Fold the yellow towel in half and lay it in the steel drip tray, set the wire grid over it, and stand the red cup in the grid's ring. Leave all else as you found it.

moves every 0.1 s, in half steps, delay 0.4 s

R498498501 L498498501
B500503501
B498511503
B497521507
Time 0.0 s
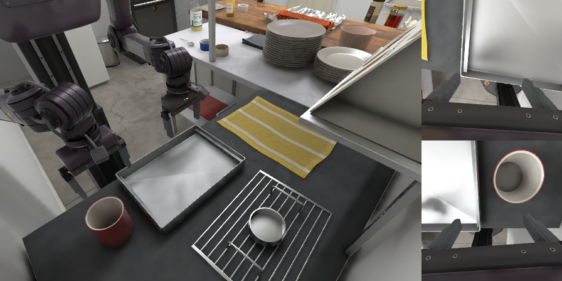C544 R436616329500600500436500424110e353578361 L477623387500600500436500423110e420575457

B495532510
B494541513
B493548515
B492553517
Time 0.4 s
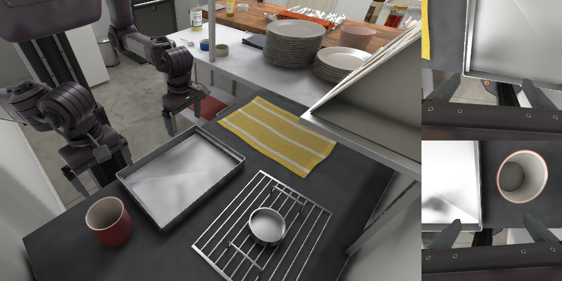C544 R437616331500600501436501423110e354578362 L479623389500600501436500423110e421575459

R497500500 B491557519
L497500500 B490558519
B491558519
B491556518
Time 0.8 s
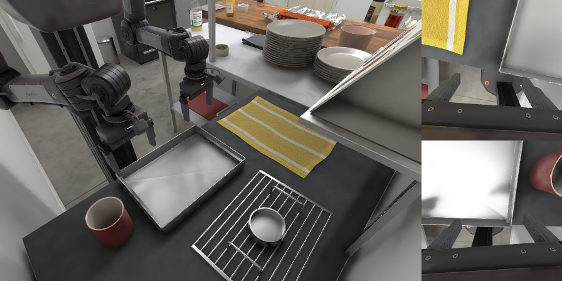C544 R453616354500600500440500420110e368578381 L492623414500600500440500420110e430575480

B492551516
B493545514
B495538512
B496529510
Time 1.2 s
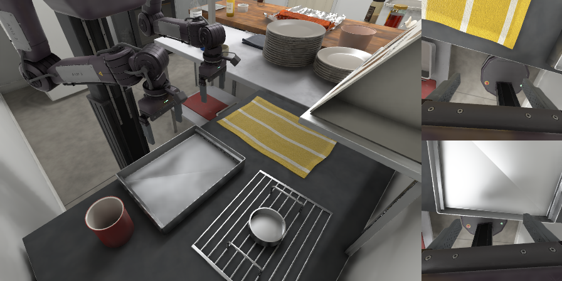C544 R467616377500600500444500417110e380578397 L503623439500600500445500417110e437575499

B497519506
B499508503
hold
hold
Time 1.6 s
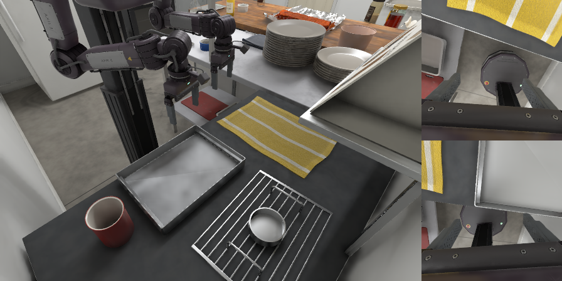C544 R480616399500600500448500415110e392578417 L512623463499600500448500414110e445575522

hold
hold
hold
R500496504495496496460 L514494491507498493460
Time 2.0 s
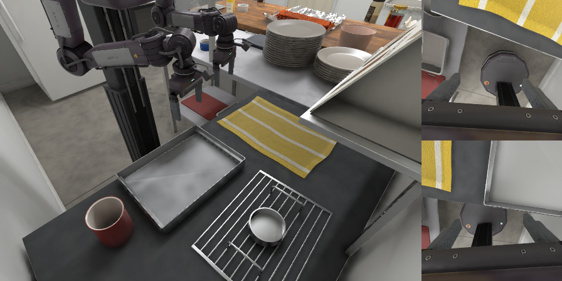C544 R480616400500600500448500414110e394578419 L512623464500600500449500414110e446575524

R499496503490494492460 L528486477518496487460
R500496500487492491460 L541484467523496481460
R500496500485490491500 L549484462524498478500
R501494502485488491464 L554484462525500475500
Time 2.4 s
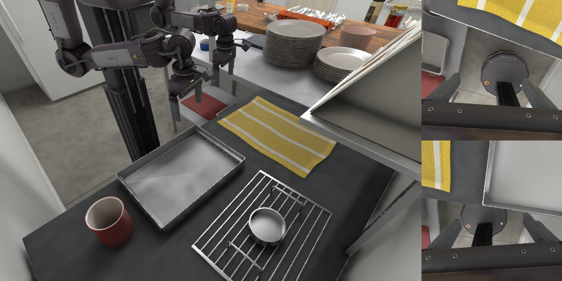C544 R481616401501600499449499414110e393578418 L514622463502600502449503414110e449576525

R500494504486488490500 L553484464523504473500
R499492506485488488500 L554484466521508473500
R499492506484488489500 L557486467519510474500
R500492504485488491500 L559488466519512474500
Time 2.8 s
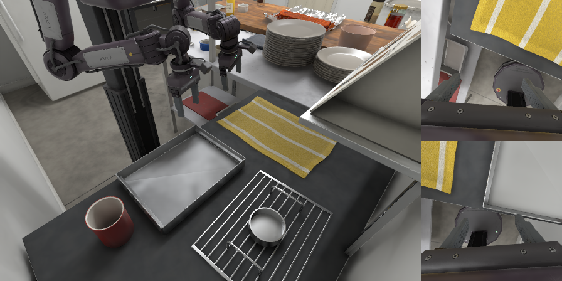C544 R481615401507599489455494411074e389577411 L523619457515597519453524415110e469577526

R502494503486488490500 L560490465518514472462
R504494502486488490500 L559490463516518473500
R502492503485488491500 L560492464517518475500
R503490505485488491500 L560492464516520476500
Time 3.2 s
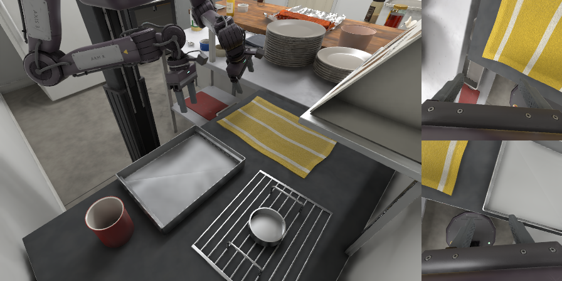C544 R481613402518596477463485408060e385573393 L537616448539586534456550425083e495571517

R503492505486488490500 L562490463516522476500
R503492505486488490500 L562490463515522479500
R505492504486486490500 L564492462515524479500
R507492503486486492500 L564492462516526480500
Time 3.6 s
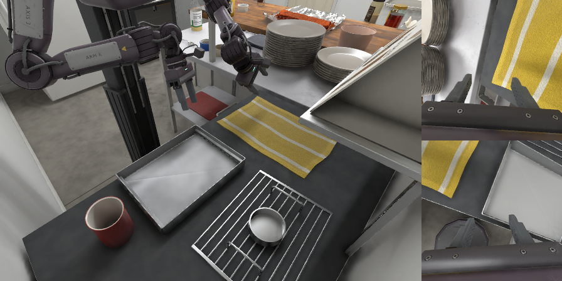C544 R483612402527591469470477407060e389566376 L551615439560571538458568439060e509563507

R507492503486486492500 L564492462515526483500
R507490503487484491500 L563492461514528484500
R508490502489484493500 L563492461515530486500
R509490504490484492500 L563492461515530490500
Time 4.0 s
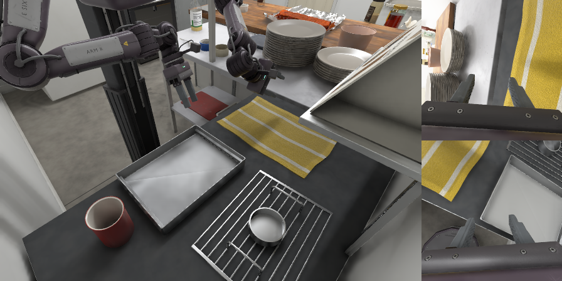C544 R484611402536586463476470408060e395559365 L564613432575557534461580454059e516556500

R511490503490482492500 L563492461515532493500
R515490498490482492500 L561492462516532495500
R517490497491482494500 L556492465515532498500
R518490496492480495500 L550492466513534501500
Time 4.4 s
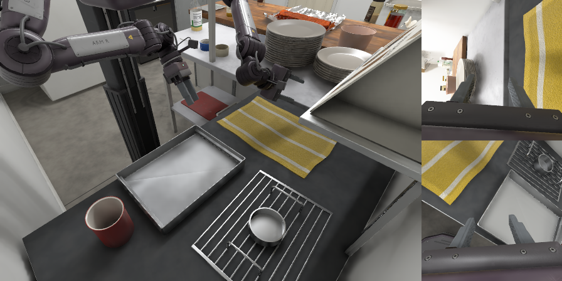C544 R486609402546579460485462409060e406550355 L579612422587544523463589473059e521547490

R520490494493480497500 L547492470515534505500
R525488491496480498500 L544492472514532508500
R528488487497480499500 L538492474514532510500
R530488484498478501500 L534490479513532513500e513468494
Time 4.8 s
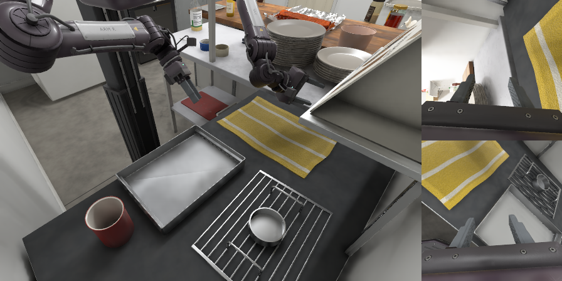C544 R490606401557573462497456410060e422535348 L593611412592540503461592495059e524537483

R533488482500478504500 L527490483513530513500
R538486478501480506500e499452491 L521488484512528516500
R540488477503480508500e494462494 L516488488513528520500
R542486476502482511500e497470495 L511484491513528520500
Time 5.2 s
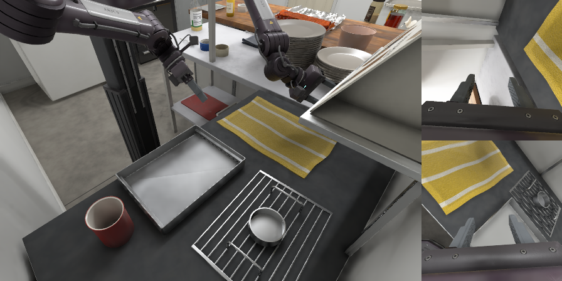C544 R496604398562572469509454412060e428524346 L602610407588545488456589513059e526533482

R545482474501484513500e503476498 L505484497513526520500
R547480473501486516500e514478503 L497484499514524522500
R546482476499488517500e527480509 L493482504515522524500
R546480479499490517500e536476513 L488478510514520526500
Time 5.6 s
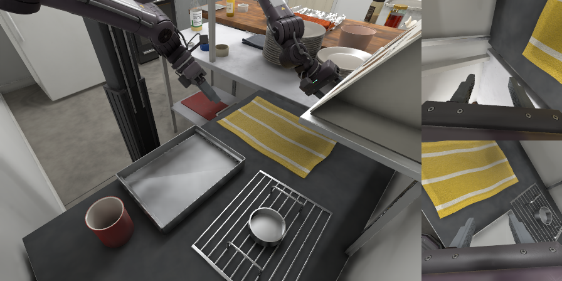C544 R505602393563575479525456414060e429513343 L607608403577558475450580532059e530526483

R544478480498492520500 L481474514515518528500
R542478483497492521500 L471470518517516527500
R540478489494492520500 L464470522518514529500
R540474492493494519500 L457466529518510529500
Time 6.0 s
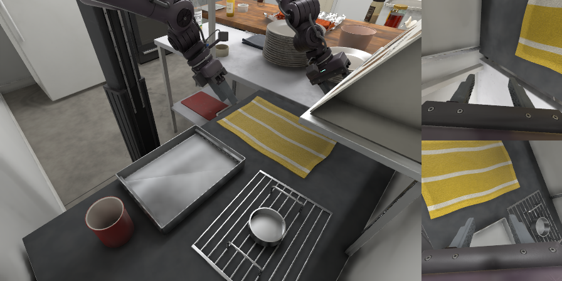C544 R516598386553583486541460418060e433506344 L606604403558575469444564552059e533517485

R537472495493494519500 L449462532518508529500
R535470499491494520500 L443462538519504530500
R535468504491494520500 L438460541522502531500
R535464511492492517500 L433458544522500531500
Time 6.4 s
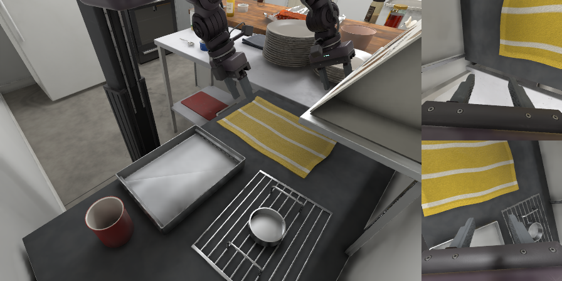C544 R526593383541590486551465422060e444501350 L599597407537589475439544565059e533510485

R533462515492492517500 L432456545521498529500
R529464517492492514500 L437460542519498526500e487468472
R524470516493494511500 L446468534516498521500e487472472
R513482509 L467480523510498512500e490488476
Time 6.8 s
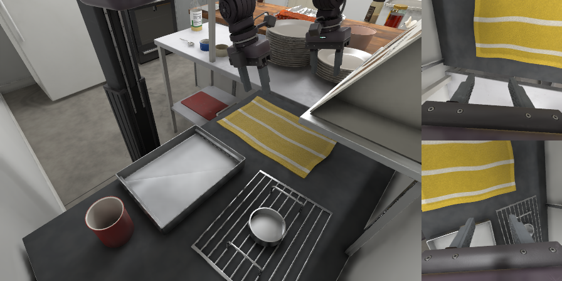C544 R534586384528594482560468427060e455497359 L587589416515598489433519572059e533503482

R501492502498498501500 Le492500479
L492500503
R496500498500500500500
hold
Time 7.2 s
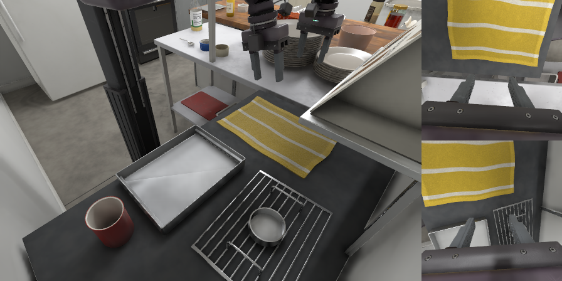C544 R540580387520596479566470431060e463493368 L577582422500600499431501572059e532497481

hold
hold
R497498502
L493498504
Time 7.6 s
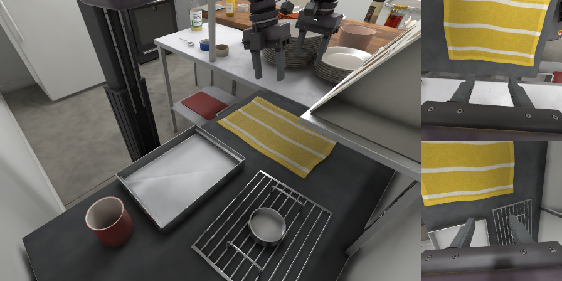C544 R540580386520596479566471431060e463493368 L577582422500600500431500572059e532496480

R494496501 L490498506
hold
hold
hold
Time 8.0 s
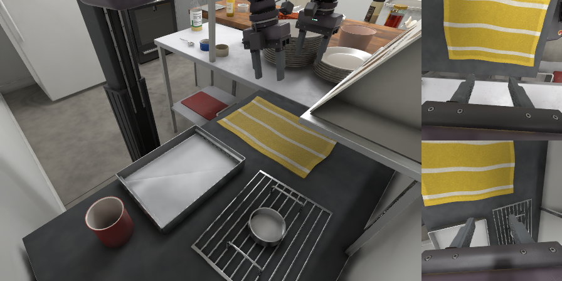C544 R540580386520596479566471431060e463493368 L577582422500600500431500572059e532496480

hold
R496504500e503504505 L495504503e493512485
R496516500e503514505 L495516503e493522485
R497526499e503530505 L494526501e496532486
R497536499e505542504 L494536501e494544487
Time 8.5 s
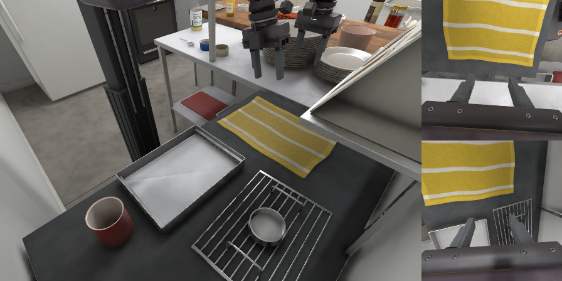C544 R540580387520596479566471431060e463493368 L576582423500600500431500572059e532496481

R498546501e505550504 L495548503e493552485
R498554501e505554504 L497556502e496558486
R497548502e505550504 L497548502e496554486
R496538500e504542502 L495536503e494544487
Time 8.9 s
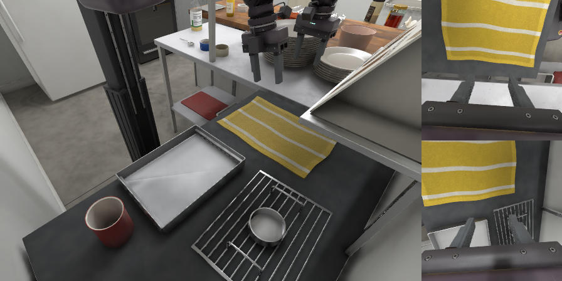C544 R539583386520596479566471431060e463496368 L576585423500600500431500572059e532499481

R496528500e502534503 L495528503e495536489
R496536500e503540505 L493536504e494544487
R496540500e503546505 L495540503e494550487
R497542499e505548504 L497540502e494550487
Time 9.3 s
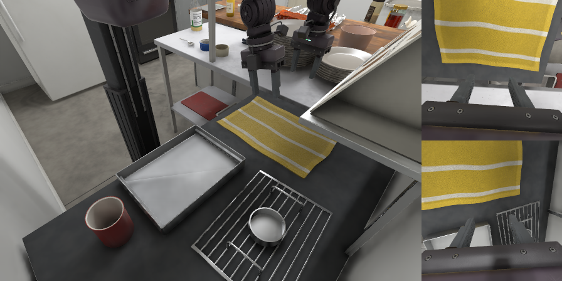C544 R540596387520596479566471431060e463508368 L576598423500600500431500572059e532512481

R498538501e505546504 L497538502e494548487
R498538501e505542504 L495538503e495546489
R497534502e503536505 L495534503e494540487
R496536500e502542503 L495538503e494542487
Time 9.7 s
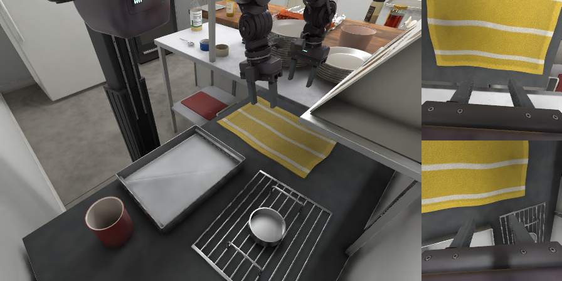C544 R539603387520596479566471431060e463515368 L576605423500600500431500572059e532519481

R496538500e502546503 L494540501e494548487
R497542499e502546503 L494540501e494550487
R498536501e502544503 L497534502e495546489
R498526501e502536503 L497526502e495538489
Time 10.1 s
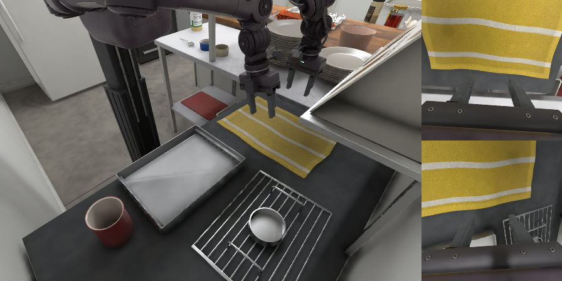C544 R540613387520596479566471431060e463526368 L576615423500600500431500572059e532529481

R497512499e502520503 L495512503e495522489
L495502503e496510490
hold
R497500502
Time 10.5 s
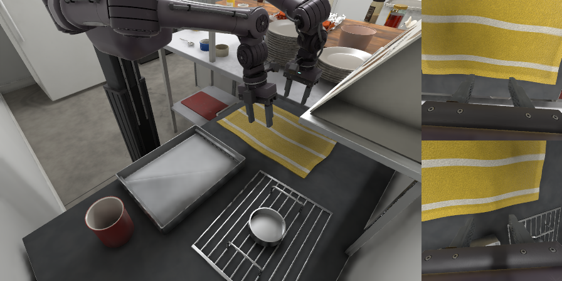C544 R540621387520596479566471431060e463534368 L576623423500600500431500572059e532538481

hold
hold
R498514501505500504500 L498514504
R499532503511500510500 L498528508e493512485
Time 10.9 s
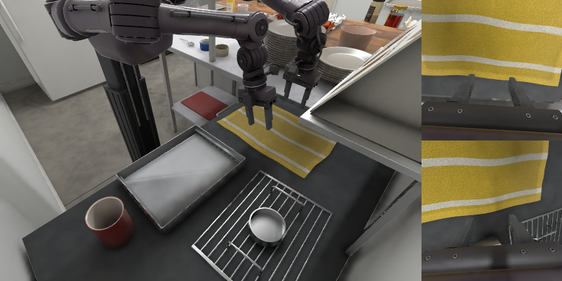C544 R539622386520596479566470431060e463535368 L576624423500600500431500572059e532538481

R499550503517500515500e522522524 L501544509
R499558503521498518500e528528534 L504550510
R500556504521498518500e527536535 L502552511
R499550503518500517500 L502546511502500499500
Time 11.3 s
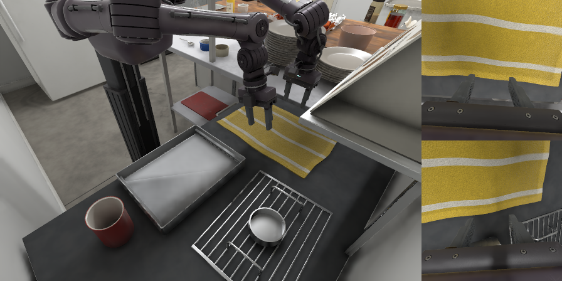C544 R540623387519596480567472431060e463536368 L576625423500600500431500572059e532539481

R498540501512500511500 L498536508
R497528502506500506500 L496526505
R496522500 L496522505
R496522500 L495520503
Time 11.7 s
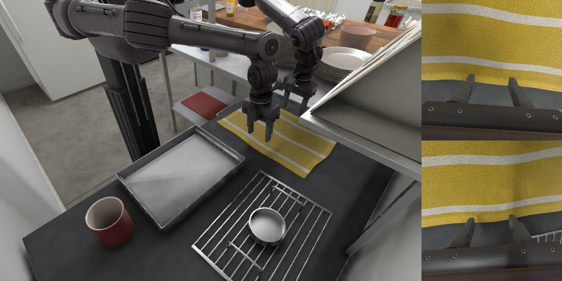C544 R540635387506600494569491429060e468541373 L578636425499600500431500572059e532544480

R496512500 L495512503
R496504500
R497506499501500502492 L495506503500500500492
hold
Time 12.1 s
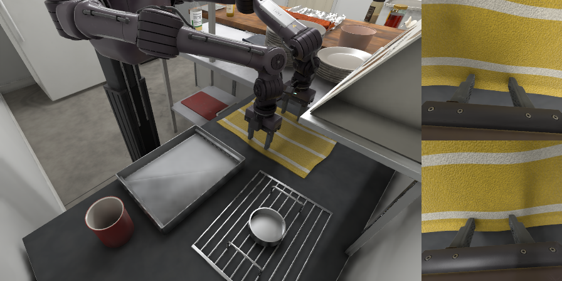C544 R541643387500600500570500428060e471547378 L578643425500600501431499572059e531548479

hold
hold
hold
R496506500500500500492 L497506502500500500492
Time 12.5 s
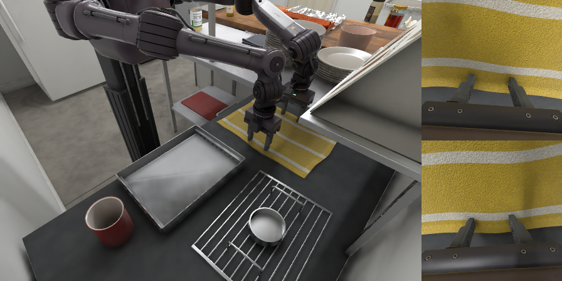C544 R541644387500600500570501428060e471548379 L578644425500600500431500572059e531549479

hold
R496504500500500500492 L495506503500500500492
hold
R496506500500500500492 L495506503501500502492
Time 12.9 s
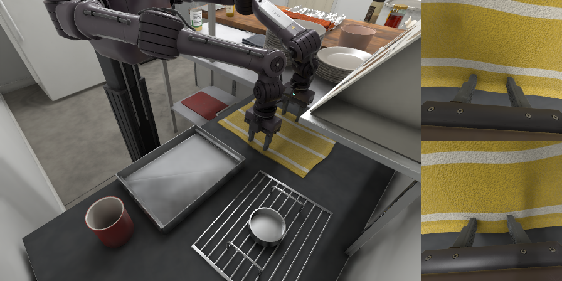C544 R541644387500600500570500428053e471548379 L578644425500600500430500572053e531549479

hold
R496504500500500500492 L495506503500500500492
hold
R496506500500500500492 L495506503500500500492
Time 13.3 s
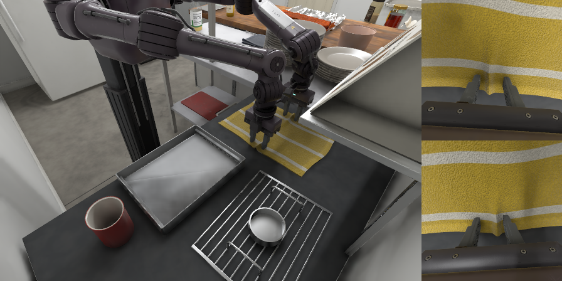C544 R541644387500600500570500428034e471548379 L578644425500600500430500572034e531549478

hold
R496506500498500501492 L495506503500500500492
hold
R494506501500500500494 L497506502501500502494
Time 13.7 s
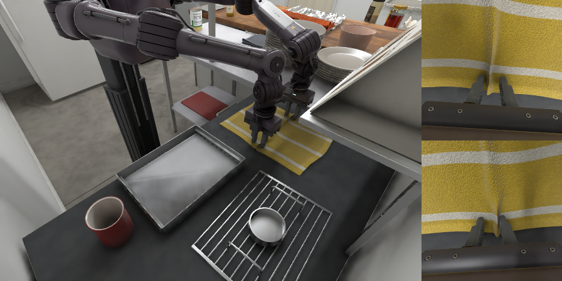C544 R541644387500600501570500429021e471548379 L578644425500600500430500572021e531549479

hold
R492506503501500502496 L495506503502500499496
hold
R490506504501500502497 L493506507500500500497
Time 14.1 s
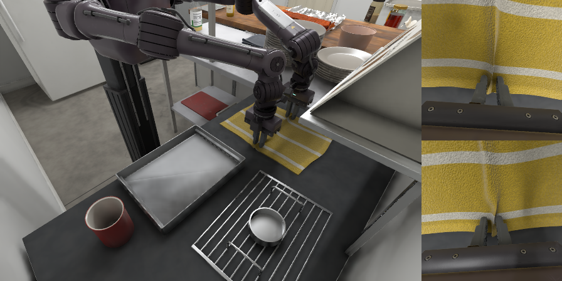C544 R541644387500600500570500429015e471548379 L578644425501600500430501572015e531549479

hold
L493506507501500502500
hold
L493506507501500502497
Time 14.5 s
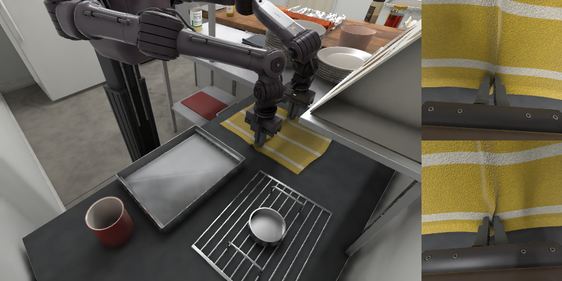C544 R541644387501600500570500429007e471548379 L579644425501600500430500572007e531549478

hold
hold
R490486504498500501500 L493486507
R490464504497500499500 L493464507
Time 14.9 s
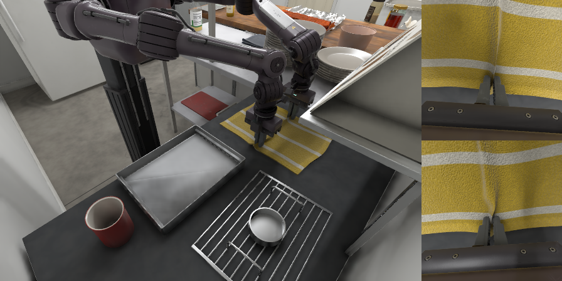C544 R541644387501600500570500429006e471548378 L579644425501600500430501572005e531549479

R493440500496500498500 L494440506
R496422500495500496500 L493422504
R494416499495502496500e492450495 L492414503
R496414500495500496500e492440503 L494414501e492454491
R497414499495500496500e491434508 L494414501e487446487
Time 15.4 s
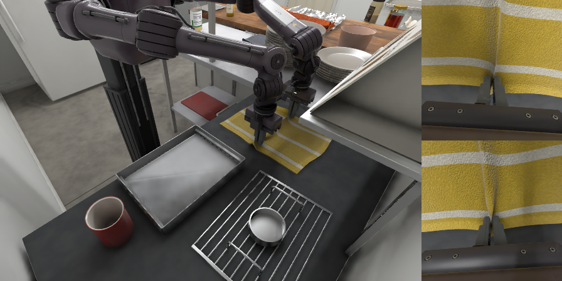C544 R541639387501600499570498429005e469543376 L578639425500600500430500572004e532545481

R497416499495500496500e490436511 L496414500e483446487
R496416498495500496500e488438515 L494416501e480448484
R493414497494500494500e485440514 L493416500e478452481
R485418488494500494500e477444505 L485418491e473454477
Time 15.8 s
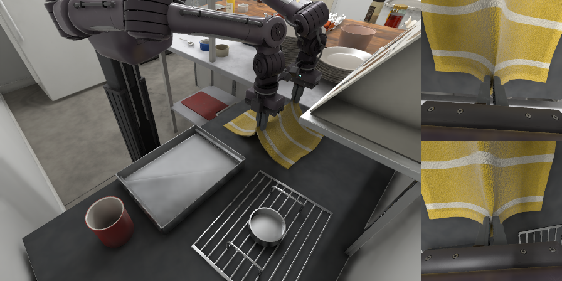C544 R541623387504600496570494429005e467534374 L578623425500600500430500572004e532536483

R471426473495500496500e466444495 L472426478499500498500e472460475
R454444453e454456475 L452446457493500497500e480470487
R437464438499500498500e444474455 L436464439491500496500e485474495
R428484430e437488445 L429484429488500496500e489484493
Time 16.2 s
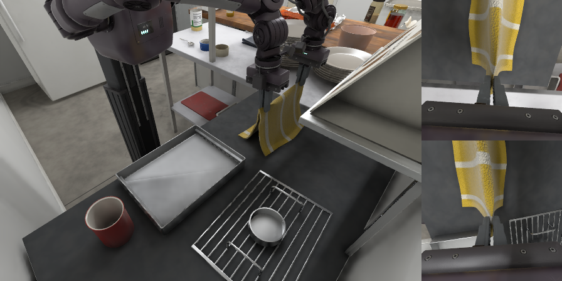C544 R540602387509599491569488429005e461515375 L578602425500600500430500572004e528520482

R425494426e435496446 L426494424488500496500
R425500426e434500452 L424500425488500496500
R425500426 L427500425488502496500
R427498428 L425500426488502496500
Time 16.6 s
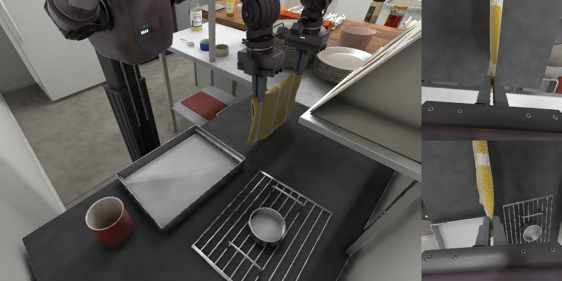C544 R532592378510599490569485429004e452508369 L569592416502600496430504572004e525514482

R427498428 L427498428488500496500
R427498428 L427498428488500496500
R427498428e436508477 L427498428488500496500
R427498428499498503500e439508482 L428498427487500494500
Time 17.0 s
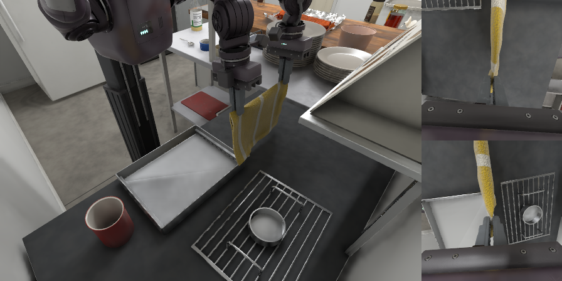C544 R514591359511599490569485429004e431508355 L551591397506599487431514571004e522513477

R428498430e440512483 L428498427487502494500
R429498429500500500500 L429498429488502496500
R430496430 L431498432488500496500
R436498439 L438498439490500495500
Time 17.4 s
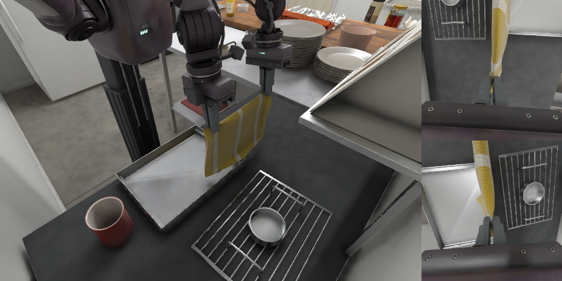C544 R497591342510599490569486429004e415510349 L535591380509597478432522570004e517515469

R448498450498500501500 L448498450491500496500
R462498465 L462496465492500498500
R477496479 L476496477
R487496491 L487498491
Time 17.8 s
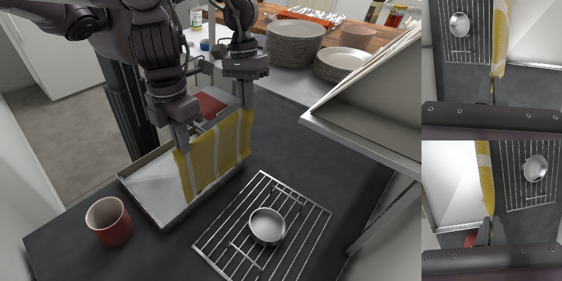C544 R482591326510599491570486430005e401515346 L519591364512595470433530568004e510517459

hold
L499498506497500499500
hold
hold
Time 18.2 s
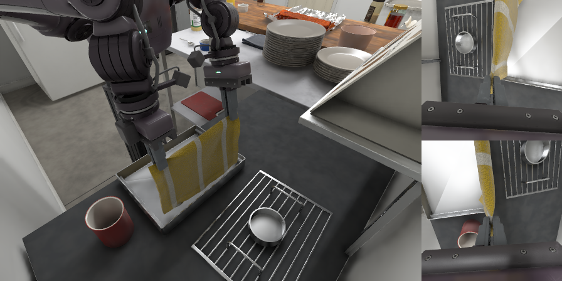C544 R475591319510599491570486430005e397517345 L512591356513593466434533567004e506519455

hold
L499500503
hold
R500498504
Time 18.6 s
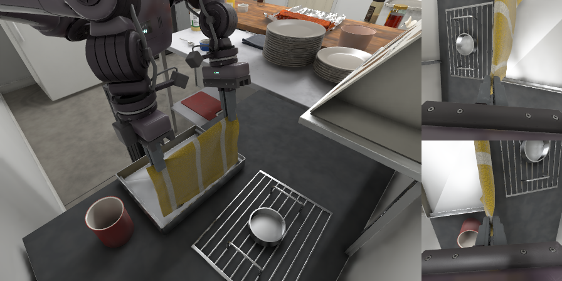C544 R474591318510599490570486430005e397517345 L512591356513593465434534567004e506519455

hold
R500498504
hold
hold
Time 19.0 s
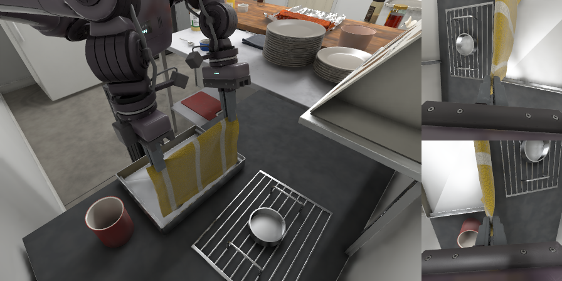C544 R474591318510599491570486430005e397517345 L512591355513593466434534567004e506519455

hold
hold
hold
hold
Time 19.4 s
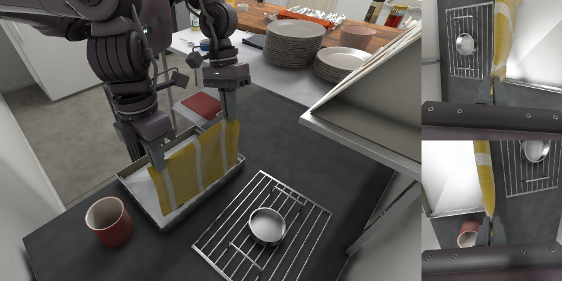C544 R475591318510599491570486430005e397517345 L512591356513593466434534567004e506519455

hold
hold
R494518509 L495520510
R488542515 L489542516
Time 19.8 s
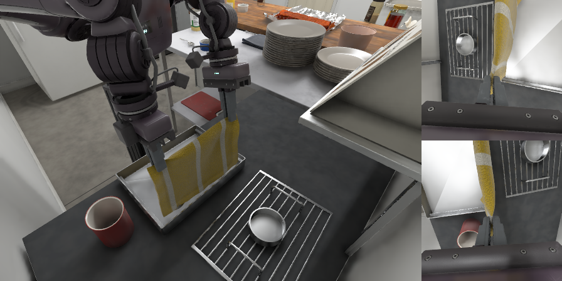C544 R475591318510599491570486430005e397517345 L512591356513593466434534567004e506519455

R482556521 L482556521500500500500
R479560523500500500500 L478560525503500501500
R470562531504500502500 L471562532508500505500
R463560539507500507500 L463562539511500507500
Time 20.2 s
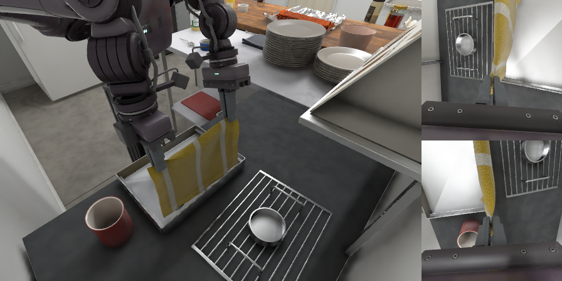C544 R474593319510599491570486430005e396518345 L511593356513593466434534567004e506519455

R459560544508500509500 L461562543514500510500
R459560544508500509500e491532494 L460560546515500509500
R461558543510500508500e490540495 L460558546515498509500e495524489
R458558543510500508500 L458560545516498511500
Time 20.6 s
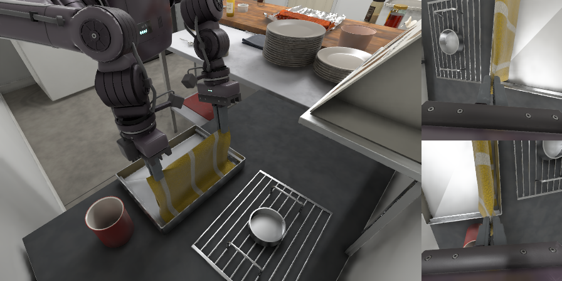C544 R468608325508599493570489429005e391526343 L506608362511595470433530568004e511527455

R458558543508500509500 L458560545516500511500
R458558543508500509500e498528497 L460558546515500509500
R461556543510500508500e493530497 L462556545515500509500
R462552541509500506500e497528499 L463552542514500510500
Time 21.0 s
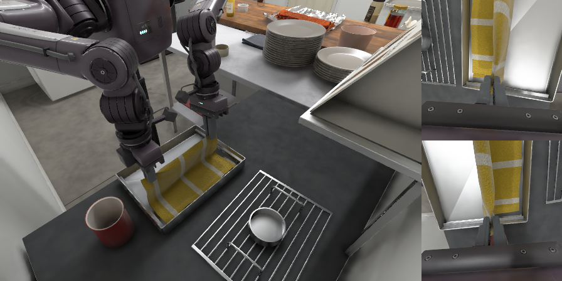C544 R460622334501600499570499429005e388534342 L497622371505598480431517570004e511532454

R466540536505500504500e491520501 L466542536510498508500
R471528532502500503500e491514501 L471530532
R475518528e489514502 L476520529
R479514523500500500521e483516503 L480514524500500500522
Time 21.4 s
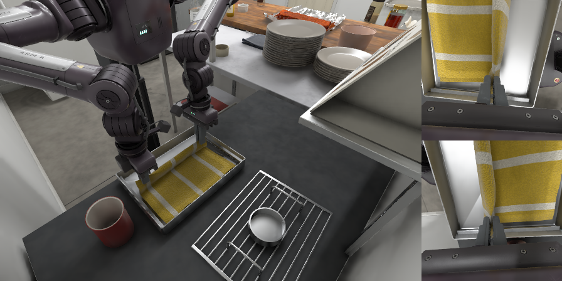C544 R452633341496600505570507429004e386538342 L489633379498600491430505571004e511538453

R488508515 L488510515
R496502505 L495506508
hold
hold
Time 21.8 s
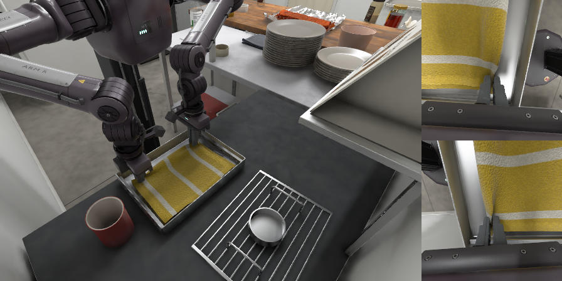C544 R446641348493599507570510429004e383543342 L483641386495600495429500571004e512542453

hold
R499498503 L499498503
R496490505 L496490505
R493480507 L495478508
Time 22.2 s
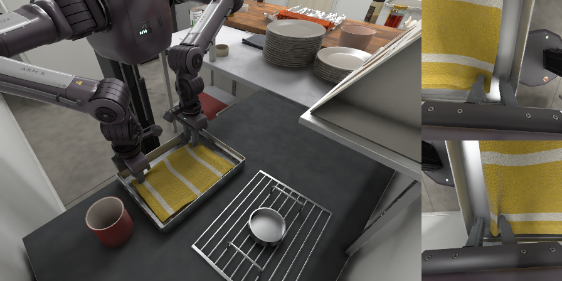C544 R444642350493599508570510429025e381544343 L481642388495600495429500571026e512543454

R495468508 L495468508
R499462506 L498462504
R499466503 L499466503
R501474502 L501474502
R501484502 L501484502
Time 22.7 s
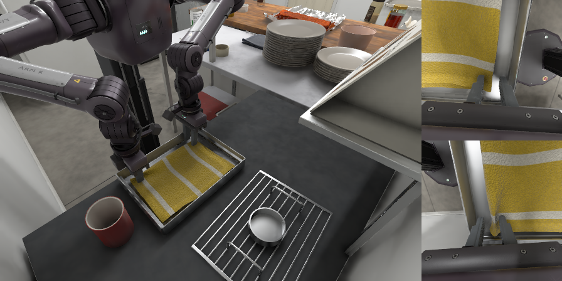C544 R443640350493599508570510429025e380544343 L481640388495600495429500571026e513542454

hold
hold
hold
hold
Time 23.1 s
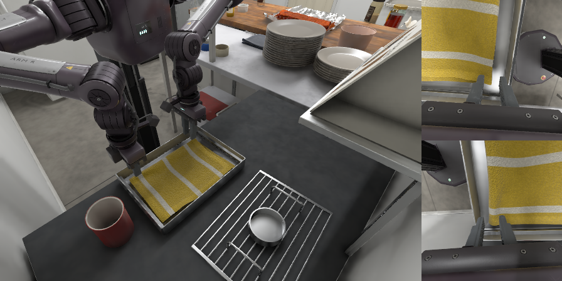C544 R443633350493599508570510429025e378544344 L481633388495600495429500571026e514538455

hold
L501500502
L503498501
hold
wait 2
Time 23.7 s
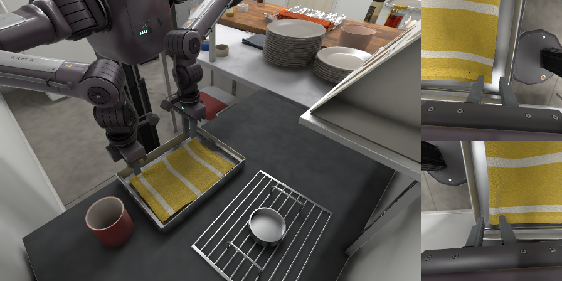C544 R443632350493599508570510429025e378544344 L481632388495600495429500571026e514538455

R508486495499506498540 L500478504
R518472487499516494540 L503454505500500500540
R527458479499524491540 L522438505498500501540
R534448472498530489540 L545432507497500502540e517458527
R542448469498532489540 L569442509496500505540
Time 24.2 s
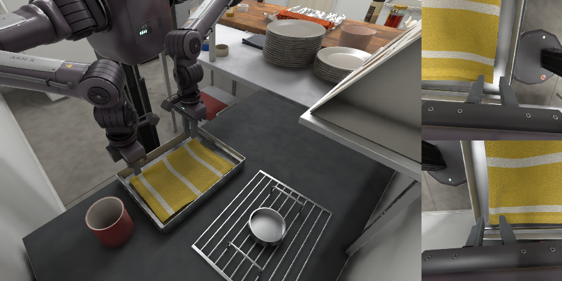C544 R443632350493599508570510429025e378544344 L481632388495600495429500571026e514537456

R549452469498534489540 L586456512494500506540
R557460471500534488540 L593462513494500506540
R565470471499534487540 L592462511494500506540
R572482471497534488530 L591462509494500506537
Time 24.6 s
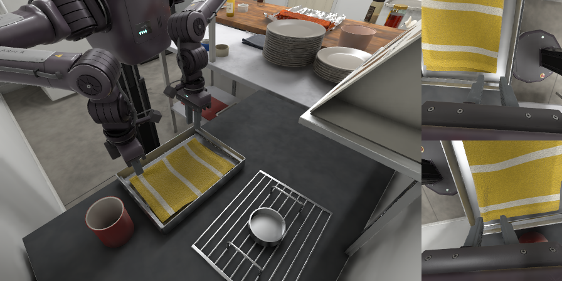C544 R449624345500600507558506419036e377543344 L486620388494600494429500571033e516531460

R579488472498534489500e554472488 L589462510495500503500
R586494475500534488500 L586464512495500503500
R590498474499534487500 L578466512496500505500
R590502474497534488500 L560474509495500503500
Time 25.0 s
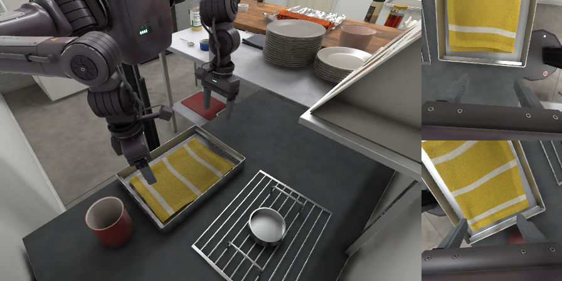C544 R464615337512599505532500405101e384539342 L509610390489599489429500571094e525526472

R591500471497534488500 L539482506497500502500
R589498473499534487500e570490499 L519490504
R589498473499534487500
R589498473497534488500
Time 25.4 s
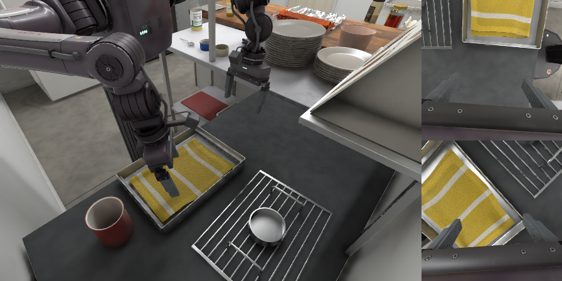C544 R481615331520598501509499400110e394536341 L525604392486598486429500571110e526524476

R590500474497532488500
R587500476497532488500
R578500477498530489500
R560498483499524491500e563502517
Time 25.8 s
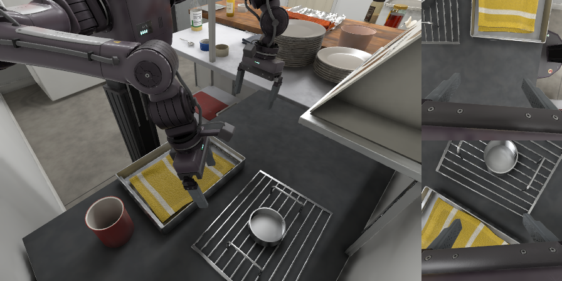C544 R503615323529595492479498402110e413534340 L531601392485598485429500571110e526523477

R539496490499516494500e546504513
R518496496e524504508
R503498501499502498500
hold
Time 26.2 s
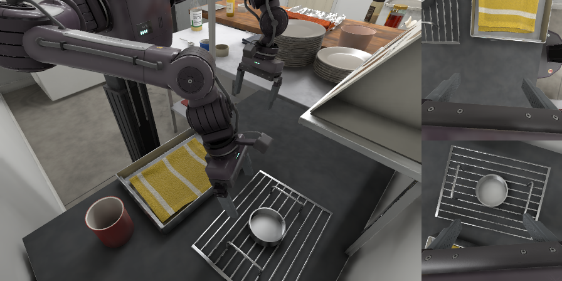C544 R520615318533593485459499409110e425535342 L531601392485598485429500571110e526523477

hold
R504518500
R513542494
R521562489
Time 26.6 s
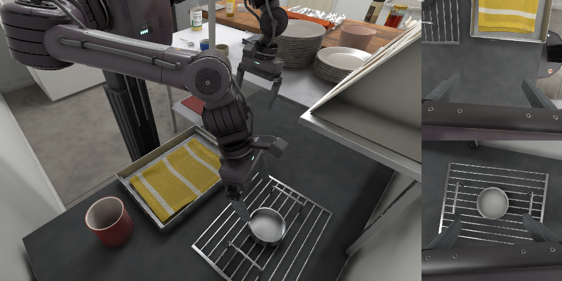C544 R526615316534592482452500412110e430535344 L531601392485598485429500571110e526523477

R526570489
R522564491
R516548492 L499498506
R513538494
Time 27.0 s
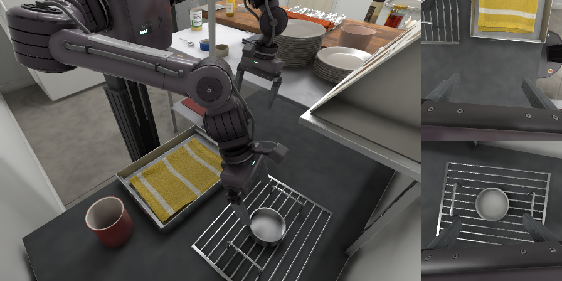C544 R527620315534592482452500412110e432538345 L531601392485598485429500571110e526523477

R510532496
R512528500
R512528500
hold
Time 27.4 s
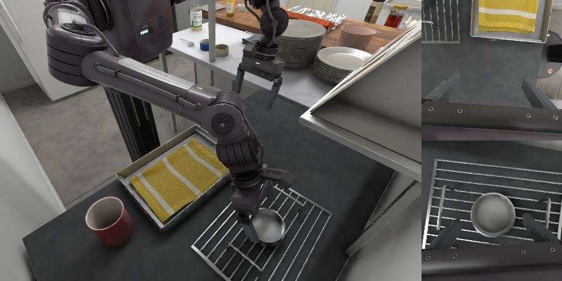C544 R532634312534592482452500412110e440546348 L531602392485598485429500571110e526523477

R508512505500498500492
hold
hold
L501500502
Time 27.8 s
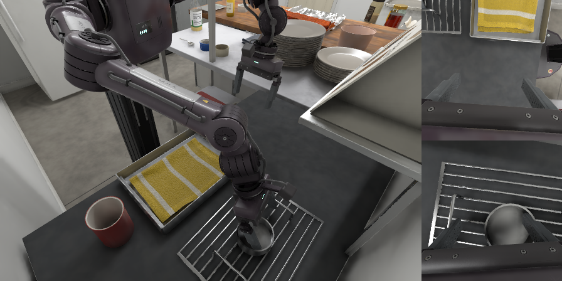C544 R534640310534592481452500412108e444550350 L530601393485598485430500571110e526523477

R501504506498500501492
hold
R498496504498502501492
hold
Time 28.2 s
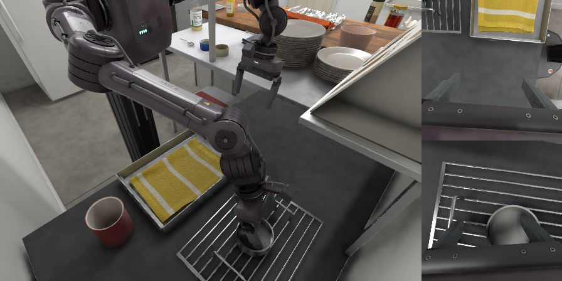C544 R535641310535592483453501412099e445551351 L531602392485598485429500571110e526523476

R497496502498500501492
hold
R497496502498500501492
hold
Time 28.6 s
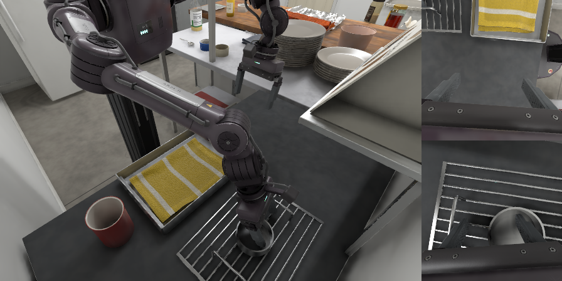C544 R536642311535592482453501412081e446551351 L531601392485598485429500571110e526523477

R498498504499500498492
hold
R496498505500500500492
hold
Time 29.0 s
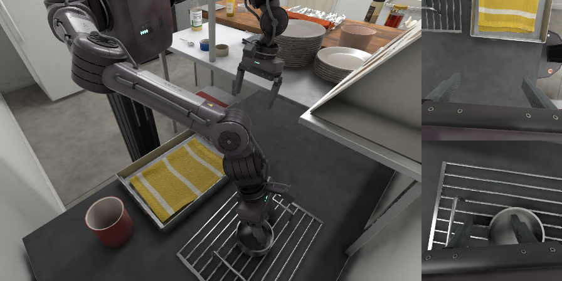C544 R535642311534592482453500412065e446551351 L531601392485598485429500571110e526523477

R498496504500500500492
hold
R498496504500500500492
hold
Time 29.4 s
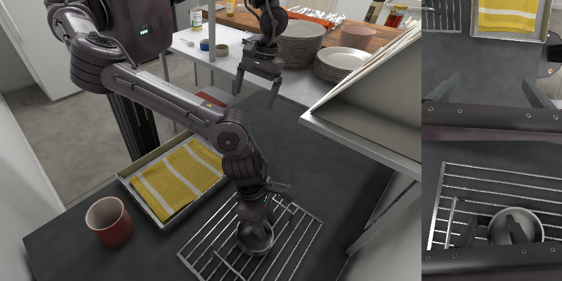C544 R535642311535592482453500412049e445551351 L531601392485598485429500571110e526523477

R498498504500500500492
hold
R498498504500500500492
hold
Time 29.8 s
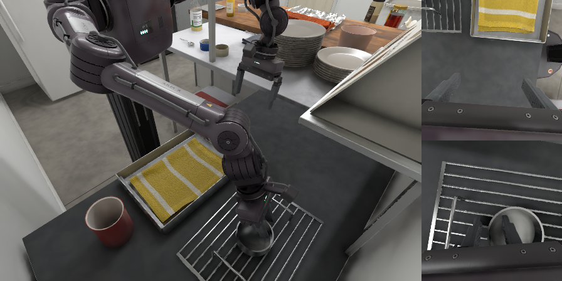C544 R535642311535592482453500412033e445551351 L531601392485598485429500571110e526523477

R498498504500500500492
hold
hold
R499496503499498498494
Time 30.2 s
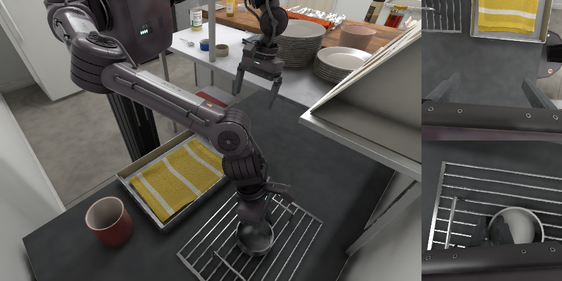C544 R535642311534592482453500412018e445551351 L531601392485598485429500571110e526523477

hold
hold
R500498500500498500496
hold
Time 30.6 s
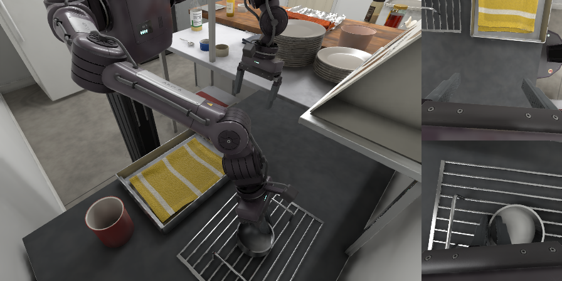C544 R535642311534592481452500412012e445551351 L531601392485598485429500571110e526523477

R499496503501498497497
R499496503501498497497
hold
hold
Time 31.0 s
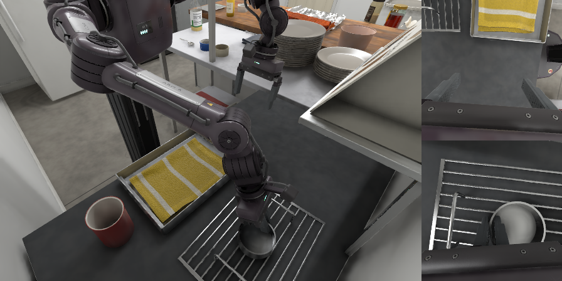C544 R535642311533592481452499412008e446551351 L531601392485598485429500571110e526523477

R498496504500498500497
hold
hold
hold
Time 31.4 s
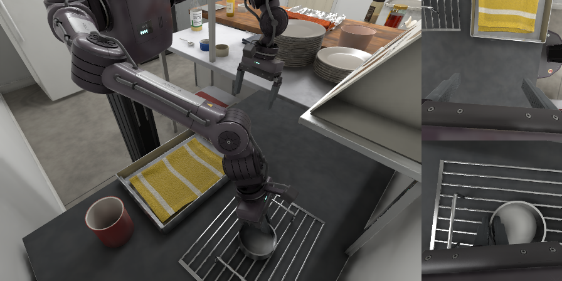C544 R535642311534592481452500412008e446551351 L531601392485598485429500571110e526523477

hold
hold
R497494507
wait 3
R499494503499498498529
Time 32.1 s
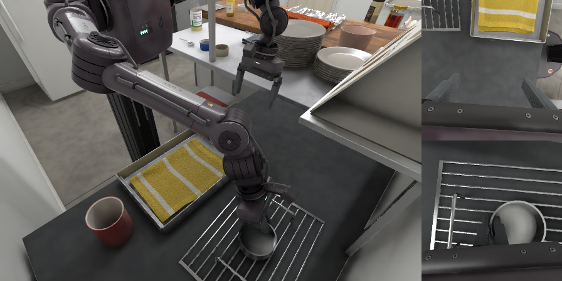C544 R535642311534592481452500412007e446551351 L531601392485598485429500571110e526523477

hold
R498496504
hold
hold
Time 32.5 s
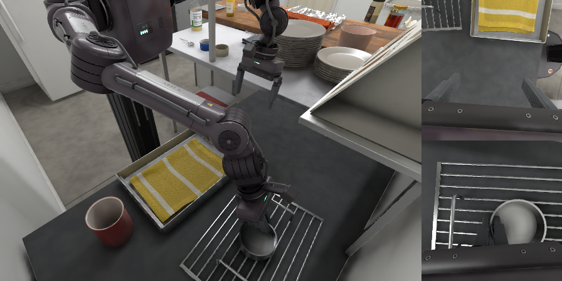C544 R535642311534592482452500412007e445551351 L531601392485598485429500571110e526523477

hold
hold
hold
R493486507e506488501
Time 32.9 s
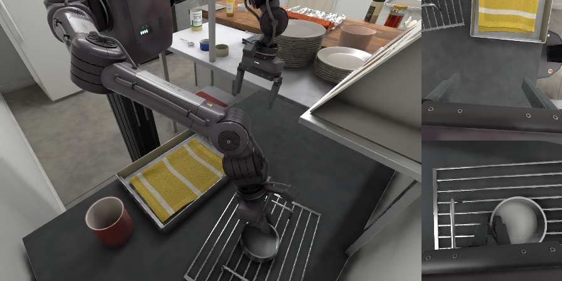C544 R535641311535592481452500412019e445551351 L531601392485598485429500571110e526523477

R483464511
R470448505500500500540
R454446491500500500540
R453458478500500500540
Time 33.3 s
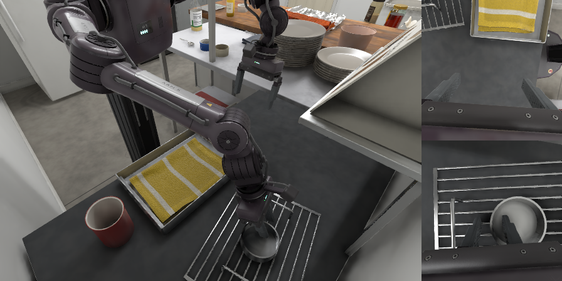C544 R535641311535592481453500412036e445551351 L531601392485598485429500571110e526523477

R460476473500500500540
R474490481500500500540
R489496493500500500540
R498498501500500500534
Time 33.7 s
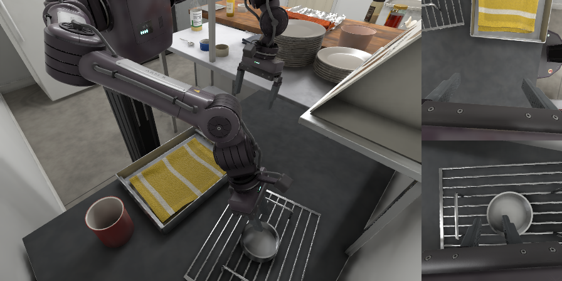C544 R528631309535592481452500412046e434543345 L531601392485598485429500571110e526523477

hold
hold
hold
hold
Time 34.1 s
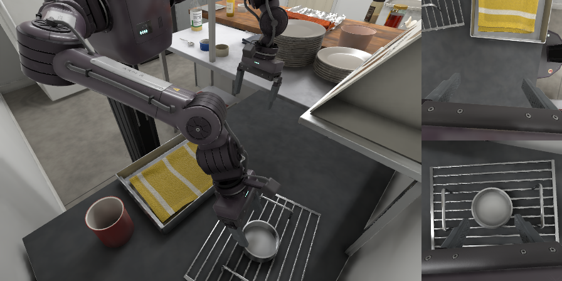C544 R524629305535592481453500412094e432543344 L531601392485598485429500571110e526523477

R498498504
R499500503500498500500
R504506500500492500500
R510514494498486501500
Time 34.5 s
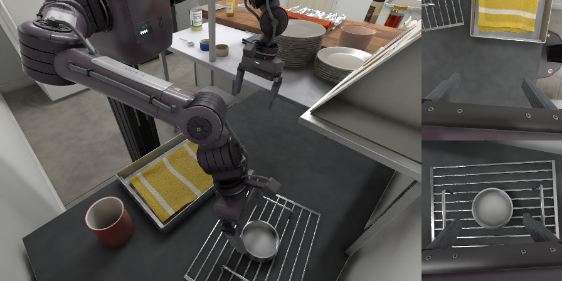C544 R524629305535592481452500412110e432543344 L531601392485598485429500571110e526523477

R514520491498484501500
R512524493500486500500
R511528495500492500500
R511528498
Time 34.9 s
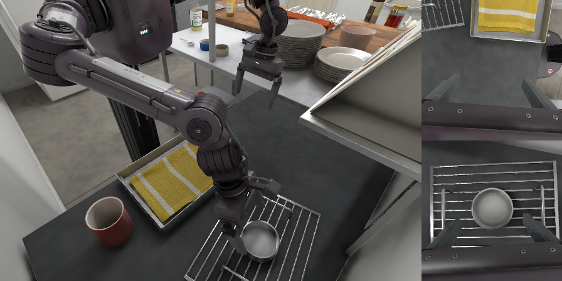C544 R524630305535592483455500411110e432543344 L531601392485598485429500571110e526523477

R510528501
R509524499
R504512502
R499502503
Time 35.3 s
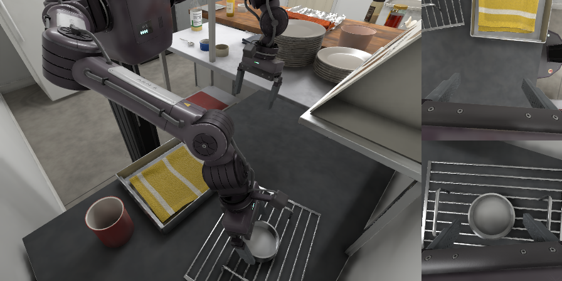C544 R527636303536592486464500407110e438547347 L531601392485598485429500571110e526523477

hold
R496496505500500500492
hold
hold
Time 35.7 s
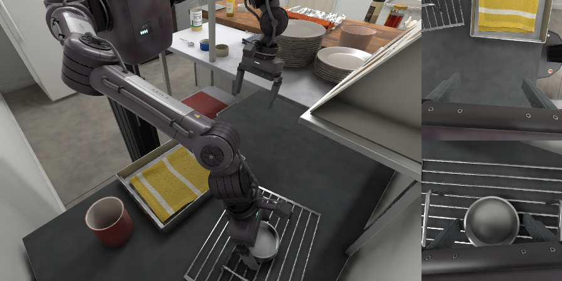C544 R530642302536592486464500407110e443551349 L531601392485598485429500571110e526523477

hold
hold
R498498504500500500492
hold
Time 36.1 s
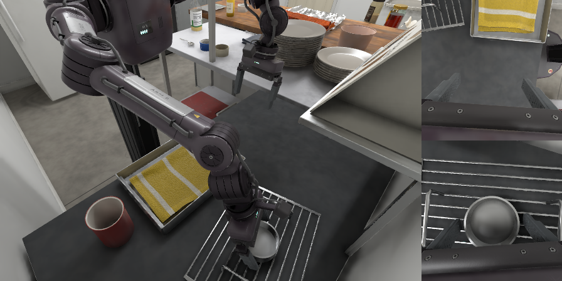C544 R529642302536592486464500407110e442551349 L531601392485598485429500571110e526523477

R498498504500500500492
R498496504
R498496504499500498492
hold
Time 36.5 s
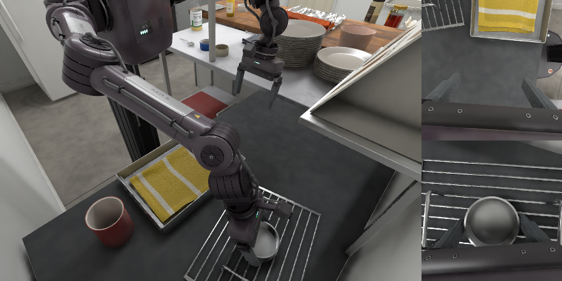C544 R530642302536592486464500407094e443551349 L531601392485598485429500571110e526523477

hold
hold
hold
R496474505
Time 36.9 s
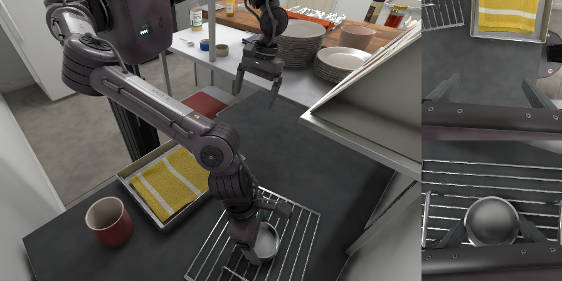C544 R530642302537592486464500407087e442551349 L531601392485598485429500571110e526523477

R494450509
R486428518e475456487
R471418532500500500500
R454422548500502500500
R444436561503504501500
R433460570503508501500
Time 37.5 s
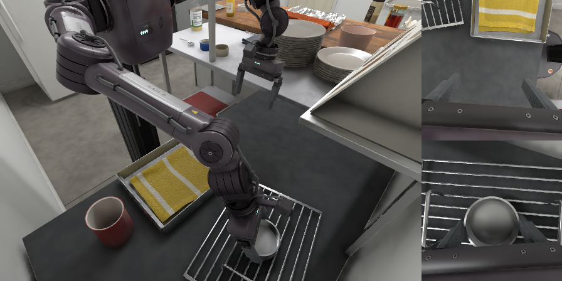C544 R529637302537592486464500407087e440548348 L531602392485598485429500571110e526523477

R428482578503512501500e432492486
R425494580506512501500e435496491
R426496582506512501500e437500494
R426496582504512502500e441504497
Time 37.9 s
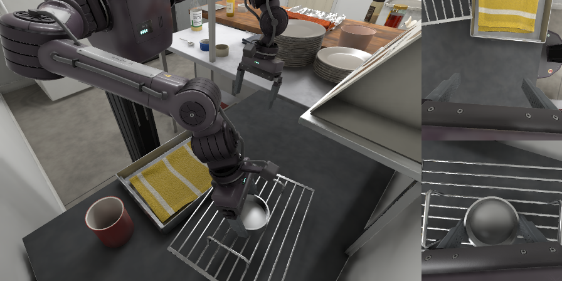C544 R519621313536592485461500408087e420538341 L531601392485598485429500571110e526523477

R425498580504512502500e450508499
R427498579506512501500e453508501
R427498579506512501500e454510503
R432500573503510501500e460510504
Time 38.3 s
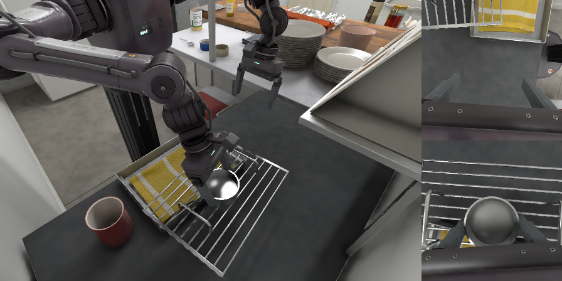C544 R505620328534593484453502412087e408537340 L531601392485598485429500571110e526523477

R441502563503506501500e470506505
R455504549
R468502536500502500500
R482500521
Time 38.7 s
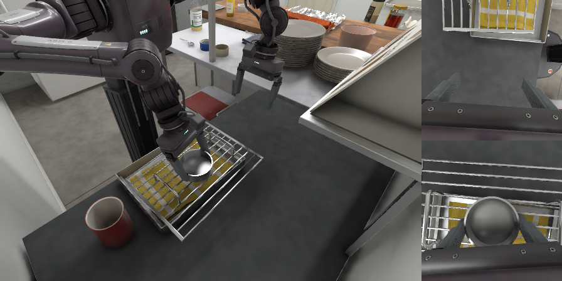C544 R487620347532593484444505417087e394540340 L531601392485598485429500571110e526523477

hold
R499496503
hold
hold
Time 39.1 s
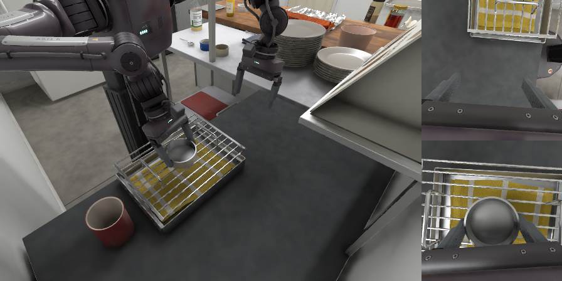C544 R478621355531594484442505419087e390541341 L531601392485598485429500571110e526523477

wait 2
R500498504
hold
R499496503
hold
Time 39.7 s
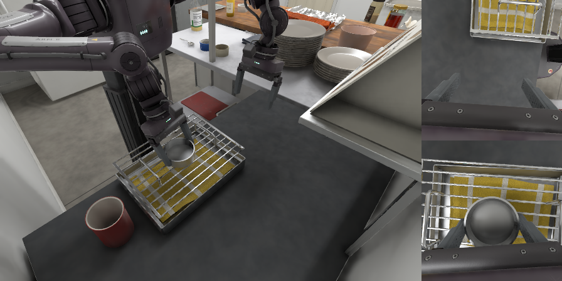C544 R478622356531594484442505419087e389541341 L531601392485598485429500571110e526523477

hold
R499508503
R500522504
R498526504
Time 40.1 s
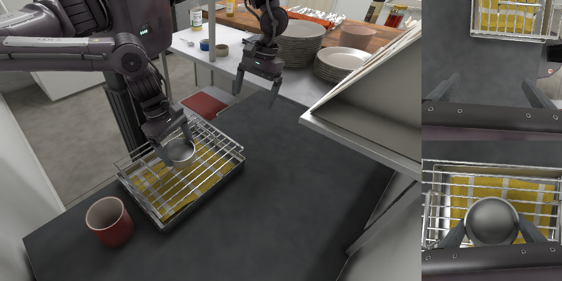C544 R478622356531594484442505419087e390541341 L531601392485598485429500571110e526523477

R499524503
R499520503
R498514501
R497506492
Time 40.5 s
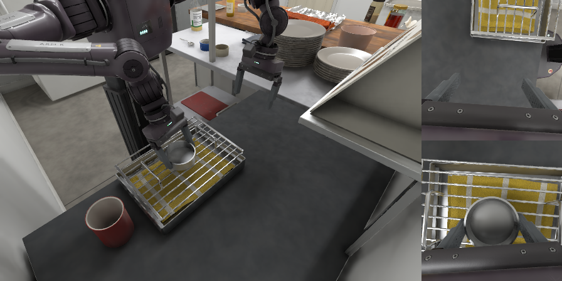C544 R478626356531594484442505419087e390542340 L531601392485598485429500571110e526523477

R498500482
R499506487492500498500
R497516495485500498500
R496520500
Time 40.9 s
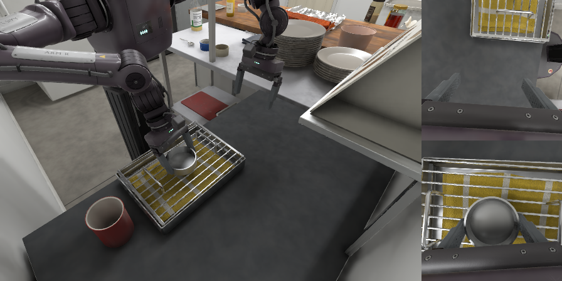C544 R478631355531594484442505419087e391543340 L531601392485598485429500571110e526523477

R497516502
R497508502
hold
hold
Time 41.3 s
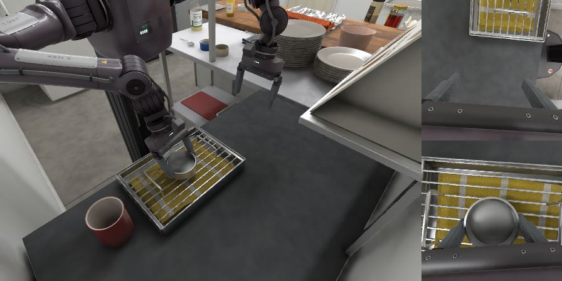C544 R478633354532592478443501418087e391544340 L531601393485598485429500571110e526523477

R497498502500502500500
hold
R497502502500502500523
hold
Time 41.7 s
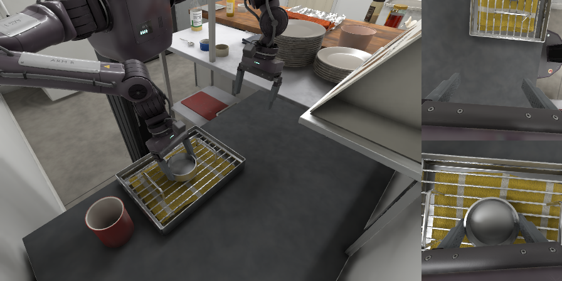C544 R478635354532592478443500418087e392544340 L531601392485598485429500571110e526523477

hold
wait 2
R498498501
R499494503
R500476504
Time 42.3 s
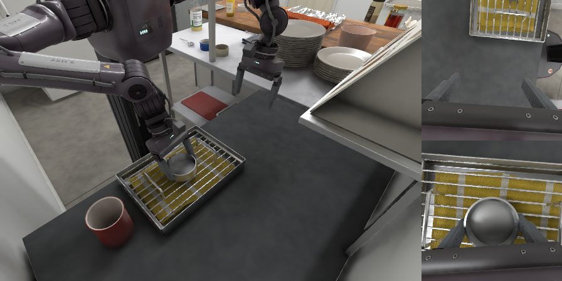C544 R478636353532592478443500418100e392545340 L531601392485598485429500571110e526523476

R497458502
R490446492500496500500
R481442481499492503500
R468438464501486506500
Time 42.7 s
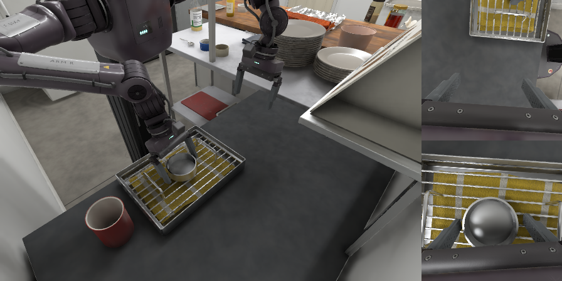C544 R478634353532592478442500418110e392544340 L531601392485598485429500571110e526523477

R456440449504480507500
R447450439503482505500
R443462432503486505500
R440476427503492505500
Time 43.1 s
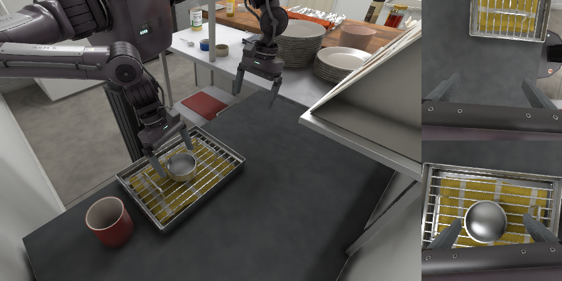C544 R474621348531593480448500415110e383543342 L531601392485598485429500571110e526523477

R439490425
R441498424499500503500
R439500425e479514516
R440502427499500503500e486512511
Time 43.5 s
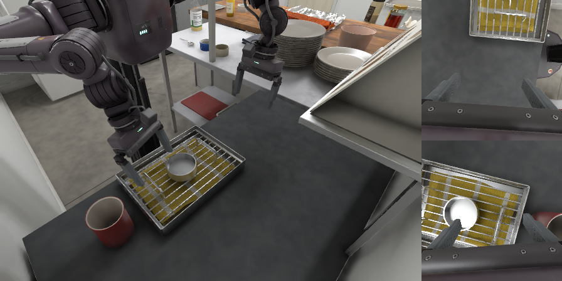C544 R462613333530595487457501410110e368547349 L531601392485598485429500571110e526523477

R446502432499500503500e494510506
R459500450499500503500
R471500469
R484498486
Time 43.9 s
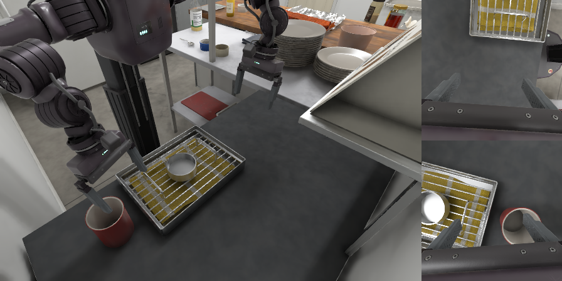C544 R449613316528595487458501409110e361550353 L531601392485598485429500571110e526523477

hold
hold
hold
R502516503500502500500
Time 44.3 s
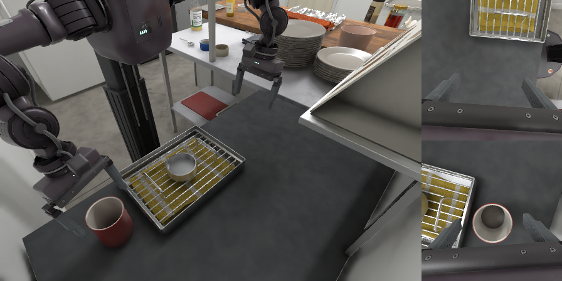C544 R442614307527595488458500409110e360551354 L531601392485598485429500571110e526523477

R503534505
R500544504
R499546503
R498546504
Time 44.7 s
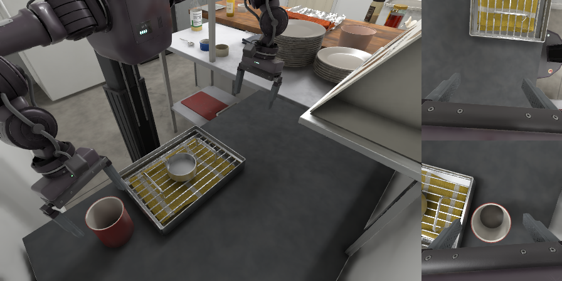C544 R442615307527595487457500410110e360551354 L531601392485598485429500571110e526523477

R498544504
R499538503
R499530503
R499516503
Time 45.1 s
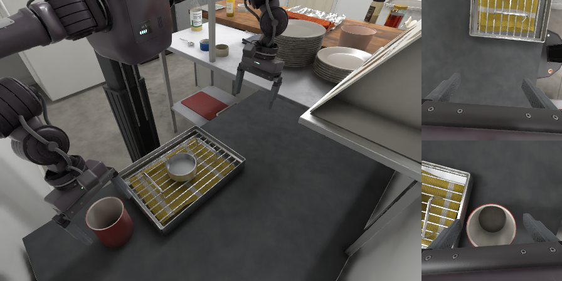C544 R442626308527595487457500410110e360551354 L531601392485598485429500571110e526523477

hold
hold
R500496504500500500460
R500496504500500500460
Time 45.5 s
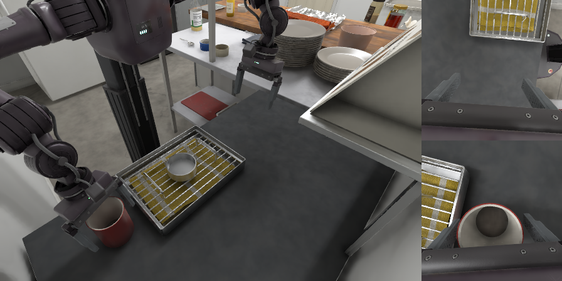C544 R442633308527595487457500410110e361550353 L531601392485598485429500571110e526523477

R499498503500500500460
hold
R499498503500500500460
R499496503500500500460
R499498503498500501460
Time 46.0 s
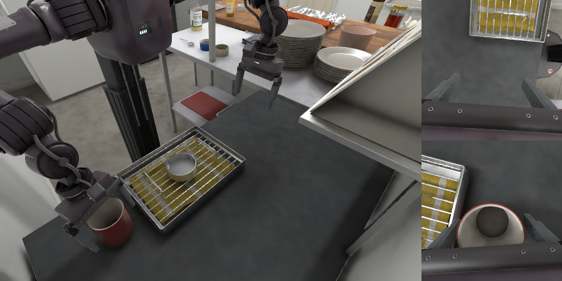C544 R443633308527595487457500410110e361550353 L531601392485598485429500571110e526523477

R499498503498500501490
R499496503500500500490
R499496503500500500490
hold
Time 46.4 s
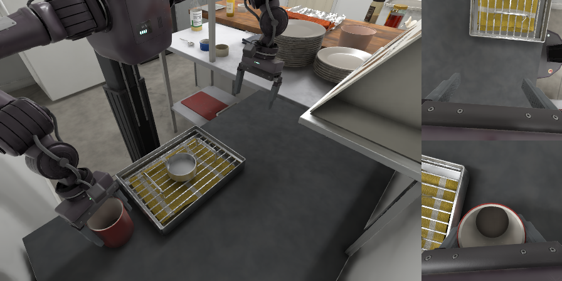C544 R442633308527596488457500410083e361550353 L531601392485598485429500571110e526523477

hold
hold
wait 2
R498472504
R500446504
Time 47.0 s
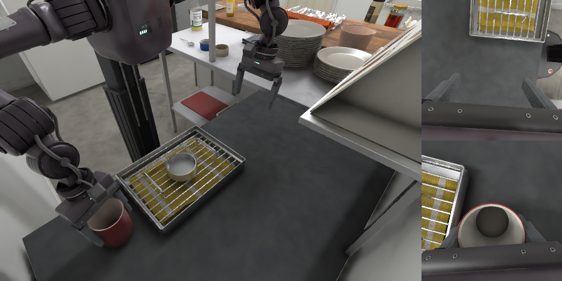C544 R443633308526596487457500410083e361550353 L531601392485598485429500571110e526523477

R507424512
R515414524
R534424547
R554444568
R564464580
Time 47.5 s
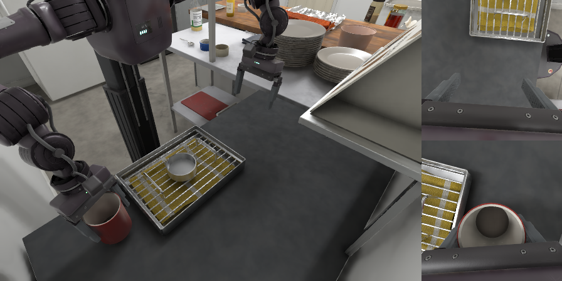C544 R443623308527596487457500410083e360550354 L531601392485598485429500571110e526523477

R568482585
R567492588
R567496588
R567496588e567470472
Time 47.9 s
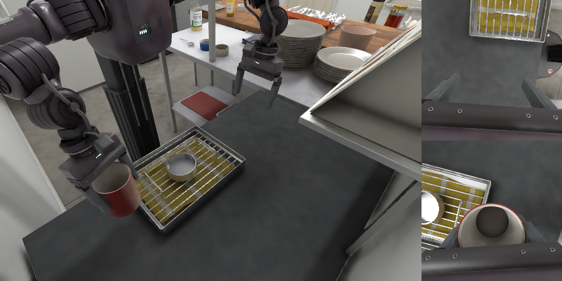C544 R452611319526596487457499410083e363549352 L531601392485598485429500571110e526523477

R566498586e577464473
R559498576e576464478
R547504563
R529516539
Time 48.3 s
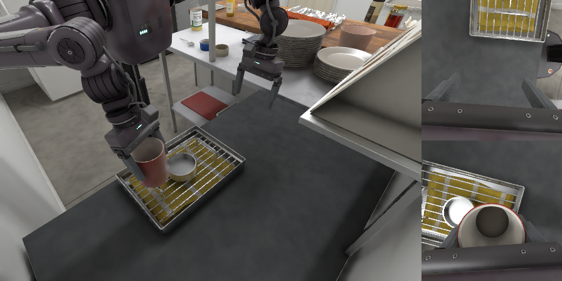C544 R469610340526596487457499410083e378543344 L531601392485598485429500571110e526523477

R511526517
R500518504
hold
hold
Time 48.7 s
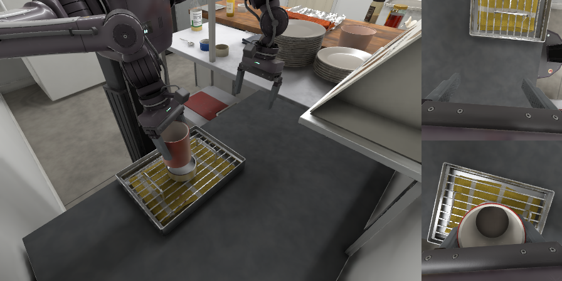C544 R479612353526596487457499410083e392537341 L531601392485598485429500571110e526523477

hold
hold
hold
R498506501
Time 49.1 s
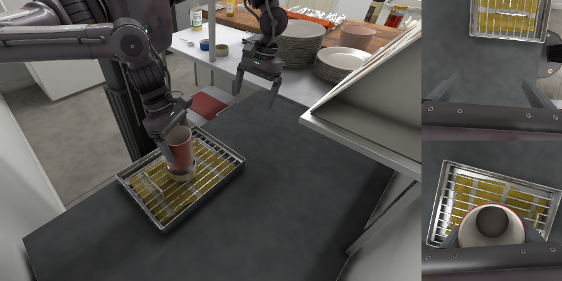C544 R479615353526596487457500410083e392538341 L530601392485598485429500571110e526523477

R500514500
R500520500
R499520503
R499520506
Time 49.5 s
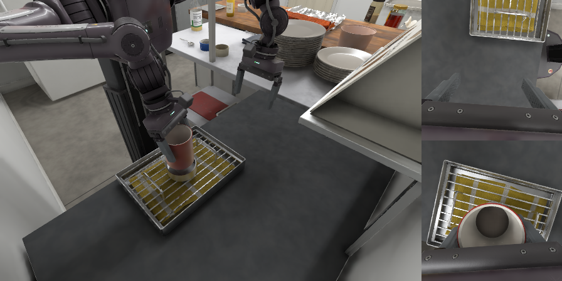C544 R480615353526596487457500410083e392538341 L531601392485598485429500571110e526523477

R498522504
R498522504
R499520503
R499512503
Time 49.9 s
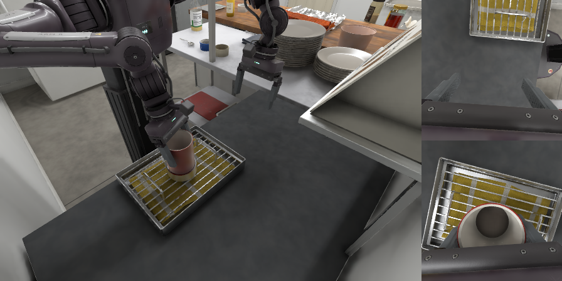C544 R480620353526596487457500410083e393539340 L531601392485598485429500571110e526523477

hold
R498498504502500499500
hold
hold
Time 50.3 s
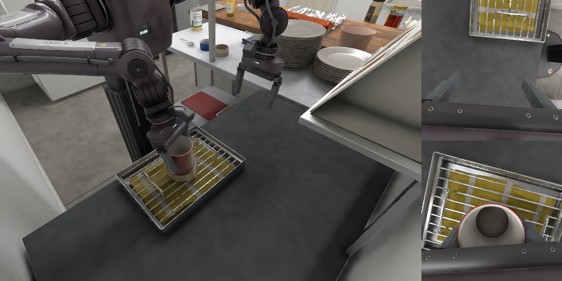C544 R480625353526596487457500410083e393541340 L531601392485598485429500571110e526523477

R499498503500500500527
hold
hold
hold
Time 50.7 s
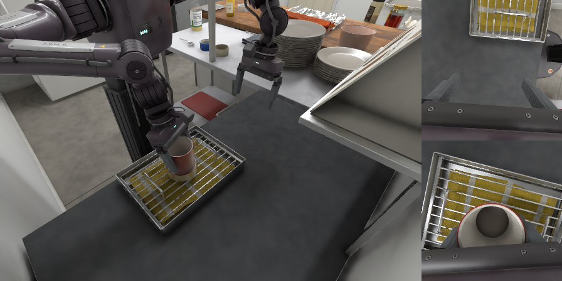C544 R480625353527595487457500410083e393541340 L531601392485598485429500571110e526523477

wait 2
R498496504
R498476504
R499452503
R501430502
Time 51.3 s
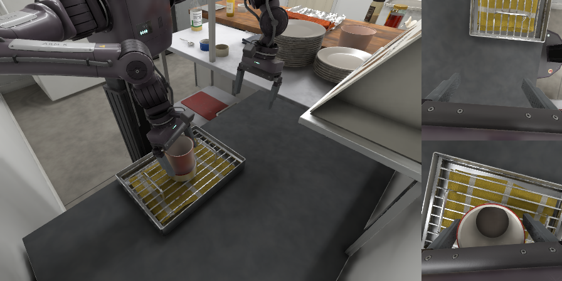C544 R480625353527596487457500410110e393541340 L531601392485598485429500571110e526523477

R496420500
R479424489
R463438476
R459458472
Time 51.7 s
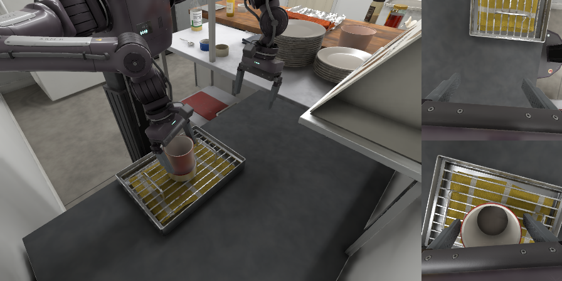C544 R480618353527595488457500410110e391539341 L531601392485598485429500571110e526523477

R463476476
R470482479e473498510
R473484479e473496510
R474484481e476496510
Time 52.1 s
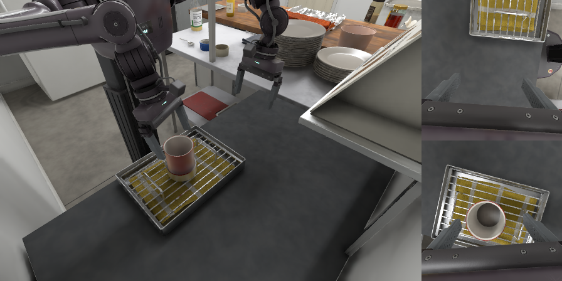C544 R475603349527595487457500410110e383539343 L531601392485598485429500571110e526523477

R474488485e479492511
R478488488e485488510
R483490492e490494506
R491494496e497496502
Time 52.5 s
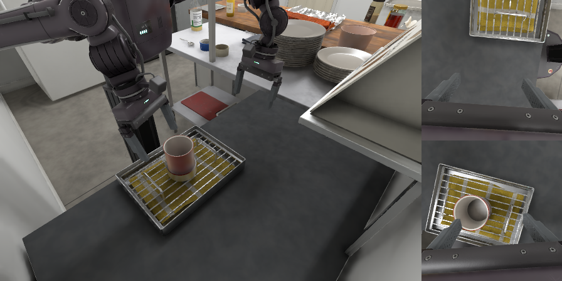C544 R469600344527595488457501410110e378539344 L531601392485598485429500571110e526523477

Re503490501
hold
hold
hold
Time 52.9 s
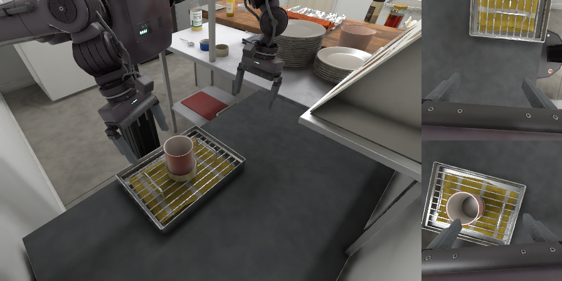C544 R464598341527595488457501410110e373539346 L531601392485598485429500571110e526523477

hold
hold
hold
hold
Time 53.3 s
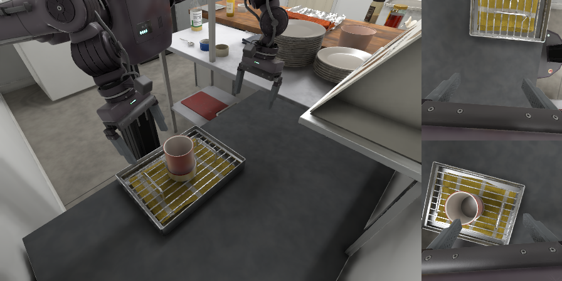C544 R464598340527596488457500410110e373539347 L531601392485598485429500571110e526523477

hold
hold
hold
hold
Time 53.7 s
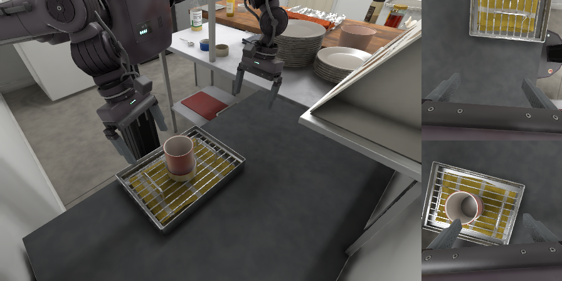C544 R464598340527596488457500410110e373539347 L531601392485598485429500571110e526523477

hold
hold
hold
hold
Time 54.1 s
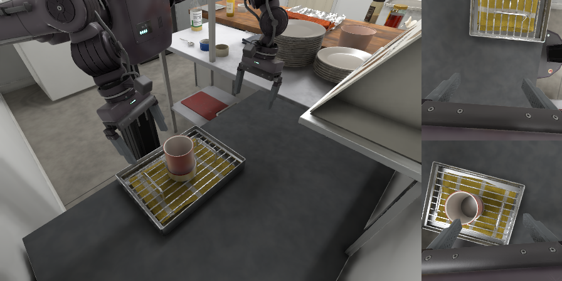C544 R464598340527596488457500410110e373539347 L531601392485598485429500571110e526523477

done
